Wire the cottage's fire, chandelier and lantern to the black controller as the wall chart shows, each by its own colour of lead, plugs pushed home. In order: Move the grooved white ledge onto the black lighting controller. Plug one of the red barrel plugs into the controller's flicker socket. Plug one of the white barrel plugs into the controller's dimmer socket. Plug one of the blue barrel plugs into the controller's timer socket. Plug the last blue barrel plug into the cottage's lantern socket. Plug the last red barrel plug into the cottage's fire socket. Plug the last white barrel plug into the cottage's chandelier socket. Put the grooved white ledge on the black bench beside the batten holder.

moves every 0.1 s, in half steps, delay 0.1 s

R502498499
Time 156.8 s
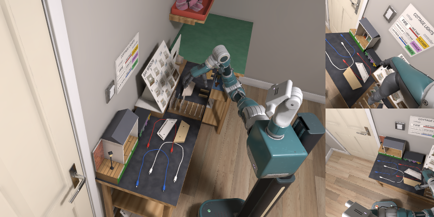C544 R561738537501600500401500489096t515488623i521606624m504606625r487607622l472604602e623758561

hold
Ri501500500r500489501l500498501
R501500496i502500500m501500500r500458494l502476507
Ri502500500m502500500r502437467l506446496
Rm502500500r503451448l507440468
Rr502479458l505463455
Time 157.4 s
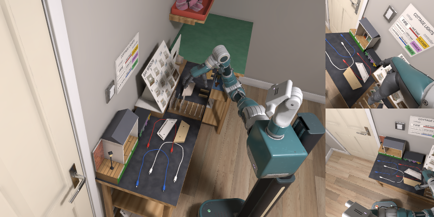C544 R561738537501600500401501489096t515488623i523605624m505606625r489549601l476561605e623758561

Rl501490466
hold
Rr500500498l500502495
R502494499r500500498l500501497
R502484499r500500498l501500498e500490498
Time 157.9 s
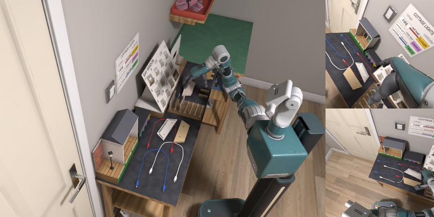C544 R561738537501600500401501489096t515488623i523606624m506606625r490540570l478539561e623758561

R500472498r500500498e502476499
R501460496r500500498e502466499
R503450497e500456500
R502442499r500501499e498448501
R500448498e500454502
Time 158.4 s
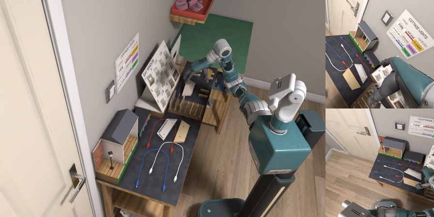C544 R561728537501600500401501489096t515488623i523606624m506606625r490539567l479539560e623749561

R501458496e500464498
R503458497e500464498
R502456499e502462499
R500456498e502460499
R500456498e502460499
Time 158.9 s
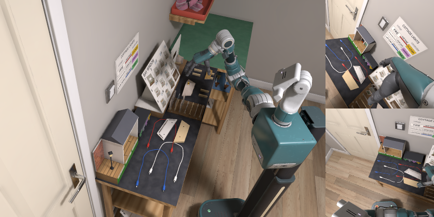C544 R561715538501600500401501489096t515488623i523606624m506606625r490540567l479539560e622737561

R503454497e500458500
R503460497e500466498
R500460498e500466498
R500460498e502464499
R503468497e505472497
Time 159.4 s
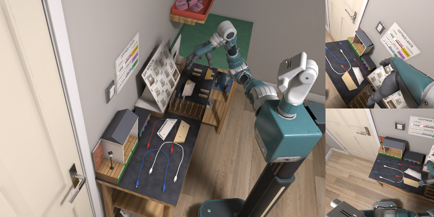C544 R561704538501600500401501489096t515488623i523606624m506606625r490540567l479539560e622725561

R503482497e505486495
hold
hold
hold
hold
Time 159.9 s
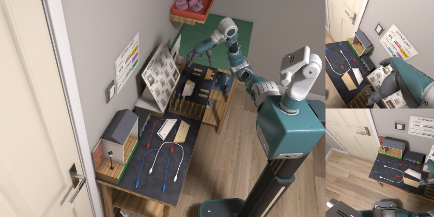C544 R561701538501600500401501489096t515488623i523606624m506606625r490540567l479539560e623721561

hold
B503507496
B508519490
B515533482
B520544477
B523551473
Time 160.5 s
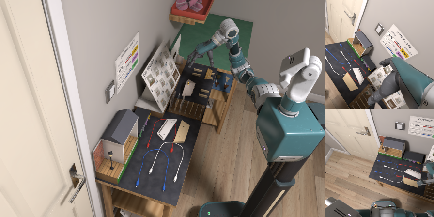C544 R562701533500600499400500492096t515488623i523606624m506606625r490540567l479539560e624720554

B524553472
B523549473
B519542477
B514531483
B508517491
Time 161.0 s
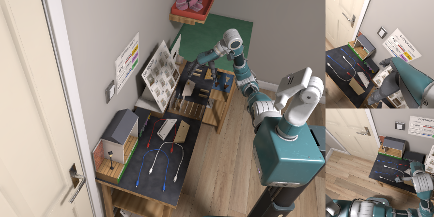C544 R561701512501600500400501502096t515488623i523606624m506606625r490540567l479539560e625721528

hold
hold
hold
hold
hold
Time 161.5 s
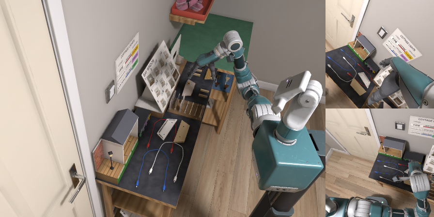C544 R561701511500600499400500504096t515488623i523606624m506606625r490540567l479539560e625721524

hold
hold
hold
hold
hold
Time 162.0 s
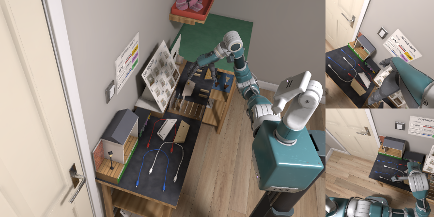C544 R561701510501600500400501503096t515488623i523606624m506606625r490540567l479539560e625721524

R494522500500502500500t500505501i500492501m500495500e518514494
R484548506500506500500t500510501i500487501m500489500e540522489
R478568513500508500500t500508501i500493500m500488500e555524485
R475578518502510500500t500506500i501496500m500495500e556526481
R472586520501512502500t500501500e545532478
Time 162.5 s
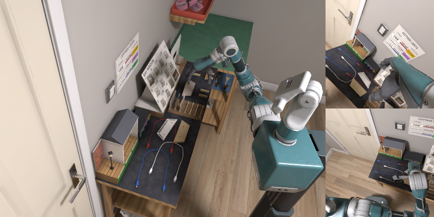C544 R558710512501600499400501507084t515496624i523594625m506596625r490540567l479539560e632724522

R470590519500512502500t500510501i500494501m500496500r500500498l500501499
R468592519500510500500t500503500i500499500m500498500r500500499
R468592519502510500500t500507501i500497500m500497500
R468592519501512502500t500498500i500502500m501500500r500500501l500500501e515538475
R468594519500512502500
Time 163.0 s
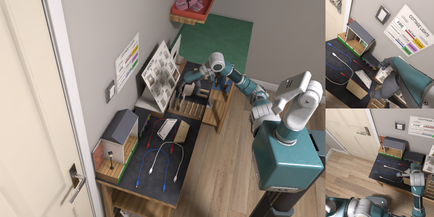C544 R550734518501600500401501517073t515503625i524591626m506592625r490540565l479540559e641732517

R468594519500512502500t500497499
R468592519501512502500
R468592519501512502500m499500500
R468592519502512500500
R468592521502512500500
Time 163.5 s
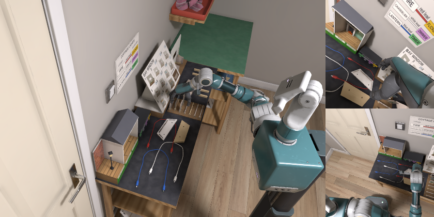C544 R541760524500600500404500528076t515501624i524593626m507592625r490540566l479539560e642739513

R466592520501512502500
R468590519500512502500
R469586517500510502500
R471576516501508502500
R476566513501508502500
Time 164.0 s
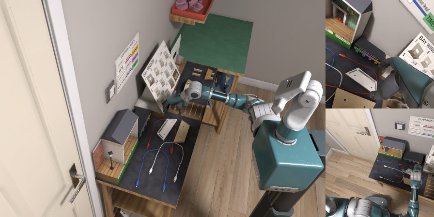C544 R533785530500600500407501537076t515501624i524593626m506592625r490540566l479539560e637745510

R484550508501508502500
R488534505
R493518502500502500500
R498508501500502500500
hold
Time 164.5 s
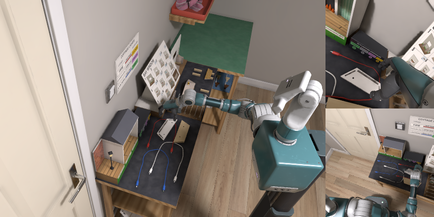C544 R529797533500600500409500542076t515501624i524593626m506592625r490540566l479539560e632749507

hold
R500498498
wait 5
R503496497
hold
R503498497
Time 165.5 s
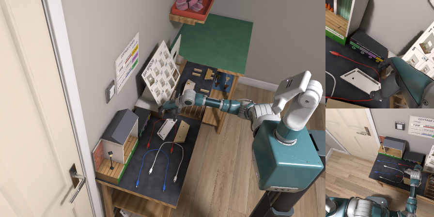C544 R528797533500600500409500542076t515501624i524593626m506592625r490540566l479539560e632750507

hold
hold
R501522496502502500500
R501546496504504501500
R501562496504504499500
R501564496504502499500
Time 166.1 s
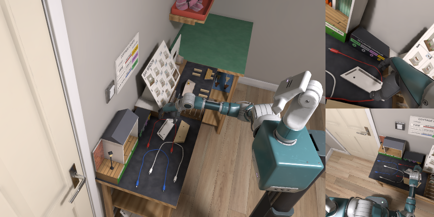C544 R528804532499600502410499544076t515501624i524593626m506592625r490540566l479539560e632752505

R501560496
R500550498
R502538499
R502524499
R502512499
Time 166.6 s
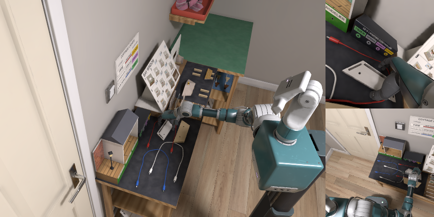C544 R529818532500600503410499544076t515501624i524593626m506592625r490540566l479539560e630757500

hold
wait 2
Rt500507500i500496499m500494500
R501498496t500512500i500491499m500489500
Rt500513500i500489500m500488500
Rt500501500i500499500m500499500
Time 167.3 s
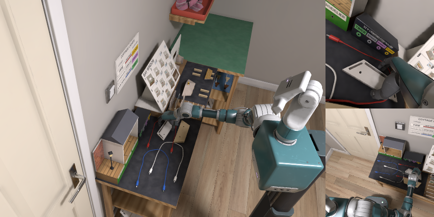C544 R529819532500600503410499544065t515507624i524588625m506586625r490540566l479539560e630758500

Rt500505500i500498500m500498499r500500499l500500499
Rt500512499i499495500m500495499r500500497l500500497
Rt501518498i499491500m500492499l501500497
Rt501516498m500492499r500500497
Rt501517498i500490499m500490498r500500497l501501498
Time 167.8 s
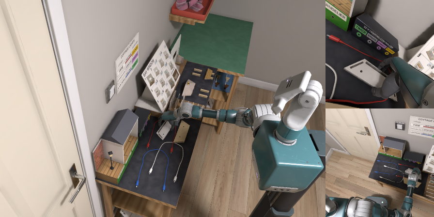C544 R528819532500600503410499544055t515513624i523583625m506583625r490540564l479540557e630758500

Rr500500497l501500498
Rr500500497l500500498
Rt501518498r500500497l500500498
hold
R502484499r500501497l500501498
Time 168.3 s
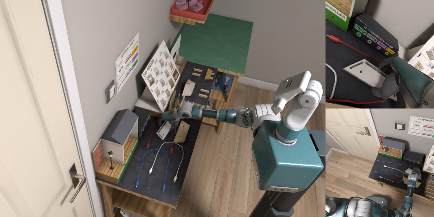C544 R528819532500600503410499544055t515512624i524582625m506582625r490540560l479540554e630758500

R502462499
R497438497
R487420495500498500500m500491499r500501499l500501499
R466416487500492502500
R441424479498484501500
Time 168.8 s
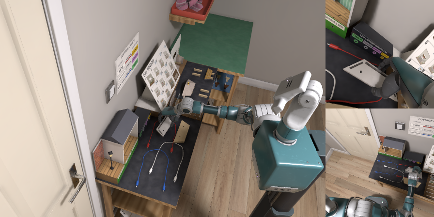C544 R527808532500600503410498544055t515512624i524582625m506582625r490541557l478541552e630754503

R421438478496480501500r499501499l500500499
R409452485498482501500
R402468496498486501500
R401484508
R407498516500496502500
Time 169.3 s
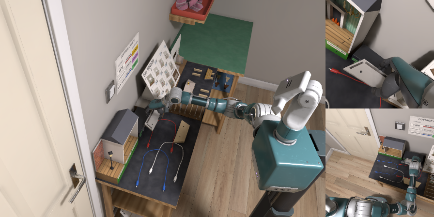C544 R505793528499600501405499530055t515512624i524582625m506582625r490542556l478542551e611749508

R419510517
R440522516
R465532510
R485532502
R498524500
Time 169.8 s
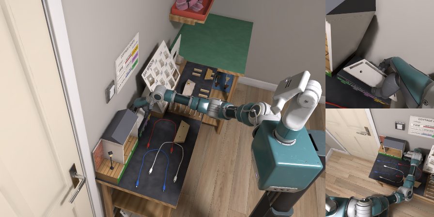C544 R486797533499600500404499528055t515512624i524582625m506582625r490542556l478542551e589747502

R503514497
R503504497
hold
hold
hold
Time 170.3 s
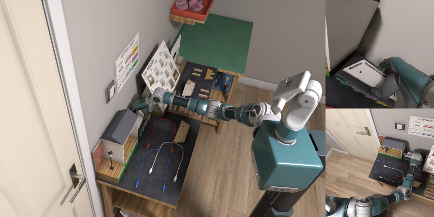C544 R485801533498600501404498528054t515512624i524582625m506582625r490542556l478542551e588748501

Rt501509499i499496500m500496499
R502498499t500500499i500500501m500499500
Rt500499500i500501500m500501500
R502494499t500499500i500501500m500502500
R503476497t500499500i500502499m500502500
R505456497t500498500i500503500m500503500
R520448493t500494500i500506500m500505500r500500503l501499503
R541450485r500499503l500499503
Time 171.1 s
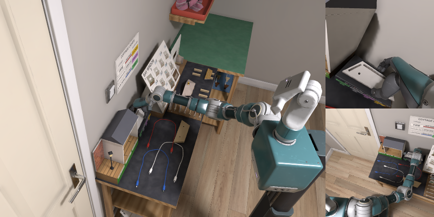C544 R485796533498600501404498529060t515509624i524585625m507585625r490542556l478542551e589747502

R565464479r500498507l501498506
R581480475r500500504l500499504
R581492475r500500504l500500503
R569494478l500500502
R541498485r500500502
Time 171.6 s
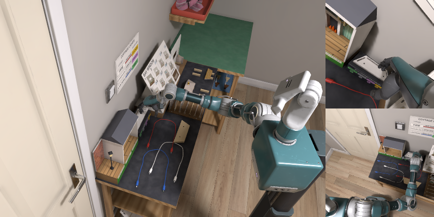C544 R502788529497600501404497529070t515504624i524590625m507589625r490541563l478540557e608748509

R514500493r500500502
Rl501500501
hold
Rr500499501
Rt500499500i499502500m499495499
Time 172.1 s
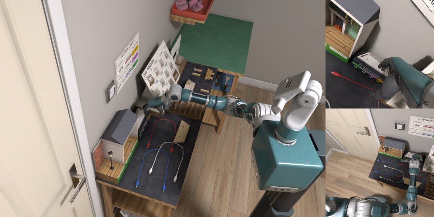C544 R506788527498600500404498528070t515504624i524590625m507589625r490541565l479540559e613747510

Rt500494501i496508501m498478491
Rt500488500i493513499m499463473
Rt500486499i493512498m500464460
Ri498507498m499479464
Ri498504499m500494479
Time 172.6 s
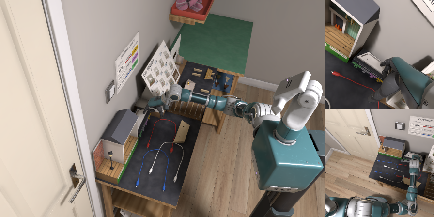C544 R507788527498600500404498528071t515490624i518604624m505547590r490540566l479540559e613747510

Ri498500500m501498491
Rm501499495
R503500495t500507501i498498500m501499497
R503514486494502500500t500513501i499492501
R502528474487504503500t500514500i500488501
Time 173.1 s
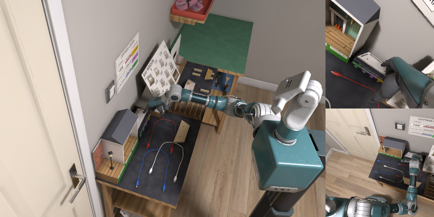C544 R507788526498600500404498529065t515492624i515602625m506544574r490540566l479540559e613747510

R501544461480506505500t500512495i500491500
R501552453476506506500t500512487i500494498
R505560448473508508500t501511484i500493490
R503562447473508508500t501509488i501489483
R502560449473508508500t501511494i501490484
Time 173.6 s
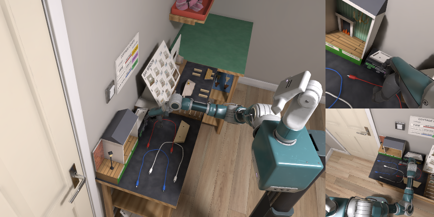C544 R507802514492597479406500535035t516514610i515584620m506544574r490540566l479540559e615755503

R503552455478508507500t501510498i501491492
R502538466482506506500t500505499i501490498
R502526474486504505500t500501500i501495500
R502516484t500499500i501495500
R502508490498500501500
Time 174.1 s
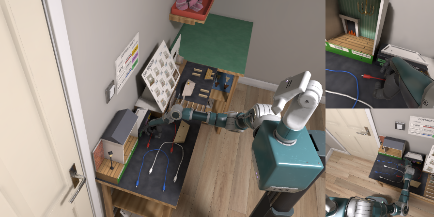C544 R507813504486592463408502540018t517523607i517570608m506544574r490540566l479540559e616762495

R503502495498500501500t500502500i500497500
Rt500500499
Rt500503499i500496499m500500499r500500499
R500498498t500501500i500500499m500500501r500501500
Rt500501500i500499499m500500501
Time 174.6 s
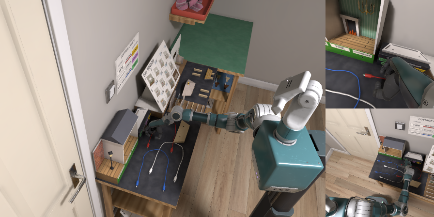C544 R507814504485591462408502540014t517525606i517565608m506543574r490540566l479540559e617763494

Rt501501500i500502500r500500501
R499500496
R487508478502504500500
R473520460502506500500
R474532463500504500500r500500499
R484538480500504500500
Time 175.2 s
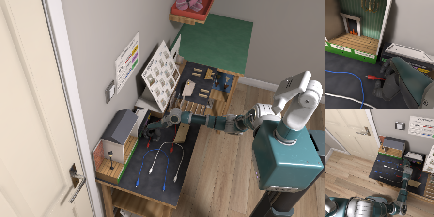C544 R504817500484591463409502542014t518527606i518567607m506543575r490540567l479540559e614765491

R496536491
R501526496
R502512499
hold
hold
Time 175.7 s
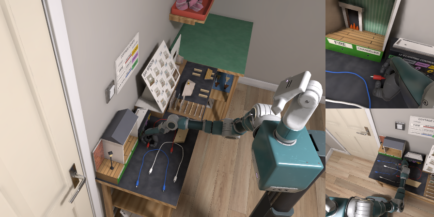C544 R501824497484591463410502543014t518527606i518567607m506543575r490540566l479540559e611767487

Ri499500501
Rt500504501i500496501
hold
R502502499t500504500i501495500
Ri501495500
R503502497t499502500i500495500
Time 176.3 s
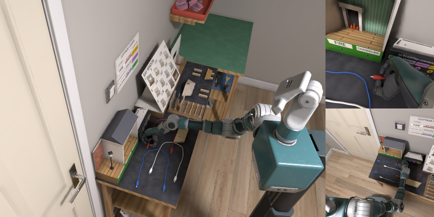C544 R501824497484591463410501543008t518530606i518563608m506543575r490540566l479540559e611767487

Rt499502500i500496500
Rt499503500i500495500
Rt500503500
Rt500500499i500499500m500500499
Rt500503498i500498498m500500498r500500498l500500499
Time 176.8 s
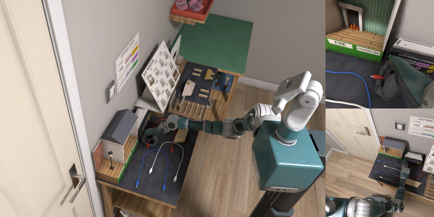C544 R501824497484591463410501543003t518533607i518558608m506543575r490540566l479540559e611767487

Rt501505497i501495497m500500497r500500497l500500497
Rt501506497m500500497r500500497
Rt500506498i501494498m500500497r500500497l501501498
Rm500500497r500500497l501501498
Ri501494498m500500497r500500497l501501498
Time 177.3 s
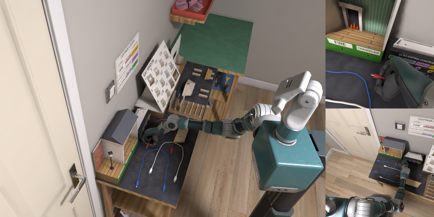C544 R501824497484591463410501543001t518534606i519557607m507544570r490540562l479540556e611767487

Rt500506497m500500497r500500497l500500498
hold
R502486500500502500500t500508496i501492496m500500497r500501497l500500498
R505464505502506500500m500500497
R507440514501514502500i501492497m500500497l500501498
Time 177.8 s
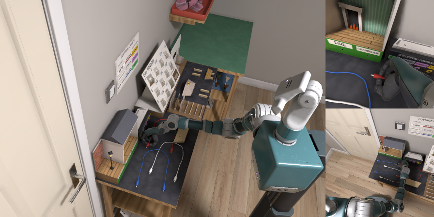C544 R501823498483591463410502544001t518534606i519557607m507544566r490541558l478541553e611767488

R513428524503524505500t500505498i501495499m500501498r500501499
R518434533504536507500t500504498
R524456545506548508500r500502499
R528478552508556508500t500506497i501494497
R529490557508558508500t500507497i501493496
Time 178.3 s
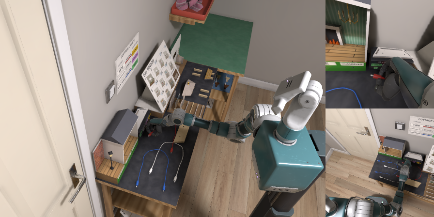C544 R505808508468591475429495570002t518534606i519557608m507545563r490542556l478542551e618770484

R529498557511558507500t500508496
R527500556511560505500i502492495
R528502554512560503500t501510495i502491495e469518435
R528504554514560501500e468508461
R528508554514558501500e467502484
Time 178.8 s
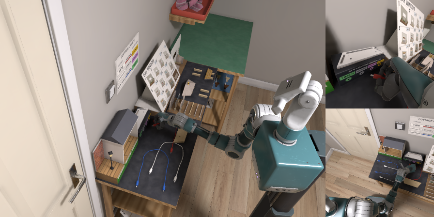C544 R512807525457590505476484596001t518534606i519556607m507545563r490543556l478542551e615777465

R524512553512558501500e463496501
R517524548513552499500e456492510
R504540542511542499500e447490507
R497546530507530498500
R494540517504518499500
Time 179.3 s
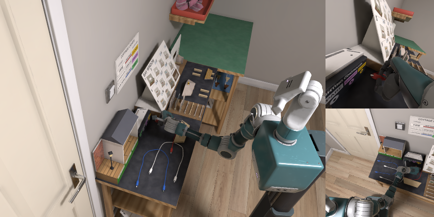C544 R517814539466588532521474594001t518534606i519556607m507545563r490543556l478542551e605776464

R496526507502510499500
R499514504t501507497i500495498
R500506502500502500500t501504498i500497499r499500500
hold
hold
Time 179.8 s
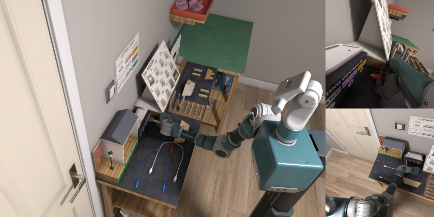C544 R516820542469588535527473592002t518534607i519557608m507545563r490543556l478542551e599775464

hold
hold
hold
hold
R492498500500506500500
R481496503500510500500
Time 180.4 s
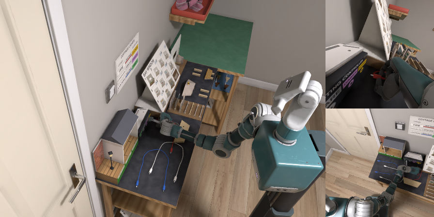C544 R516820542469588536528473592002t518534607i519557608m507545563r490543556l478542551e598774464

R472494503500512500500
R474494504500512500500
R478494505500510500500
R483496504
R487498503
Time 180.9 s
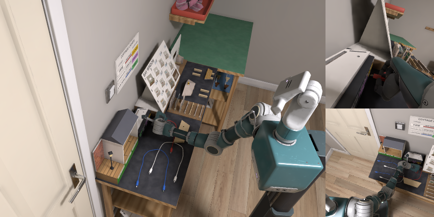C544 R509819544473588538537473589002t518534607i519557608m507545563r490543556l478542551e587770465

R491498502
hold
Rt500505497i501495497
Rt500506497i501494497
Rt500507497i501493497
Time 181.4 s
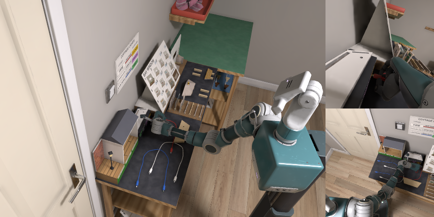C544 R507819544473588538537473589002t518534606i519557608m507545563r490543556l478542551e585769466

Rt501508496i501492496
Rt501509496
Rt501511494i502489494
R496496499502502500500t502516491i503485491
R494496500502506500500
R492496500500506500500t503517490i504485490
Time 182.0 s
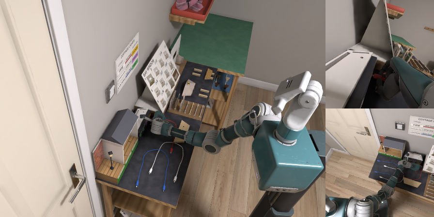C544 R507819544473588539538472588001t517534606i519556607m507545563r490543556l478542551e584769466

R489496501500506502500
R489494501500506502500i503485491
R487494503500506500500
R487496503
R489498503
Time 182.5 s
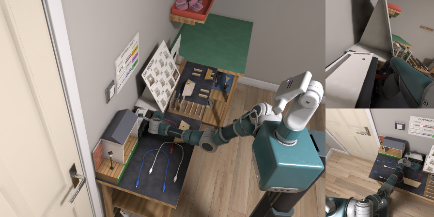C544 R505819545476588540543473586001t516535606i519556607m507545563r490543556l478542551e580766467

R491496502
R489494501
hold
hold
R500496498
R509498496
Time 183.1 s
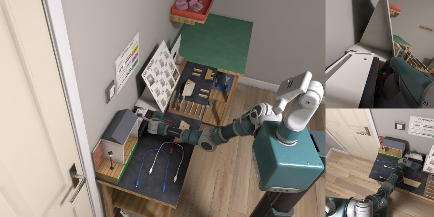C544 R505820545476588540543472586000t516535606i519556607m507545563r490543556l478542551e578765467

R511498497
Rt503516492i502486492
Rt503511495i501490495m500501499r500501499l500501499
Rt503512494
Rt502510495i502492495
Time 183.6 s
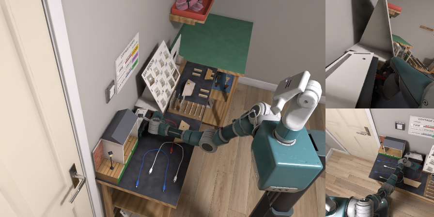C544 R506820544475588540543473586001t518534607i519556608m507545563r490543556l478542551e580767466

R500498498t500504498i501497498m500499501r500499500l500499501
Rt499500500i501500500r500499501
R500498498t500499500i500501500
Rt500498500i500502500
Rt500497499i500502499
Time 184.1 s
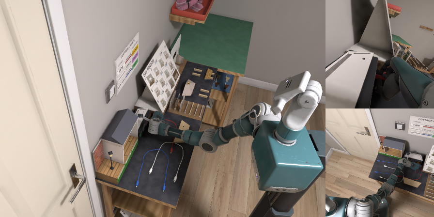C544 R506820544476588540543473586003t518533607i519558608m507545563r490542556l477541551e580766466

R503496497500498500500t500494500i499507500m500500502r500500501l501500501
R508480484500492502500t499493500i498509500m500499506r500500503
R516466467498482501500t499497500i498506500m500500506r500499503l501498503
R520462443495466503500m500500506r500498507l501497504e588540495
R515468423493452502500t500501500m500500505l501498505e606536504
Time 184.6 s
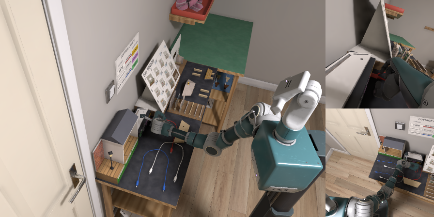C544 R507815540471589536534474590014t517526606i517567608m507544569r490542559l478540554e586770464

R508480409491442502500r500500504e602528503
R501490403489436501500m500500502r500500502l500501503e594518505
R500494401490434500500r500500502l500500502e586508517
R500496401490436500500e577496532
R500498403490436498500e567488546
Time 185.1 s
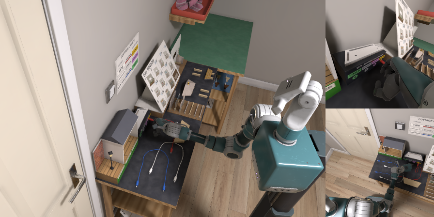C544 R508811514458590508481482597013t517527607i517567608m507544574r490540566l478539559e613777465

R500500403488434497500e553480559
R500500401489434495500m500500501e541474568
R500502401491434494500e523466574
R500504401491436494500e505462578
R500506403492438492500
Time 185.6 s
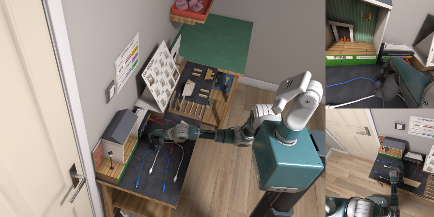C544 R509811486467592477429492570013t517527607i517567608m507544574r490540566l478539559e625772479

R500508411492442492500
R499508423494448492500
R500508442496460493500
R502508459497472495500
R502506474499482498500
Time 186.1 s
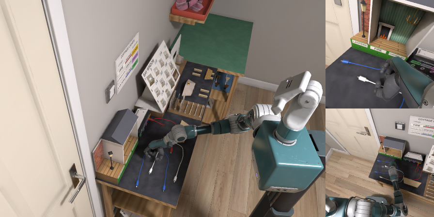C544 R509814465488592462405501532013t517527607i517567608m507544574r490540566l478539559e620763494

R502502484500490500500
R500500494500496500500
R500500498
hold
hold
R494510474500504500500
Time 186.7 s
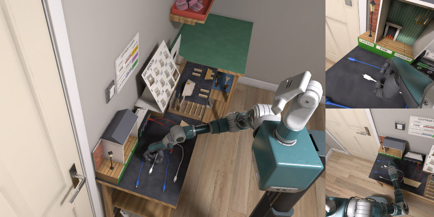C544 R509815462491592461403502525013t517527607i517567608m507544574r490540566l478539559e617762495

R489522452500508500500
R489532454500508500500
R495538472500506500500
R499536487
R501526496
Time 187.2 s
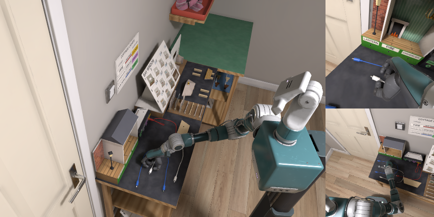C544 R507821454490591461405502530013t517527607i517567608m507544574r490540566l478539559e616768486

R502512500
R502506499
Ri500501501
hold
Rt500503500i500498501
R502504499t500505500i500496501
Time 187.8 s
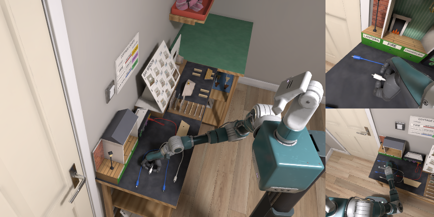C544 R507824454489591461405502530013t518527606i518566607m507544574r490540566l478539559e615769485

hold
R505502497t500503500i501495500
Rt500502500i501495500
Ri501495500
Rt500502500i500496500
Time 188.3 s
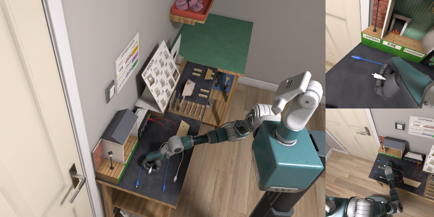C544 R507824454489591461405502530005t518532606i518561607m507544574r490540566l478539559e615769485

Rt500503500
R502504499t500500499i500499499m500500499
Rt500503498i500497498m500500497r500500497l501501498
Rt500505497i501495497
Rm500500497r500500497l501500497
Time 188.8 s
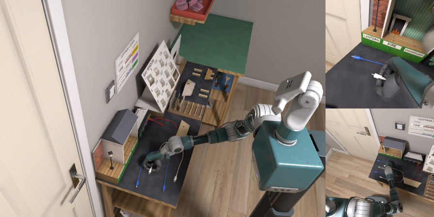C544 R507824454489591461405502530002t518533606i519558607m507544573r490541565l479539559e615769485

Rt500506498i501494498m500500497r500500497l501500498
Rm500500497l500500498
Rm500500497r500500497l500500498
R502496500t500507497i501493497m500500497l500500498
R504478507500506500500i501492497m500500497r500501497l500501498
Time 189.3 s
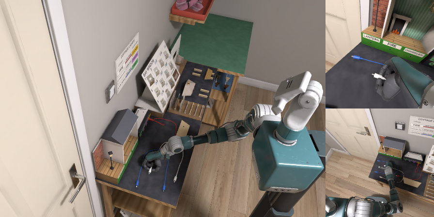C544 R507824454489591461405502530001t518534605i519557607m507544568r490540561l479539555e615769485

R506456518500514502500t501507497i501493497m500500497l500501498
R509444537501524502500t501504498i501495498m500500497r500501497l500501498
R512446559503536503500t501503499i501496499m500501498
R514462576503548505500t501504498i501495498r500501499l500501499
R517478589503558505500t500506497i501494497m500501499r499501499l500501499
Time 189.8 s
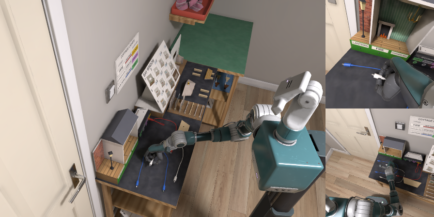C544 R508814463481592464412500547001t518534606i519557608m507544564r490541557l478541552e621769484

R517490595503562505500i501493496
R519496598505562503500t500508497r500501499
R517500597506562501500t501508496i502492496
R517502595508562502500t501509496e481518452
R516502595508562502500i501491495e469514457
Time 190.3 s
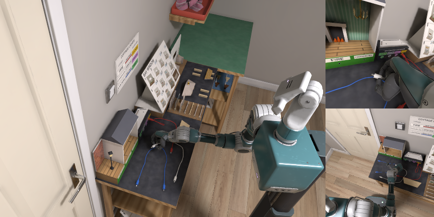C544 R511811489463591483450495586001t517535606i519557608m507545563r490543556l478542551e625775471

R516502595508562502500t501510495e458512463
R516508593506562500500e446508470
R515512590506560500500e438502483
R507518580506554500500e437494503
R498526567506544500500e437490511
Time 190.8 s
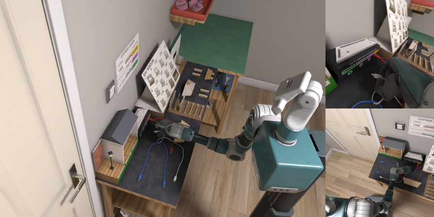C544 R515812516460591511504490599001t517535606i518556608m507545563r490543556l478542551e614778462

R492526549504530499500
R491522529502518499500
R492514515t501508496i501492496
R497508505502504500500t501505498i501495498
Rt501504498
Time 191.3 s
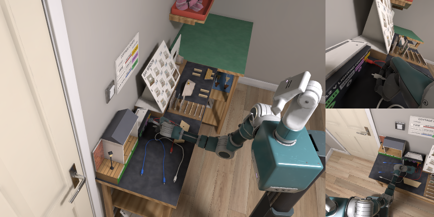C544 R513819529465591523528487595001t517535606i518556608m507545563r490543556l478542551e602776464

R500498498
Rm500500501r500500501
hold
hold
hold
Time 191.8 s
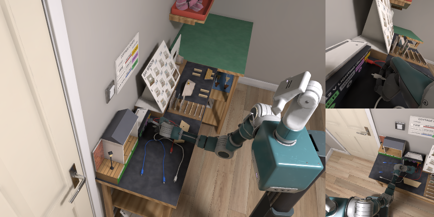C544 R513819529465591524529486595002t518534606i519557608m507545563r490543556l478542551e601775464

R491498502
R483498504
R476498506500498500500
R474498506
R476496506
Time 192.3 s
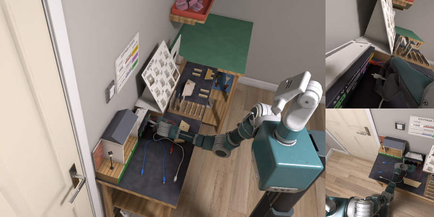C544 R509819530465591524528486595002t518534606i519557608m507545564r490543557l478542551e598774465

R478496505
R483498504
R485498502
R489498501
R492498500
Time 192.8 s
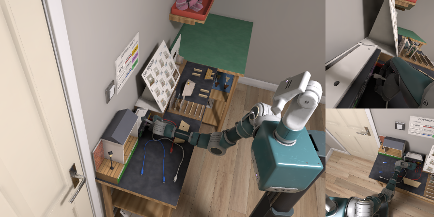C544 R503819532465591524528486595002t518534606i519557608m507545564r490543557l478542551e591772466

hold
R496498499500498500500t500506498i501494497
Ri501493496m500500499r499500499
Rt501508497i502492495
Rt502509496i502491495
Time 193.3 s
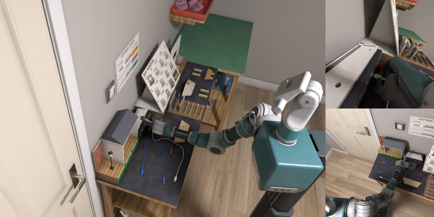C544 R503819533465591523528486595002t517534606i519557608m507545563r490543556l478542551e590771467

Ri502490495
Rt502511495i502489494
R497498497500502500500t503516491i503485490
R493498496500506500500t502516491i502484489
R490496498500506500500i501483489
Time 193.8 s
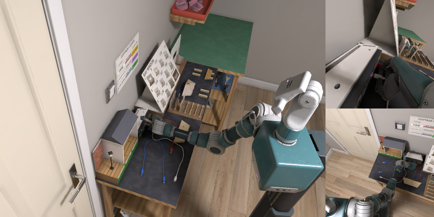C544 R503820533466591524529486595001t517535606i520557608m507545563r489543556l478542551e590771467

R490496500502506500500t503516491
R488496499501506502500
R485494500500504502500
R485496500
R489500501
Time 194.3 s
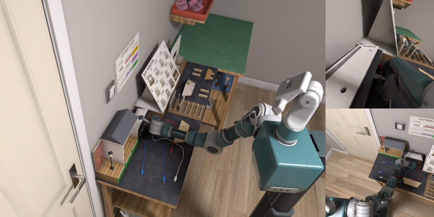C544 R501820533467591525534487593001t516535606i519556608m507545563r489543556l478542551e586770466

R490496500
R487494501
R487494501500500500500
hold
hold
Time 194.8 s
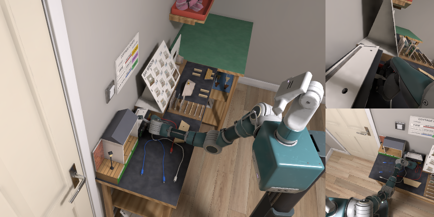C544 R501820533467591525535487593000t515535606i519556608m507545563r489543556l478542551e585769466

R500496498
R509498496500500500500
R509500496
Rt504515492i503486491
Rt503510495i502490494r500501499
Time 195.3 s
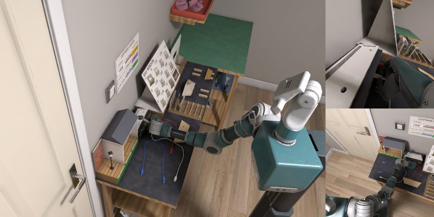C544 R501820533467591525535487593001t517535606i519556608m507545563r489543556l478542551e586770466

R505498497t502507497i501492496
Rt501505498i500494497
R500498498t500502499i500498499r500499500
R500500500t499500500i500501500
R500500500t500499500
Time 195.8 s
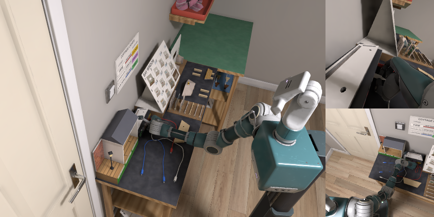C544 R502820533467591525535487593002t518534607i519557608m507545563r490543556l478542551e586770466

Rt500498500i500501500
Rt500497500i500502499
R503496497500498500500t500494501i499507499m500499502r500500502l500499501
R508482485500492500500t500491501i499509500m500499505r500499504
R513466472498484500500t500496500m500500506r500499503l500499504
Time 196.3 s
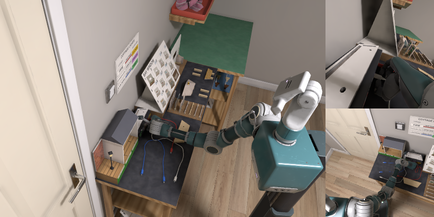C544 R502819533467591525533487593010t518528607i518563607m507545564r490542557l478541551e586770466

R512462453498468501500t500500499m499500506r500499506l501498504
R505468437498454501500m499500506r500500504l501499506e569520505
R498480427496446501500m500499505r500500504
R492486424496442501500l501500503
R491492421494440500500r500500502
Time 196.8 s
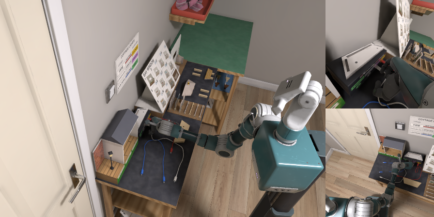C544 R503812517461592508497490599014t518527606i518568608m506544573r490541564l478539558e602775465

R490494423494440500500l500500501e550496537
R490496423496440501500r500499501l500500501e541488549
R491498421494438499500
R489498421494438499500
R488500423494440499500
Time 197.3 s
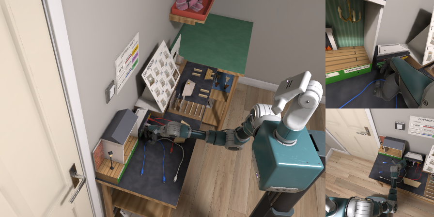C544 R500811495465592482444494583014t518527606i518568608m507543574r490540566l479539560e614774475

R491500421495440497500
R491500421497440497500
R488502423497440497500
R488506425497442497500
R490506434497448497500
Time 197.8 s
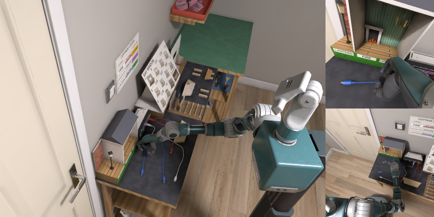C544 R498812473483592464409499541014t518527606i518568608m507543574r490540566l479539560e612766489

R492504442497454497500
R495504455499464498500
R496506466499474498500
R497504479499484498500
R499502489500492500500
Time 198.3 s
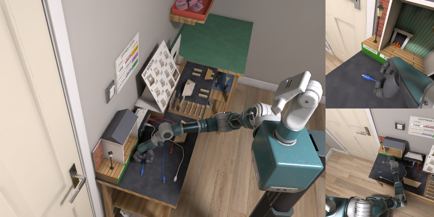C544 R497814460499591459400502508014t518527606i518568608m507543574r490540566l479539560e603761494

R501500494500496500500
hold
hold
hold
R498510475502504500500
R497524454502508500500
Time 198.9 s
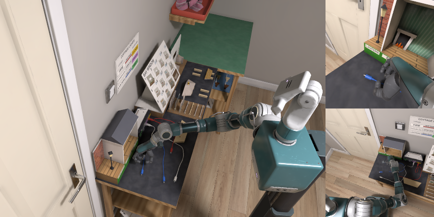C544 R496814459500591459400502505014t518527606i518568608m507543574r490540566l479539560e601761494

R499536456500508502500
R500540475
R502536490500502500500
R501524496
R500512498
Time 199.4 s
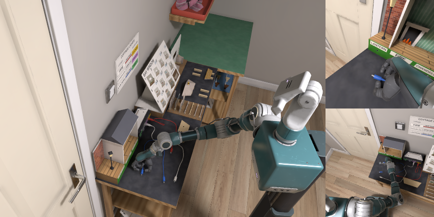C544 R496823451498591459400502510014t518527606i518568608m507543574r490540566l479539560e601766486

R502504499
Ri499500501
hold
Rt500503501i500498501
Rt500505500i501496500
Ri501495500
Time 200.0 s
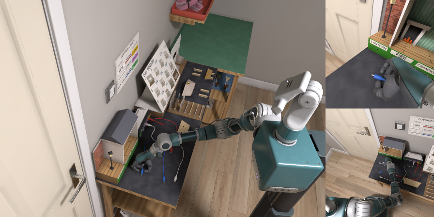C544 R495824452497591459400501510012t518528607i518566608m507543574r490540566l479539560e600766486

Ri500495500
Rt499502500i500496500
R504502499t499502500i500496500
Rt499503500i500496501
Rt499503500i500496501
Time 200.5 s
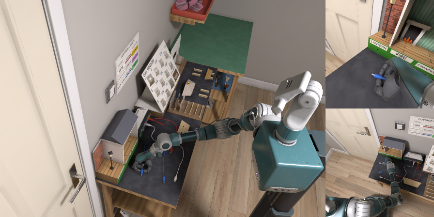C544 R495824452497591459400501510003t518533606i518559607m507543574r490540566l479539560e600766486

Rt500500499i500499500
Rt500502498i500498498m500500498r500500499l500500498
R505504497t501505497i501495497m500500497r500500497l501500497
Rt501506497i501495497m500500497
Rt501506498i501494498m500500497r500500497l501501497
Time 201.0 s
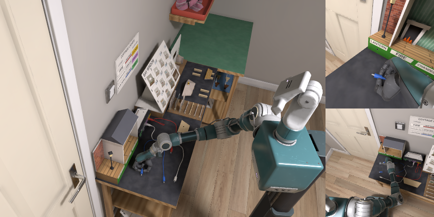C544 R495825452497591459401501510001t518534605i519557607m507544572r490540564l479539557e600766486

Rm500500497r500500497
Rm500500497l500500498
Rm500500497r500500497l500500498
Rm500500497l500500498
R502494499t500507497i501493497m500500497r500501497l500501498
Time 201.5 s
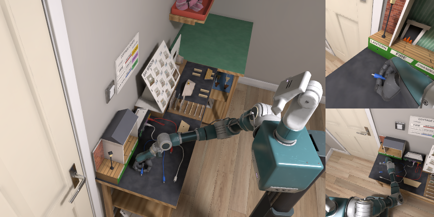C544 R495824452497591459401501510001t518534606i519557607m507544567r490540560l479540554e601766486

R503474505502506500500t501508496i502492496m500500497l500501498
R504452516501516502500t501508497i502492497m500501498r500501498
R513442530501532502500t501505498i501495498m500501498r500501499l500501499
R517446546501548504500t500504499i499496499
R521464557501558504500i500496498r500502499
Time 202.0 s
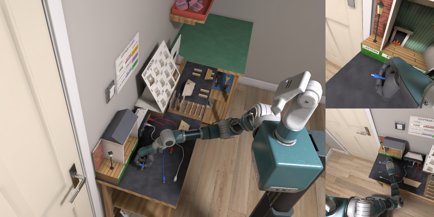C544 R497815457489592461404500527001t518534606i519557608m507545563r490541557l478541551e605767487

R521482563503564505500t501506497i501495497
R521494565505566505500t501507496i501494496
R521496563505566505500t501508496i501493496
R523498564505568503500t501509496i501492496
R523500564505568503500t501510496
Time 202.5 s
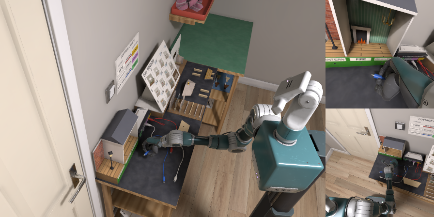C544 R501811475466591477435495576001t518534606i519556607m507545563r490543556l478542551e617775472

R521502563505566503500e486512455
R520504561508566502500e476502488
R519504563508566500500i502491495e466498498
R518508560506566500500e456494503
R513514557506560500500e447494497
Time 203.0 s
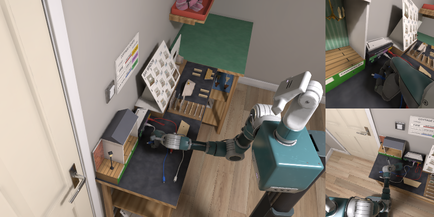C544 R506812494459591506491489599001t518535606i519557608m507545563r490543556l478542551e613778462

R506522551506552500500e444492500
R497526536504538499500e450488510
R492526525502524499500t501508496i501493496e458488510
R492520515500512500500t501505498i500495498
R496510507500506500500t501504498i500496498
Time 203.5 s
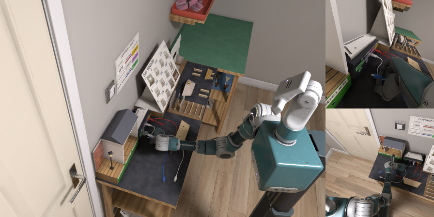C544 R506818506465590524527486595001t518535606i519557608m507545563r490543556l478542551e600775463

Rm500500501
hold
hold
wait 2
R492498500
R483498504
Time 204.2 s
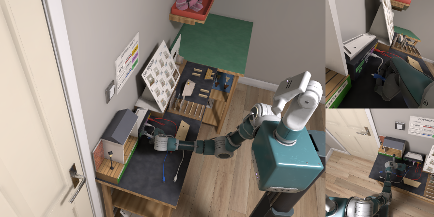C544 R506819506465591524529486595002t518534607i518557608m507545563r490543556l478542551e599775463

R474498506
R474500506
R476498504
R478498505
R483498504
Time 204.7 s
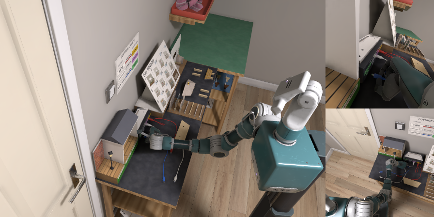C544 R499819508465591524529486595002t518534607i518557608m507545563r490543556l478542551e592773463

R485498502
R489498501
R492496500
Rt501505497
Rt501506497i501494497
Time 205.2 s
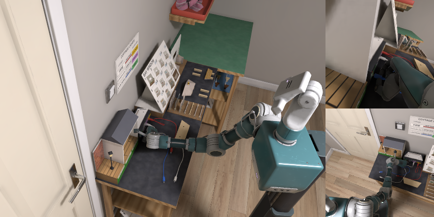C544 R496819509465591524529486595002t518534606i518557608m507545563r490543556l478542551e588771463

Rt501507497m500500499
Rt501508496i501492496
Rt502509496i502492496
Ri502491495
Rt502511495i502490494
R496498499500502500500t502516492i503485491
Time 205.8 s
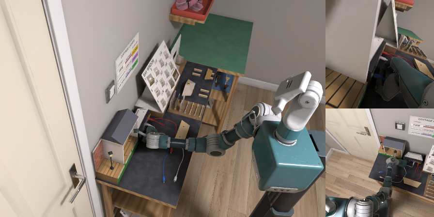C544 R496819509465591524529486595001t518535606i519557608m507545563r490543556l478542551e587771463

R494498500500506500500t502516491i503485490
R492498500502506500500t502516491i503484490
R489498501502506500500
R487496501500506502500i503484490
R487494501500504502500
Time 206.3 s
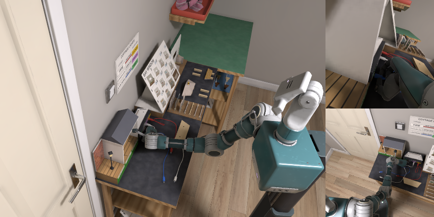C544 R495819510466590527533485593000t517535606i519557607m507545563r490543556l478542551e585770462

R487496501500502500500
R489498501
R489496501
R489494503
hold
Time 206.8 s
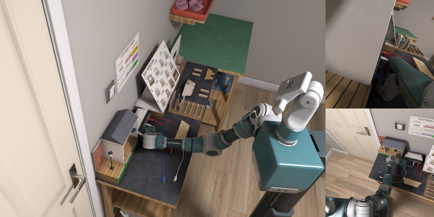C544 R494820510467591527535485592000t516535606i519557607m507545563r490543556l478542551e582769462

hold
hold
hold
R500496500t505516492
R507498496
R509498496
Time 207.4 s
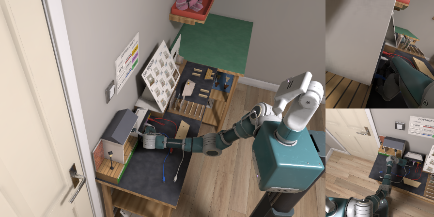C544 R494820510467590527535486592000t516535606i519557608m507545563r490543556l478542551e583769462

hold
R505498497t503512494i502487493m500501500l500500499
Rt502507497i501492496m500501499r499501499
Rt502505498i501494497r500500499
R500498498t500502499i500498499m500499500r500499500l500500501
R498500500t499500500i500501500r500500501
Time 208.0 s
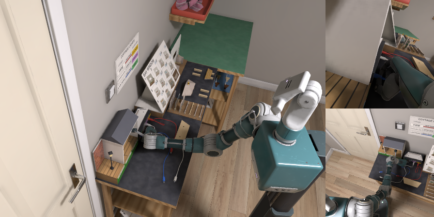C544 R494820510467590527535485593001t519535607i519557608m507546562r490543555l478542550e584770462

R498500500502500500500t500499500
Rt500499500i500502500
Rt501498500i500502500
R503496497500498500500t500494500i499507500m500500502r500499501l501499501
R514480487498490500500t499491500i498508500m500499506r500500503l500500503
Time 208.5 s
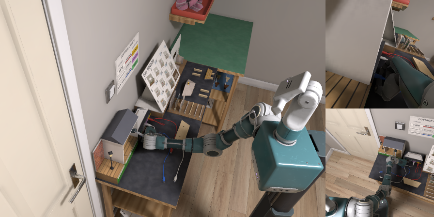C544 R494820510467590527535485592004t518533607i519560608m507544562r490543556l478542551e583770462

R527464476496480501500t499495500r500498505l501498504
R534462463489466503500t499499500m500500506r500499503l500499503e581524522
R535468451481452503500m499500506r500497504l501498504e591520533
R533476444477444502500r500499505e587510538
R529482443475440500500m500500503
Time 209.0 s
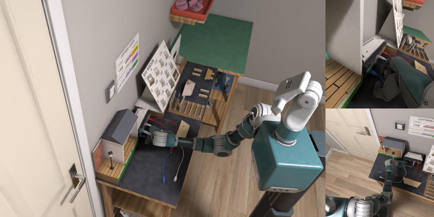C544 R500813502461591511511493599014t517526607i517567608m506544571r490541562l478539556e600775466

R527488441478436497500r500500502l501500502
R526492436483434496500m500500501r500500501
R528496437486434497500l500500501
R529496435491434496500e542472564
R529498435495434497500e531466567
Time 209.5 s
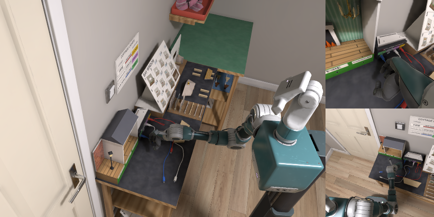C544 R508810484469591473455511589014t517526607i517568608m506543574r490540566l479539559e617773478

R529502435497434497500
R529504435498434500500
R529504435500434502500
R529508435502434509500
R528512437503436513500
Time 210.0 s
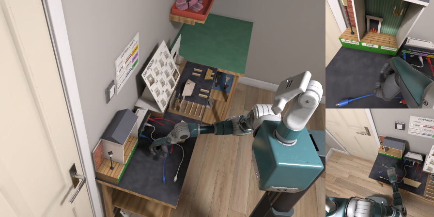C544 R516810466492591459413514547014t517526607i517568608m506543574r490540566l479539560e623764493

R527514443502442515500
R523512450503450513500
R516512461502460509500
R511510472499470504500
R509508482498482501500
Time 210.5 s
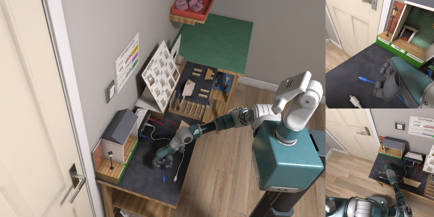C544 R523814452503592461400503499014t517526607i517568608m506543574r490540566l479539560e622757501

R507502489500490502500
R503500495
hold
hold
R502500499
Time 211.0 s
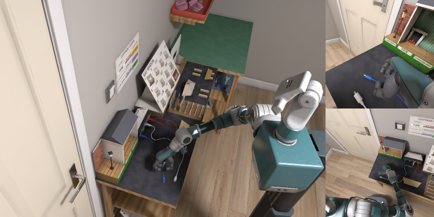C544 R524815450506592460401501489014t517526607i517568608m506543574r490540566l479539560e621756503

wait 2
R504510474498508500500
R505522454498516500500
R504534458500514500500
R502538476500508500500
R502534490
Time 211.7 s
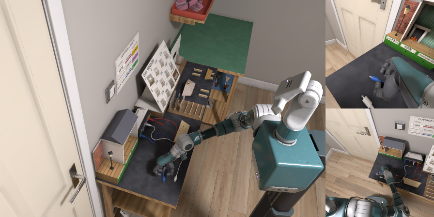C544 R525819443503591459400502497014t517526607i517568608m506543574r490540566l479539560e623762496

R503524497
R502512499
hold
hold
Rt500505500i500495500
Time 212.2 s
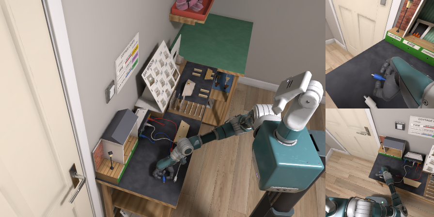C544 R525824442502591459400501499014t517527606i517567607m506543574r490540566l479539560e623764493

hold
hold
R503502497i501495500
hold
R502502499t500502500i500496500
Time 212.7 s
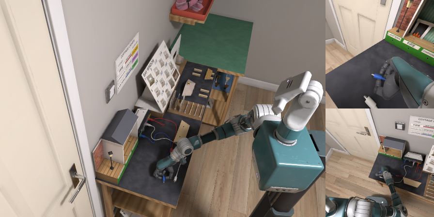C544 R525824442502591459400502499006t517531606i518561607m506543574r490540566l479539560e623764493

R502502499t500503500i500496500
Rt500503500i500496500
Rt500499500i500500501
Rt500501499i500499499r500500499
Rt501504498i501496498m500500497r500500497l501501498
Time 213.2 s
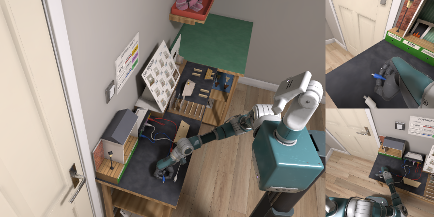C544 R525824442502591459400502499003t518532606i518558608m506543574r490540566l479539560e623764493

Rt501507497i501495497
Rm500500497r500500497l501501497
Rt500506498i501494498m500500497r500500497
Rt500504499i501496499m500500497r500500497l500500498
Rm500500497r500500497l500500498
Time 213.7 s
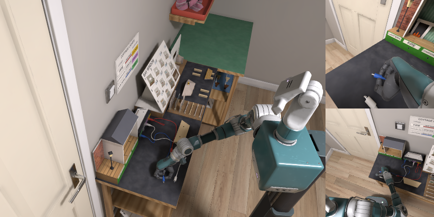C544 R525824442502591459400502498001t518534606i519557607m506543569r490540562l479540556e623764493

Rt500505498i500495498m500500497r500500497l500500498
R499486498500504500500t501508496i501492496m500500497l500501498
R495464497500510498500m500500497r500501498l500501498
R487448495500522498500i501493497r500501498l500501498
R477444494501538496500t500505498i500495498m500501498l500501498
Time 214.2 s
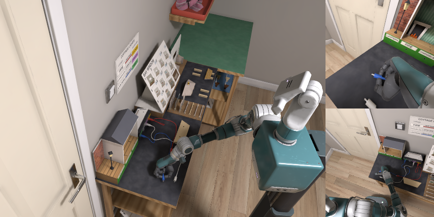C544 R524819442501591459400503504001t518534606i519557607m506543565r490541558l478541553e623764492

R469456492500550494500t500504499i501496499r499501499
R465472491500558494500t500505498i501495498m500501499
R463486493497562495500t500506497i501494497r500501499
R461492492497564495500t501508496i501493496r500502499
R461498490498562493500i501492496e463526408
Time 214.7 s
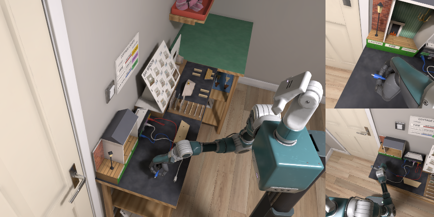C544 R514811441485591460415509551001t517534606i518557608m506545563r490542556l478542551e623775472

R462498488495562495500t502509495i502491495e448512446
R461498490495562495500e438502474
R461498492495562497500t501510495e430496483
R461500490495562497500t501510496e423490485
R464502489495562497500e419486486
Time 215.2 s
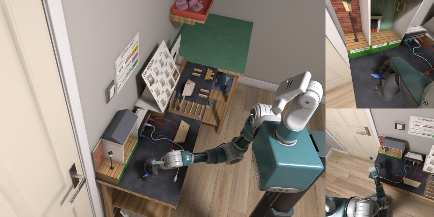C544 R503811439469590469457516589001t518534606i519556607m506545563r490543556l478542551e609778457

R464502489494562499500e417482485
R461506490494562500500e416476483
R461512492494558500500e422474472
R460518496494552500500e433476456
R464524495494540500500t501508496i501492496e448480454
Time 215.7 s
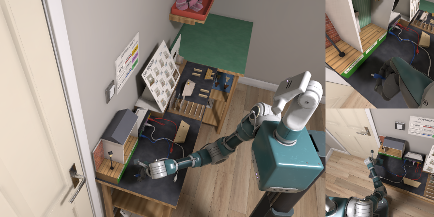C544 R491814438457589485511521597001t518535606i519557608m506545563r490543556l478542551e587773452

R472526497496526501500t501509496i501491496
R481522501500514500500t501510495i501491495
R489512501500506500500
R496506499t502508496i502492496
R500500498500502500500t501505498i501495498
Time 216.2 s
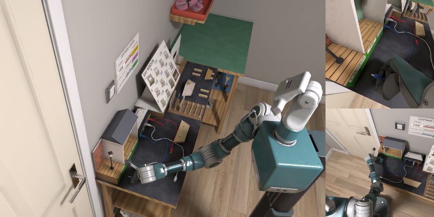C544 R485819438454589491528524593001t517535606i519556608m506545563r490543556l478542551e578769444

Rt501504498i501496498
R500498498
hold
Rr500500501
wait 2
R493498502500502500500
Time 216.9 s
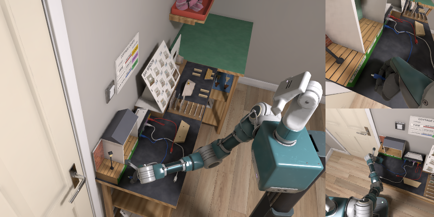C544 R484820438455589492529524593002t518534606i519557608m506545563r490543557l478542551e578769444

R484498504500504500500
R476498504500506502500
R474498506500506500500
R476498506500506500500
R478496505
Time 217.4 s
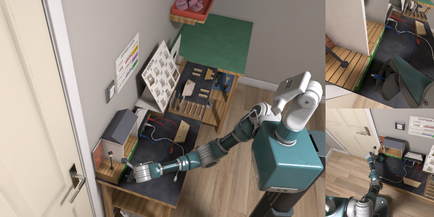C544 R480820440454589493533524591002t518534606i519557608m506545563r490543557l478542551e573766442

R483498504
R485498502
R491498504
R493496502
Rt502505498i501494497
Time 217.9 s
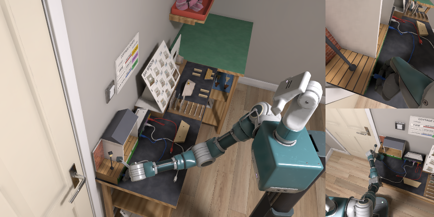C544 R475820441454589494534524591002t518534606i519557608m506545563r490543557l478542551e568762441

R496498499t502506497i501493496r500500499
Rt502507497
Rt502508497i501492496
Rt502509496i501491495
Rt502510496
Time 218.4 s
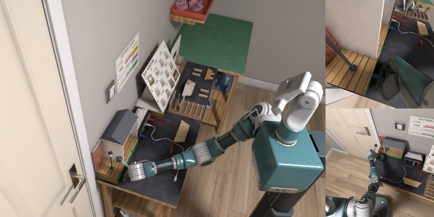C544 R474820441454589494534524591001t517534606i519557608m506545563r490543556l478542551e567762441

R498498500500502500500t502512495i502489494
R498498500500504500500t503516491i503485490
R496498501500506500500t504517491
R491496502502506500500i504484490
R489496503502506500500e481484503
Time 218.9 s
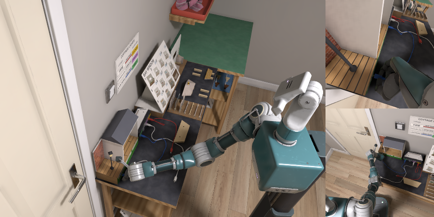C544 R474820441454589495537524590001t517535606i519557608m506545563r490543556l478542551e566761440

R489496503500506502500e479482509
R488494505500506502500e480482507
R488498505
R490500506
R490498506
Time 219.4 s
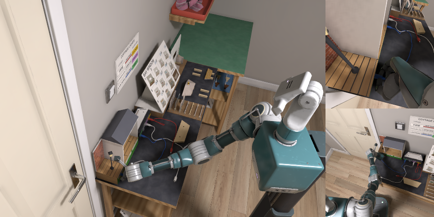C544 R473820441454589497541524588001t516535606i518557608m506545563r490543556l478542551e563758441

R488494505
hold
hold
R500498500
R509498496
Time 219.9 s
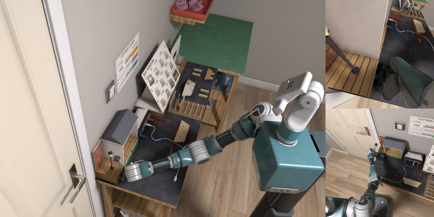C544 R472820442454589497541524588001t516535606i518557608m506545563r490543556l478542551e563758441

R511498497
hold
hold
R504498499t503514493i503488493
R502500500t501505498i501496498
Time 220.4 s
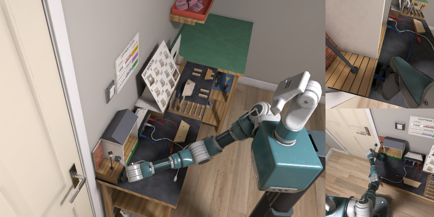C544 R473820441453588497540524588001t518534607i519556608m506545563r490543556l478542551e564759442

Rt500499500i500501500
Rt500499500
Rt500498500i500502500
R504496499500498500500t500497500i499502499
R517482504500492500500t500494501i499507500m500500502r500499501l500499501
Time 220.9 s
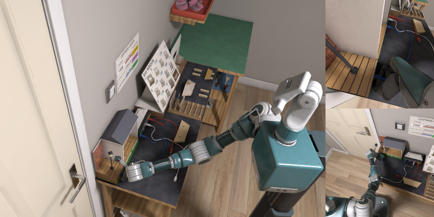C544 R473820442453588497541524588004t517533607i518558608m506545563r490543556l478542551e564759441

R532468514500484502500t500493501i499509500m500499506r500500503
R547464528491472504500t500497499m500500506r500499504l501498505
R556466541480462505500i500503500m500500506r500499503l501499504e582540601
R558472549472454505500m500500505r500497504e586526616
R555478553468448504500m500499504r500498504l500500502e583512612
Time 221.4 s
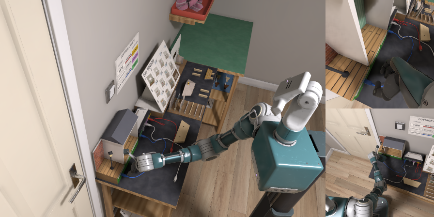C544 R482813447453587482522531592014t517526607i517567608m506544570r490542560l479539555e578768456

R556482557471446501500r500498503e579498606
R559484560478442499500m500500501r500500502l500500502
R563488563486440499500m500500501r500500502
R565492564492438498500l500500502
R565494564500438500500
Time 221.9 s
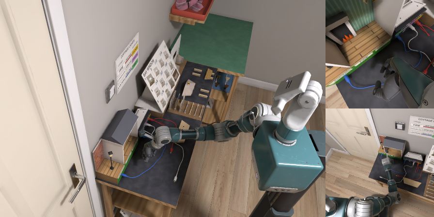C544 R499808461473578444477551583014t517527606i518567608m506543574r490540565l478540558e599767484

R565496564505438503500
R565500564510440509500l501500501
R561504561513442514500
R558506556516444518500
R557508553518448525500
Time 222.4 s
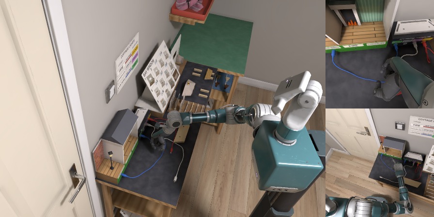C544 R517808479503582442433544559014t517527606i518567608m506543574r490540566l479539560e615754504

R554512549519452532500e570444542
R549514543518456535500
R544514538514460534500
R541512535509464531500
R534510529505470522500
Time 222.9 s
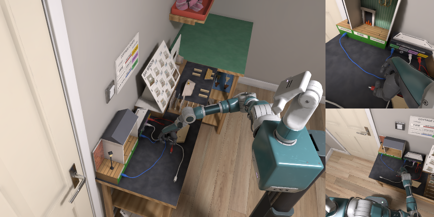C544 R531812492500591457405514528014t517527606i518567608m506543574r490540566l479539560e632740514

R525508525503478513500
R517506515500486506500
R509504504500492502500
R504502499500496500500
R503498497
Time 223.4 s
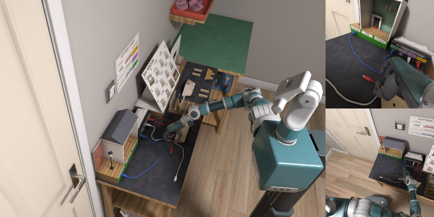C544 R536814498497591459401502510014t517527606i518567608m506543574r490540566l479539560e636735517

hold
hold
hold
R499510473502508500500t500501499i500498499
R498524452502514500500t500504499i500496498m500500498r500501499l500500499
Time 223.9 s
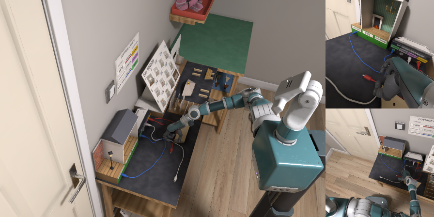C544 R536815498497591459401502510013t517527606i518567608m506543574r490540566l479539560e636735516

R499534456500512500500t500501500i500499500m500501500r500501500l500499500
R499538473500508500500t500504499i500497499m500500499r500501499l500500499
R499534487t500499501i500501501m500500501r500500501l500500501
R501526494
R501514496
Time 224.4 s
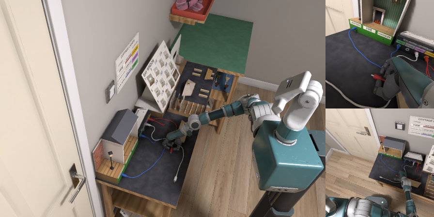C544 R536824490494591460402502518010t517529606i518565607m506543573r490540565l479539559e636742512

R503504497
hold
hold
hold
Rt500502501i500498501
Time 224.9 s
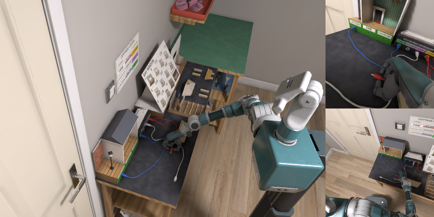C544 R536824490494591460402501518011t518529606i518565607m506543574r490540566l479539560e636743512

Rt500504501i500496501
R503502497i500495500
Rt499504500i500495500
Ri501495500
Ri501495500
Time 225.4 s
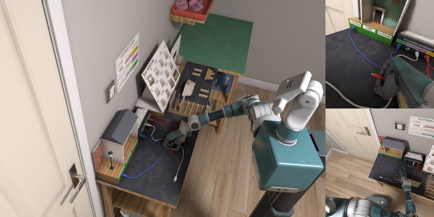C544 R536824490494591460402501518004t518533607i518561608m506543574r490540566l479539560e636743512

Rt500502500i501495500
Rt500500499i500498499l500500499
Rt500504497i500495497m500500498r500500498l500500498
Rt500507496i501493496m500500497r500500497l501500497
R505500497m500500497
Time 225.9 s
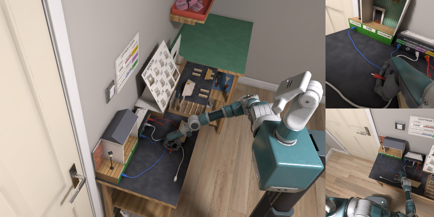C544 R535824490494591460402501518002t518534606i518557607m506543573r490540565l479539559e636743512

Rm500500497r500500497l501501497
Ri501493497m500500497r500500497
Rm500500497l500500498
Rm500500497r500500497l500500498
R501494496t501508497i502492496m500500497l500500498
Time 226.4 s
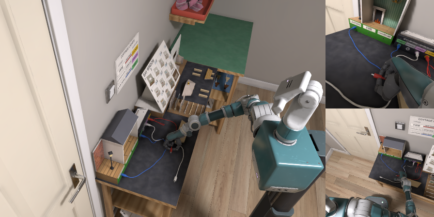C544 R536824490494592460402501518001t517535606i518557607m506544568r491540561l479540555e636743512

R496476493500506500500i502491495m500500497r499501497l500501498
R487454486500516500500i501492496m500500497l500501498
R475444475500530500500t501505498i500495498m500501498
R465448467500544500500t501504498r500501499l500501499
R456464462502556500500t501505498m500501499l500501499
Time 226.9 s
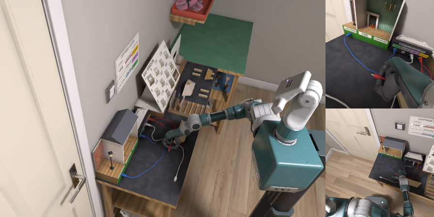C544 R532815487488591461406502533001t517534606i518557608m506544563r490541557l479541552e639747508

R452482459502564500500t501506497i501494497r500501499
R449492456502566500500t501507497i502493497r500501499
R447496456502564500500t501508496i502492496r500501499
R448498454500564500500t501509496i501491495
R448500452500564500500i501491495e418538391
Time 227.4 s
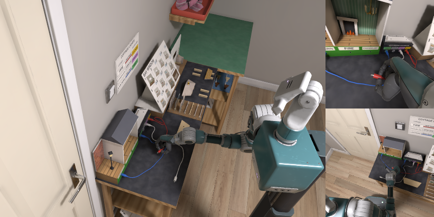C544 R518811477469592475440501580001t517534606i520556608m506545563r490542556l478542551e633774472

R447502450502564500500e411518435
R446504453502564500500e403504461
R448504454502564500500e394496469
R450506454502562500500e389486474
R450516461500556500500e388478476
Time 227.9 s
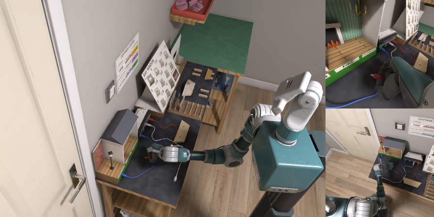C544 R503812466460592498496500600001t517534606i520556608m506545563r490542556l478542551e609779454

R452524469500548500500e399474467
R461528482500532498500e424476465
R472526489500518498500e449482475
R485518494500510500500
R493508496t502508496i500493496
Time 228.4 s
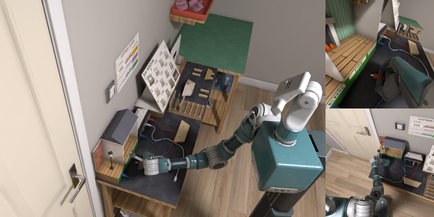C544 R492819461462592512528500596001t517534606i520556608m506545563r490542556l478542551e586773446

R497502497500502502500t502505498i500495498
Rt502504498i500496498
Ri500496498
Rm500500501
Rr500500501
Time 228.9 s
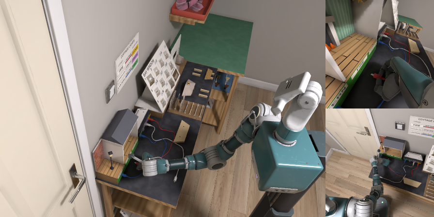C544 R491820461462592512530500595002t518534606i519557608m506545563r490542556l478542551e584772445

hold
hold
R493498502
R484496504
R478496507500502500500
R476494506
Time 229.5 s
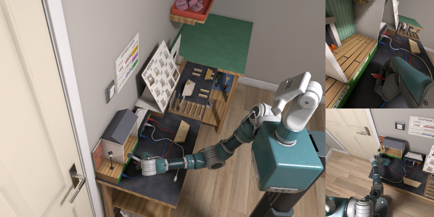C544 R490820462462592512530500596002t518534606i518557608m506545564r490542557l478542551e582772445

R478496507
R480496505
R484498504
R487496503
R491498502
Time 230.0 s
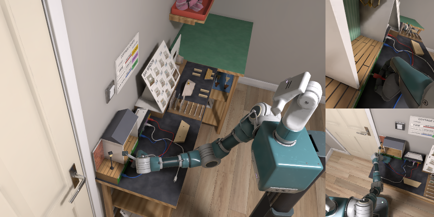C544 R483819464462592512530500595002t518534606i518557608m506545564r490542557l478542551e576768445

R494498500
R496498499t500505498i501495497
Rt500506498i501494497r500501499
Rt501507497i502493496m500500499
Ri501492496
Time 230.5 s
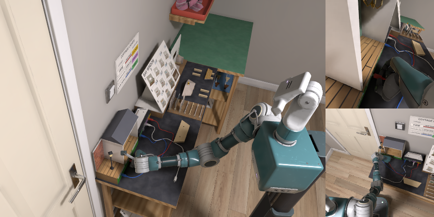C544 R482819464462592512530500595002t517534606i518557608m506545564r490543557l478542551e575767445

Rt502508496i502491495
Rt502509496
Rt502511495i502489494
R496498499500504500500t502516491i502485490
R494498499500506500500i503484490
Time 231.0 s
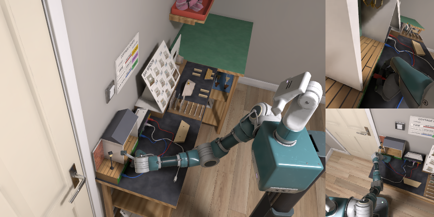C544 R482819464462592512531500595001t517535606i519557608m506545563r490543556l478542551e575767445

R492496498500506500500t503517491
R490496500500506500500
R487496501502506500500
R487496501502504500500
R487498503500502502500
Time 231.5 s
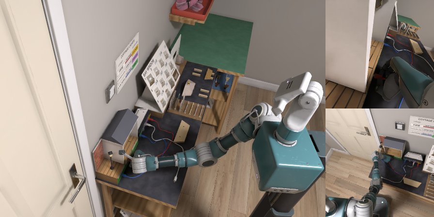C544 R481820464463592515536500593000t516535606i519556608m506545563r490543556l478542551e571765443

R489500501
R491496502
R489494501
hold
hold
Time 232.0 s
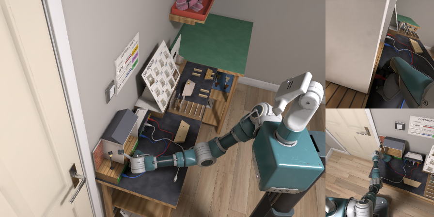C544 R480820465463592515537500593000t515535606i519557608m506545563r490543556l478542551e569764443

R500496500500500500500
R511498497
R511498497
Rt504515492i503486491
R507498498t503516491i503485491
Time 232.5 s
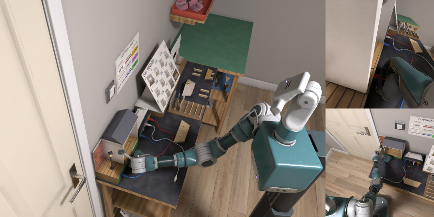C544 R480820465463592514537500593001t517535606i519556608m506545563r490543556l478542551e571765443

Rt503517490i503484490
Rt502513493i502488493
R502498499t500505498i500496498
R500498500t500499500i499500500
Rt500499500i499501500
Rt500498500i499502500
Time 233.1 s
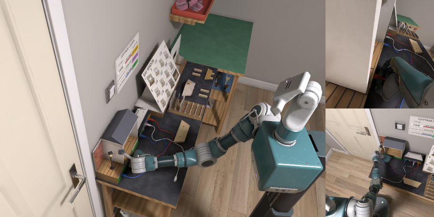C544 R481820465463592515537500593002t517534607i519557608m506545563r490543556l478542551e571765443

Rt500498499i500502499
R504496499500498500500t500494500i499507499m500500502r500499501l500499501
R517482496500492500500t500492500i499509499m500499506r500500503l500500503
R537468491500484500500t500495500i499507500m500498507r500499504l500499504
R561464488500472500500t500499500m500499507l501497504e580542545
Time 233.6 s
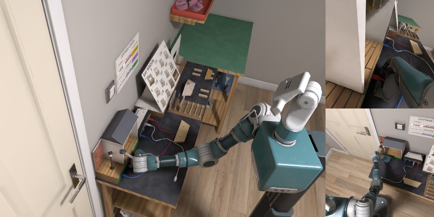C544 R483817464463592513533500594014t517526606i518566607m506544567r490543558l478542553e573766444

R578468484502460500500m500500505r500497504l501498505e597540580
R593480482500448500500t500501500m500501504r500498504e615532593
R598490477498442500500r500498503e625522587
R596494479500438500500m500500501r500500502l500500502e623506586
R589496481500438500500r500500502l500500501e613488592
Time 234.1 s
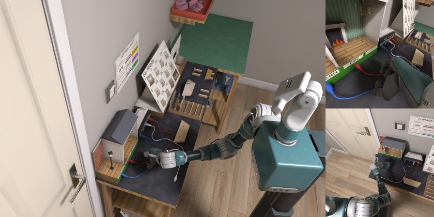C544 R505811459461592496491501600014t517526606i517568608m506544574r490540564l479539559e601776462

R582498484500436500500i500499500e601470598
R578500484498436500500e590456601
R574500485498436500500e575440603
R567500488498436500500e559428603
R556504491498438500500e539418600
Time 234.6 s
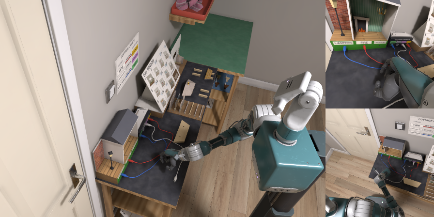C544 R527811454470592474436501577014t517527606i517567608m506543574r490540566l479539559e627767488

R547506493498440500500e520414594
R540508496498444500500e502416581
R533508498500450500500
R527508499500462500500
R523510498498472500500
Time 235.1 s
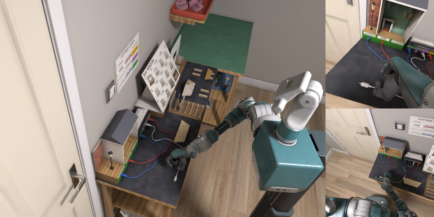C544 R540813453487592462407502536013t517527606i517567608m506543574r490540566l479539559e632747510

R515506498498482500500
R509504498500490500500
hold
R502500499
hold
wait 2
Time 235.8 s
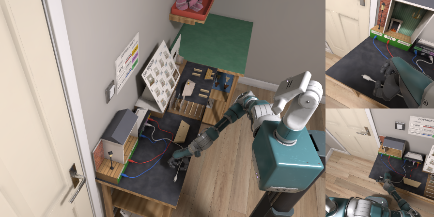C544 R543814452492591460403502525013t517527606i517567608m506543574r490540566l479539559e631741514

hold
hold
R500500498
hold
R500500498
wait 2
R495510472500506500500
R490522448500510502500
R492534451500508502500
R497542470500506500500
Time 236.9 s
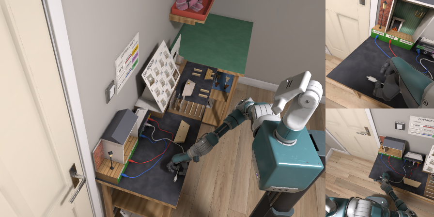C544 R541817445490591460404502529013t517527606i517567608m506543574r490540566l479539559e632748509

R499538487
R501528496
R502514500
R502506499
Ri500501501
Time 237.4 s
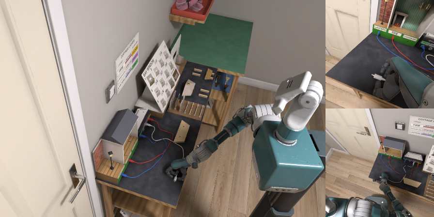C544 R541824443489591461405502531013t518527606i518566607m506543574r490540566l479539559e633755502

hold
Rt500502501i500498501
R502504499t500505501i500496501
Rt500505500
R502502499i500495500
Rt499502500i500495500
Rt500502500i501495500
Rt500502500i501495500
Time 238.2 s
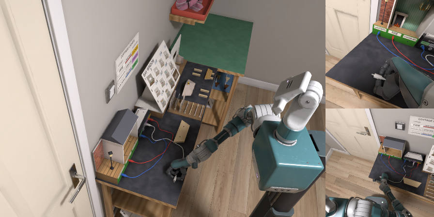C544 R540824443489591461405502531005t518532606i518561608m506543574r490540566l479539559e633755502

Rt500503500i501495500
Rt500499500i499500500
R502504499t500502499i500498499m500500499l500500499
Rt500505497i501496497m500500497r500500497l500500497
R502502499t500506497i501495497l501500497
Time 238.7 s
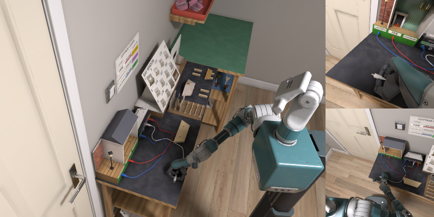C544 R541824443489591461405502531003t518532606i518557607m506543574r490540566l479539559e633755502

Rm500500497r500500497
Rt500506498i501494498m500500497r500500497l501501498
Rm500500497l500500498
Rm500500497r500500497l500500498
Rm500500497r500500497l500500498
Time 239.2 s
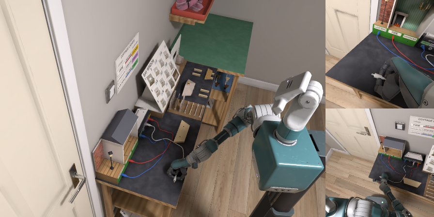C544 R541824443489591461405502531001t518534606i519557607m507544569r491540561l479540555e633755502

R500496500t501507497i501493497m500500497l500501498
R495478503500506500500t501508496i501492496m500500497r499501498l500501498
R487456509500514502500t501507497l500501498
R481444520501526502500t500505498i500495498m500501498
R469446532501538502500t500504499r500502499l500501499
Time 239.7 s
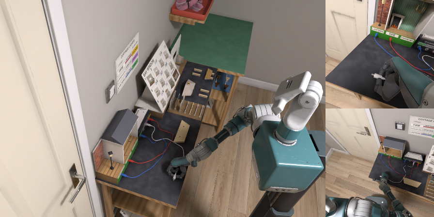C544 R539820445487591461407502536001t518534606i519557607m507544564r490540557l479541552e633754503

R459462539501550502500i501495498e499534463
R453480546503558503500t500505498i501494497e491548444
R451490549503562503500t501507497i501493497r500501499e482556432
R451496549503562503500t501508496i501492496e471554427
R449498549503562503500t501509496e457550425
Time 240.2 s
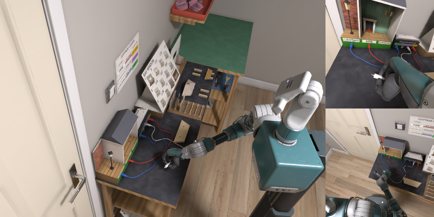C544 R528811457469591473433499574001t518534606i518556608m507545563r490542556l478542551e632764491

R449498549503562503500t501510495i502491495e444544426
R449500547504562501500
R451502548504560501500
R451506546504560501500
R451512546504558499500
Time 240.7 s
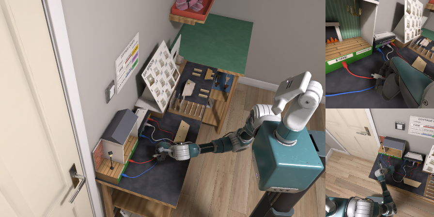C544 R513811471459591496483496598001t518534606i519556608m507545563r490543556l478542551e617775472

R451520541504552499500e406498456
R452526533504542499500e415488470
R463526524504528501500e433484489
R476522515502516500500e453484505
R487514509500508500500t501508496i501492495e473488508
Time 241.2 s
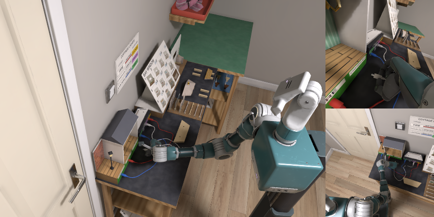C544 R500817482462591516525493597001t518534606i519556608m507545563r490543556l478542551e595774461

R493506504t501507497i501493496
R498502500t501504499i500496498
R500500498
Rt501504498
hold
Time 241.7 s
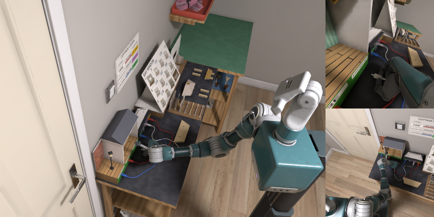C544 R498820484463591518529493596002t518534607i518557608m507545563r490543556l478542551e591773462

hold
R492498500502502500500
R483498502500504500500
R476496504500504500500
R476496504500504500500
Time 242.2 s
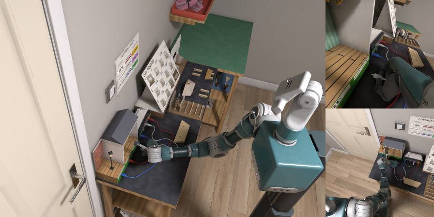C544 R496820485463591519530493595002t518534607i518557608m507545563r490543556l478542551e589772461

R478496505
R480496505500502500500
R484498504
R485498502
R491498502
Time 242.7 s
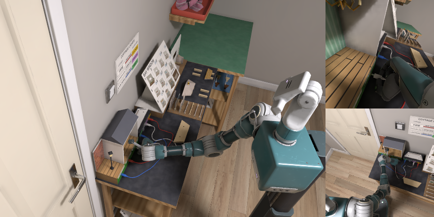C544 R490819486464591519532493594002t518534607i518557608m507545563r490543556l478542551e582769460

R494498500
Rt500505498i501494497
Rt501506497
Rt501507497i501493496
Rt502508496i502492495
Rt502509496i502491495
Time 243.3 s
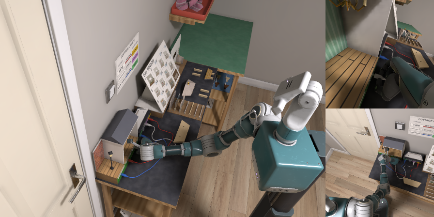C544 R489819487464591519532493594001t518534606i518557608m507545563r490543556l478542551e580769460

hold
Rt501511495i502489493
R496496499500502500500t502515492i503485490
R494496499500506500500t502516492i503484490
R490496498500506502500t503516491
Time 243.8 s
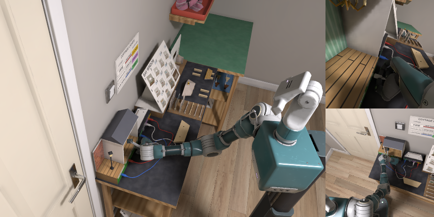C544 R489819487464591520533493594001t518535606i519557608m507545563r490543556l478542551e580768460

R490496500501506502500
R487496501502506500500
R487494503500504500500
R487496503500502502500
R487498503
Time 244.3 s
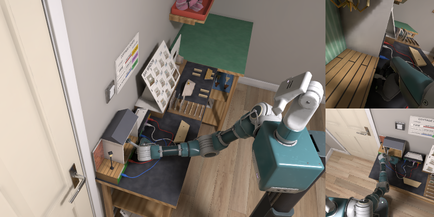C544 R487819487465591522538493592000t517535606i519557608m507545563r490543556l478542551e576767458

hold
R489494503
hold
hold
R500496498
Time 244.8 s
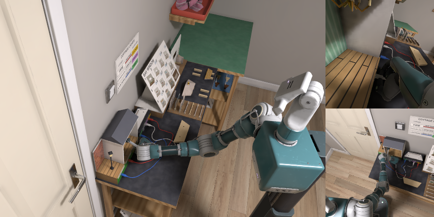C544 R487820488465591522539493592000t516535606i518557608m507545563r490543556l478542551e576766458

R509498496
R509498496
hold
R507498498500502498500
Rt502512494i503487492
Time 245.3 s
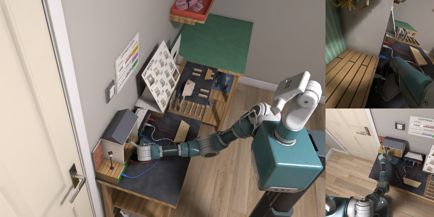C544 R487820487464591522538493592001t518535606i519556608m507545563r490543556l478542551e577767458

R505498497t502513494
Rt502515492i503485490
Rt502512494i503488493
R502498499t501504498i501496498
R500498498t500499500i500501500
Rt500499500
Rt500498500i500502500
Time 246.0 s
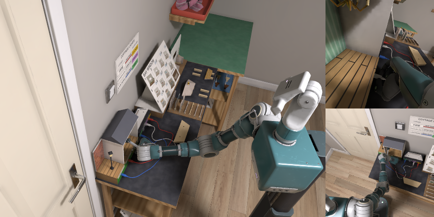C544 R487820487465591522539493592002t518533607i518557608m507545563r490543556l478542551e577767457

Rt500497500i500502499
R504498499t500494500i499507499m500500502r500499501l500499501
R525490492t499490500i498512500m500499506r500497503
R549480485t498487501i498515500r500498506l501498505
R564462483502498500500t497490502i498512500m500500506l501499504e559528519
R564444483500496500500t498495500m500500506r500500503e558522525
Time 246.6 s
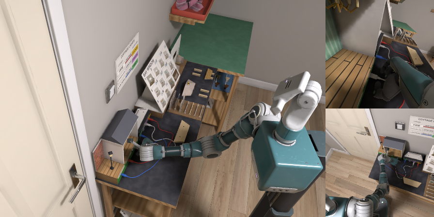C544 R492818486465591522539493592020t517522607i517570608m507544568r490540559l478540553e582770458

R546424491499492498500i500502500r500500502l500500502
R527408500499490496500t501500499r500500502
R527406507499484496500r500500502l500500502
R541414508498476493500r500500502l500500502
R570436509498468491500r500500502e563498561
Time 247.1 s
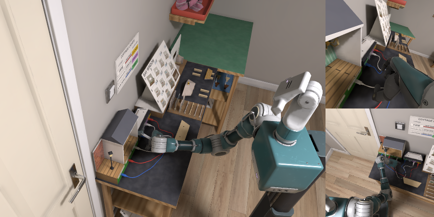C544 R504797484465592518531493595028t516517607i516577608m507544574r490540564l478540557e593773466

R588460510498462491500l500500501e591496572
R595480517499454489500e609486577
R587490524500448485500l501500501e614472580
R564494533500444484500e600454585
R537496542500442484500e580440586
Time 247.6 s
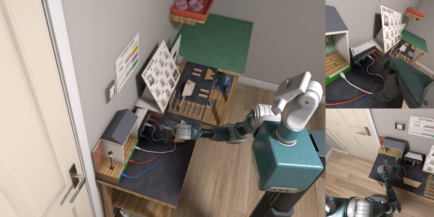C544 R526787488470595504492493599028t516517607i516577608m507544574r490540566l479540559e618770484

R512496550502440484500e558432582
R492496556505440487500e538426580
R470498563507442487500
R452500568507444487500
R434500568507450489500
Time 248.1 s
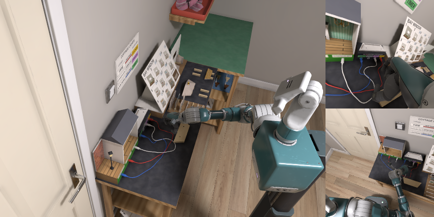C544 R528787502486599495440496580028t516517607i516577608m507544574r490540566l479540559e630752506

R422502563506456493500
R417502560507464496500
R416500557507470496500
R415500553507472496500
R416500549505474497500
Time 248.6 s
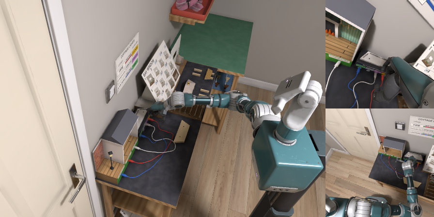C544 R508788520496600497413498550028t516517607i516577608m507544574r490540566l479540559e615741515

R424500541504478499500
R435498535504482499500
R451498523504486501500
R466496514504492501500
R482498508502496500500
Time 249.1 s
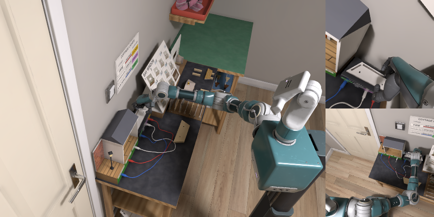C544 R489788531498600500405499532028t516517607i516577608m507544574r490540566l479540559e595740511

R491498504502498500500
hold
hold
R501498496500500500500
hold
hold
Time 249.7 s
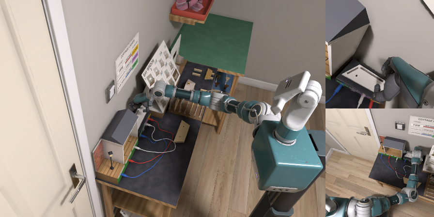C544 R486788533498600501405498530028t516517607i516577608m507544574r490540566l479540559e591739510

hold
hold
hold
R505496497
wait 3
Rt500499501i500501502m500500501
Rt501495508i500507510m499501512
Rt502486515i502518516m498514535
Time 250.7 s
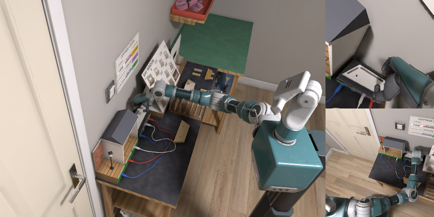C544 R486788533499600501405498530028t516517607i516577608m507544574r490540566l479540559e592739510

Rt500477514i504524513m499537546
Rt498479507i507518505m501557535
Rt500487501m502546515
Rt499495500i503503500m501527502
Rt499497500
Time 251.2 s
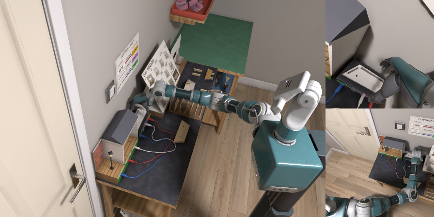C544 R486788533499600501405498530094t517491623i522604624m506597626r490540566l479540559e592739510

Rt498498500
hold
R502500499t500507501i500493501m500498499
R500518498t500509501i500491501m500492499
R500538498t500508501i501493501m500488500
R500548498t499506500i501494500m500494500
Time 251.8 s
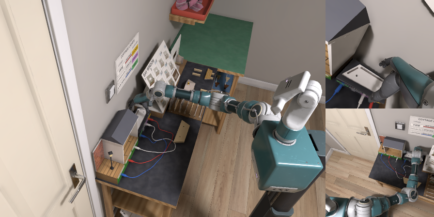C544 R486789533499600501405498530092t516494624i523599625m506603625r490540566l479540559e591740510

R502544499500500502500t499505500i500495500m500494500
R502534499t500508501i500496500m500496500
R502522499500500500500t500501500i500499500m500498500
R503512497m500499500
R501502496
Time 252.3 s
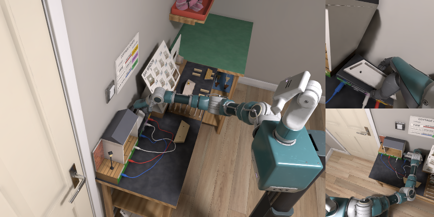C544 R486800533498600500404498530074t515503625i524592625m506593625r490540566l479540559e590743507

hold
hold
Rt500505500i500494500m500494500
Rt500511500i500489500m500489500
Rt500512500i500488500m500488500
Rt500502500i500499500m500498500
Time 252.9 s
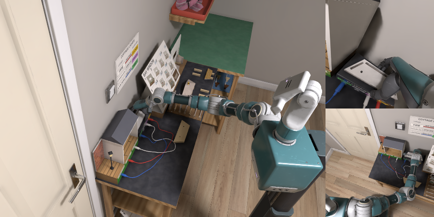C544 R486801533498600500404498529065t515506624i524586625m506586625r490540566l479540559e590744506

Rt500504500i500499500m500499500l500500499
Rt501512499i499495499m500496499r500500497l500500497
Rt501517499i499492500m500492499
Rr500500497l500500497
Rt501517498i500490500m500490499r500500497
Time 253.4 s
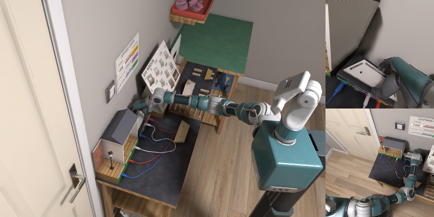C544 R486801533498600501404498530055t515512625i523582625m506582625r490540563l479540557e590744506

Ri500489499r500500497l501501498
Rr500500497l501501498
Rt500518498i499490499r500500497l500501498
hold
R505488497i499491499r500501498l500500498
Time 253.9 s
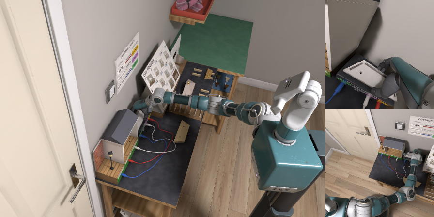C544 R486801533498600501404498530055t515511625i524581626m506581625r491540559l479541553e590744506

R509468496
R527458490
R556464483t502518498r499501499l500501499
R578476476
R589482473
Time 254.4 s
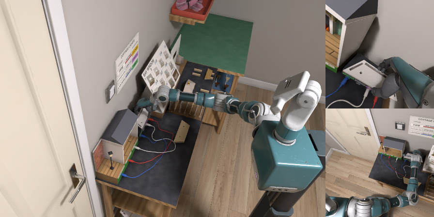C544 R494794531498600501404498530055t515511625i524581626m506581625r490541557l478541551e598742511

R593492474r500502499
R594500478500502500500
R592516488500506500500
R584534502498508500500
R572550518498512500500
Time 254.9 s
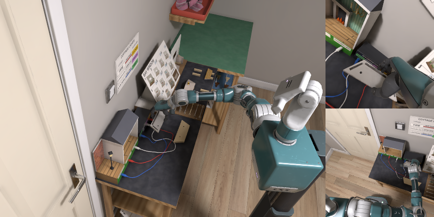C544 R518795526498600501405497532055t515511625i524581626m506581625r490543556l478542551e622734519

R556562531500514500500e537510491
R542566531500512498500
R527562523500510498500
R516556512
R507546504
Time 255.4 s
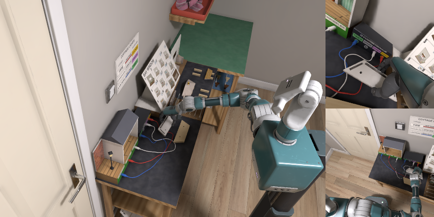C544 R530811533498600501409498542055t515511625i524581626m506581625r490543556l478542551e632737516

R502534499
R500520498
R500510498
hold
hold
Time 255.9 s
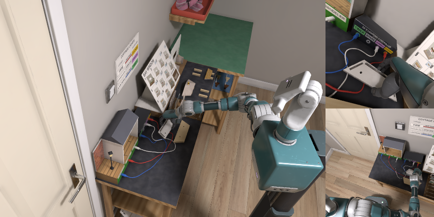C544 R530818534499600501409498542055t515511625i524581626m506581625r490543556l478542551e631742514

hold
R503500497
R502502499
R502504499
R500504498
R502498499
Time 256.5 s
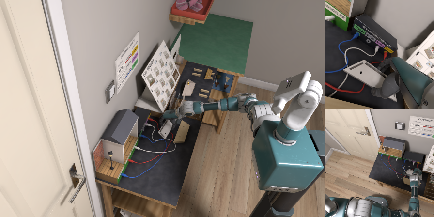C544 R530819534498600501409498542054t515511625i524581626m506581625r490543556l478542551e630742513

hold
hold
R501498496
hold
hold
hold
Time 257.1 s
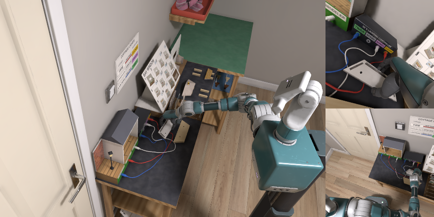C544 R530819534499600501409498542055t515511625i524581625m506581625r490543556l478542551e630742513

Rt500518498i499492499
Rt500508499i500496499m500496499
R501498496500502502500t500499500i501500500m500500501
Ri500501500m500501500
R503496497500500500500t500499500i500502500m500502500
R503480497t500499500i500502500m500502499
R503462497t500497500i500503500m500503500
R509444496498500501500t500495500i500506500m500506500r500499502l500500502
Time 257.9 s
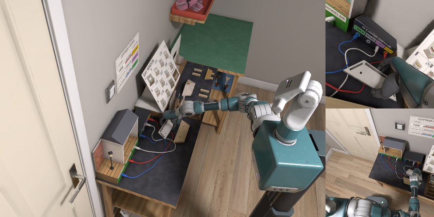C544 R530817533498600501410498543059t515509625i524583625m506583625r490543556l478542551e631742514

R522438495493500504500r500498506l500499503
R542438488486500507500r500499504l501497504
R559442480479498509500r500497504l501498505
R566444475475498510500r500498504l500500503
R565448477475500510500l500500503e579478481
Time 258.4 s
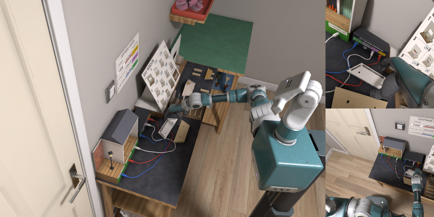C544 R538802531493599491410498543070t515504625i524589625m506589625r490541561l479539556e642729518

R558456482479500509500e576514461
R549464484484498508500r500501502e561532455
R530478489488498505500l500500501e534522471
hold
hold
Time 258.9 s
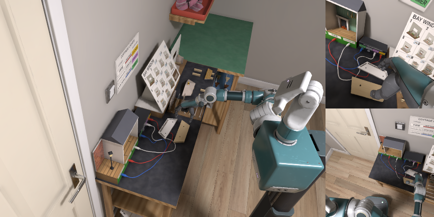C544 R552791526485596474410498542070t515504625i524589625m506589625r490540565l479539559e660730510

hold
hold
hold
hold
R499502498
hold
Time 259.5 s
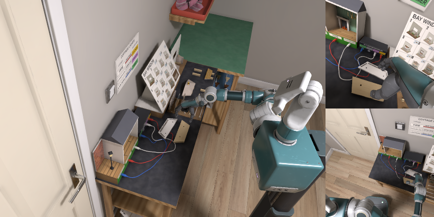C544 R552791526486595474409498542070t515504625i524589625m506589625r490540566l478539559e660730510

hold
hold
hold
hold
hold
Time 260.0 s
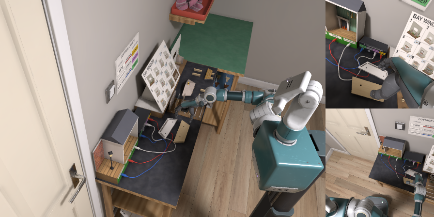C544 R551791526486595474409498542070t515504625i524589625m506589625r490540566l478539559e659730510

hold
hold
hold
hold
hold
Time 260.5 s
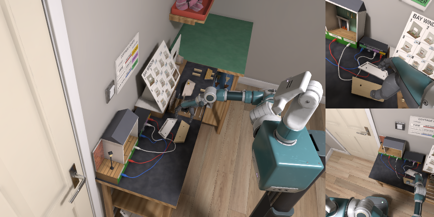C544 R551791526486595474409498542070t515504625i524589625m506589625r490540566l478539559e659730510

done
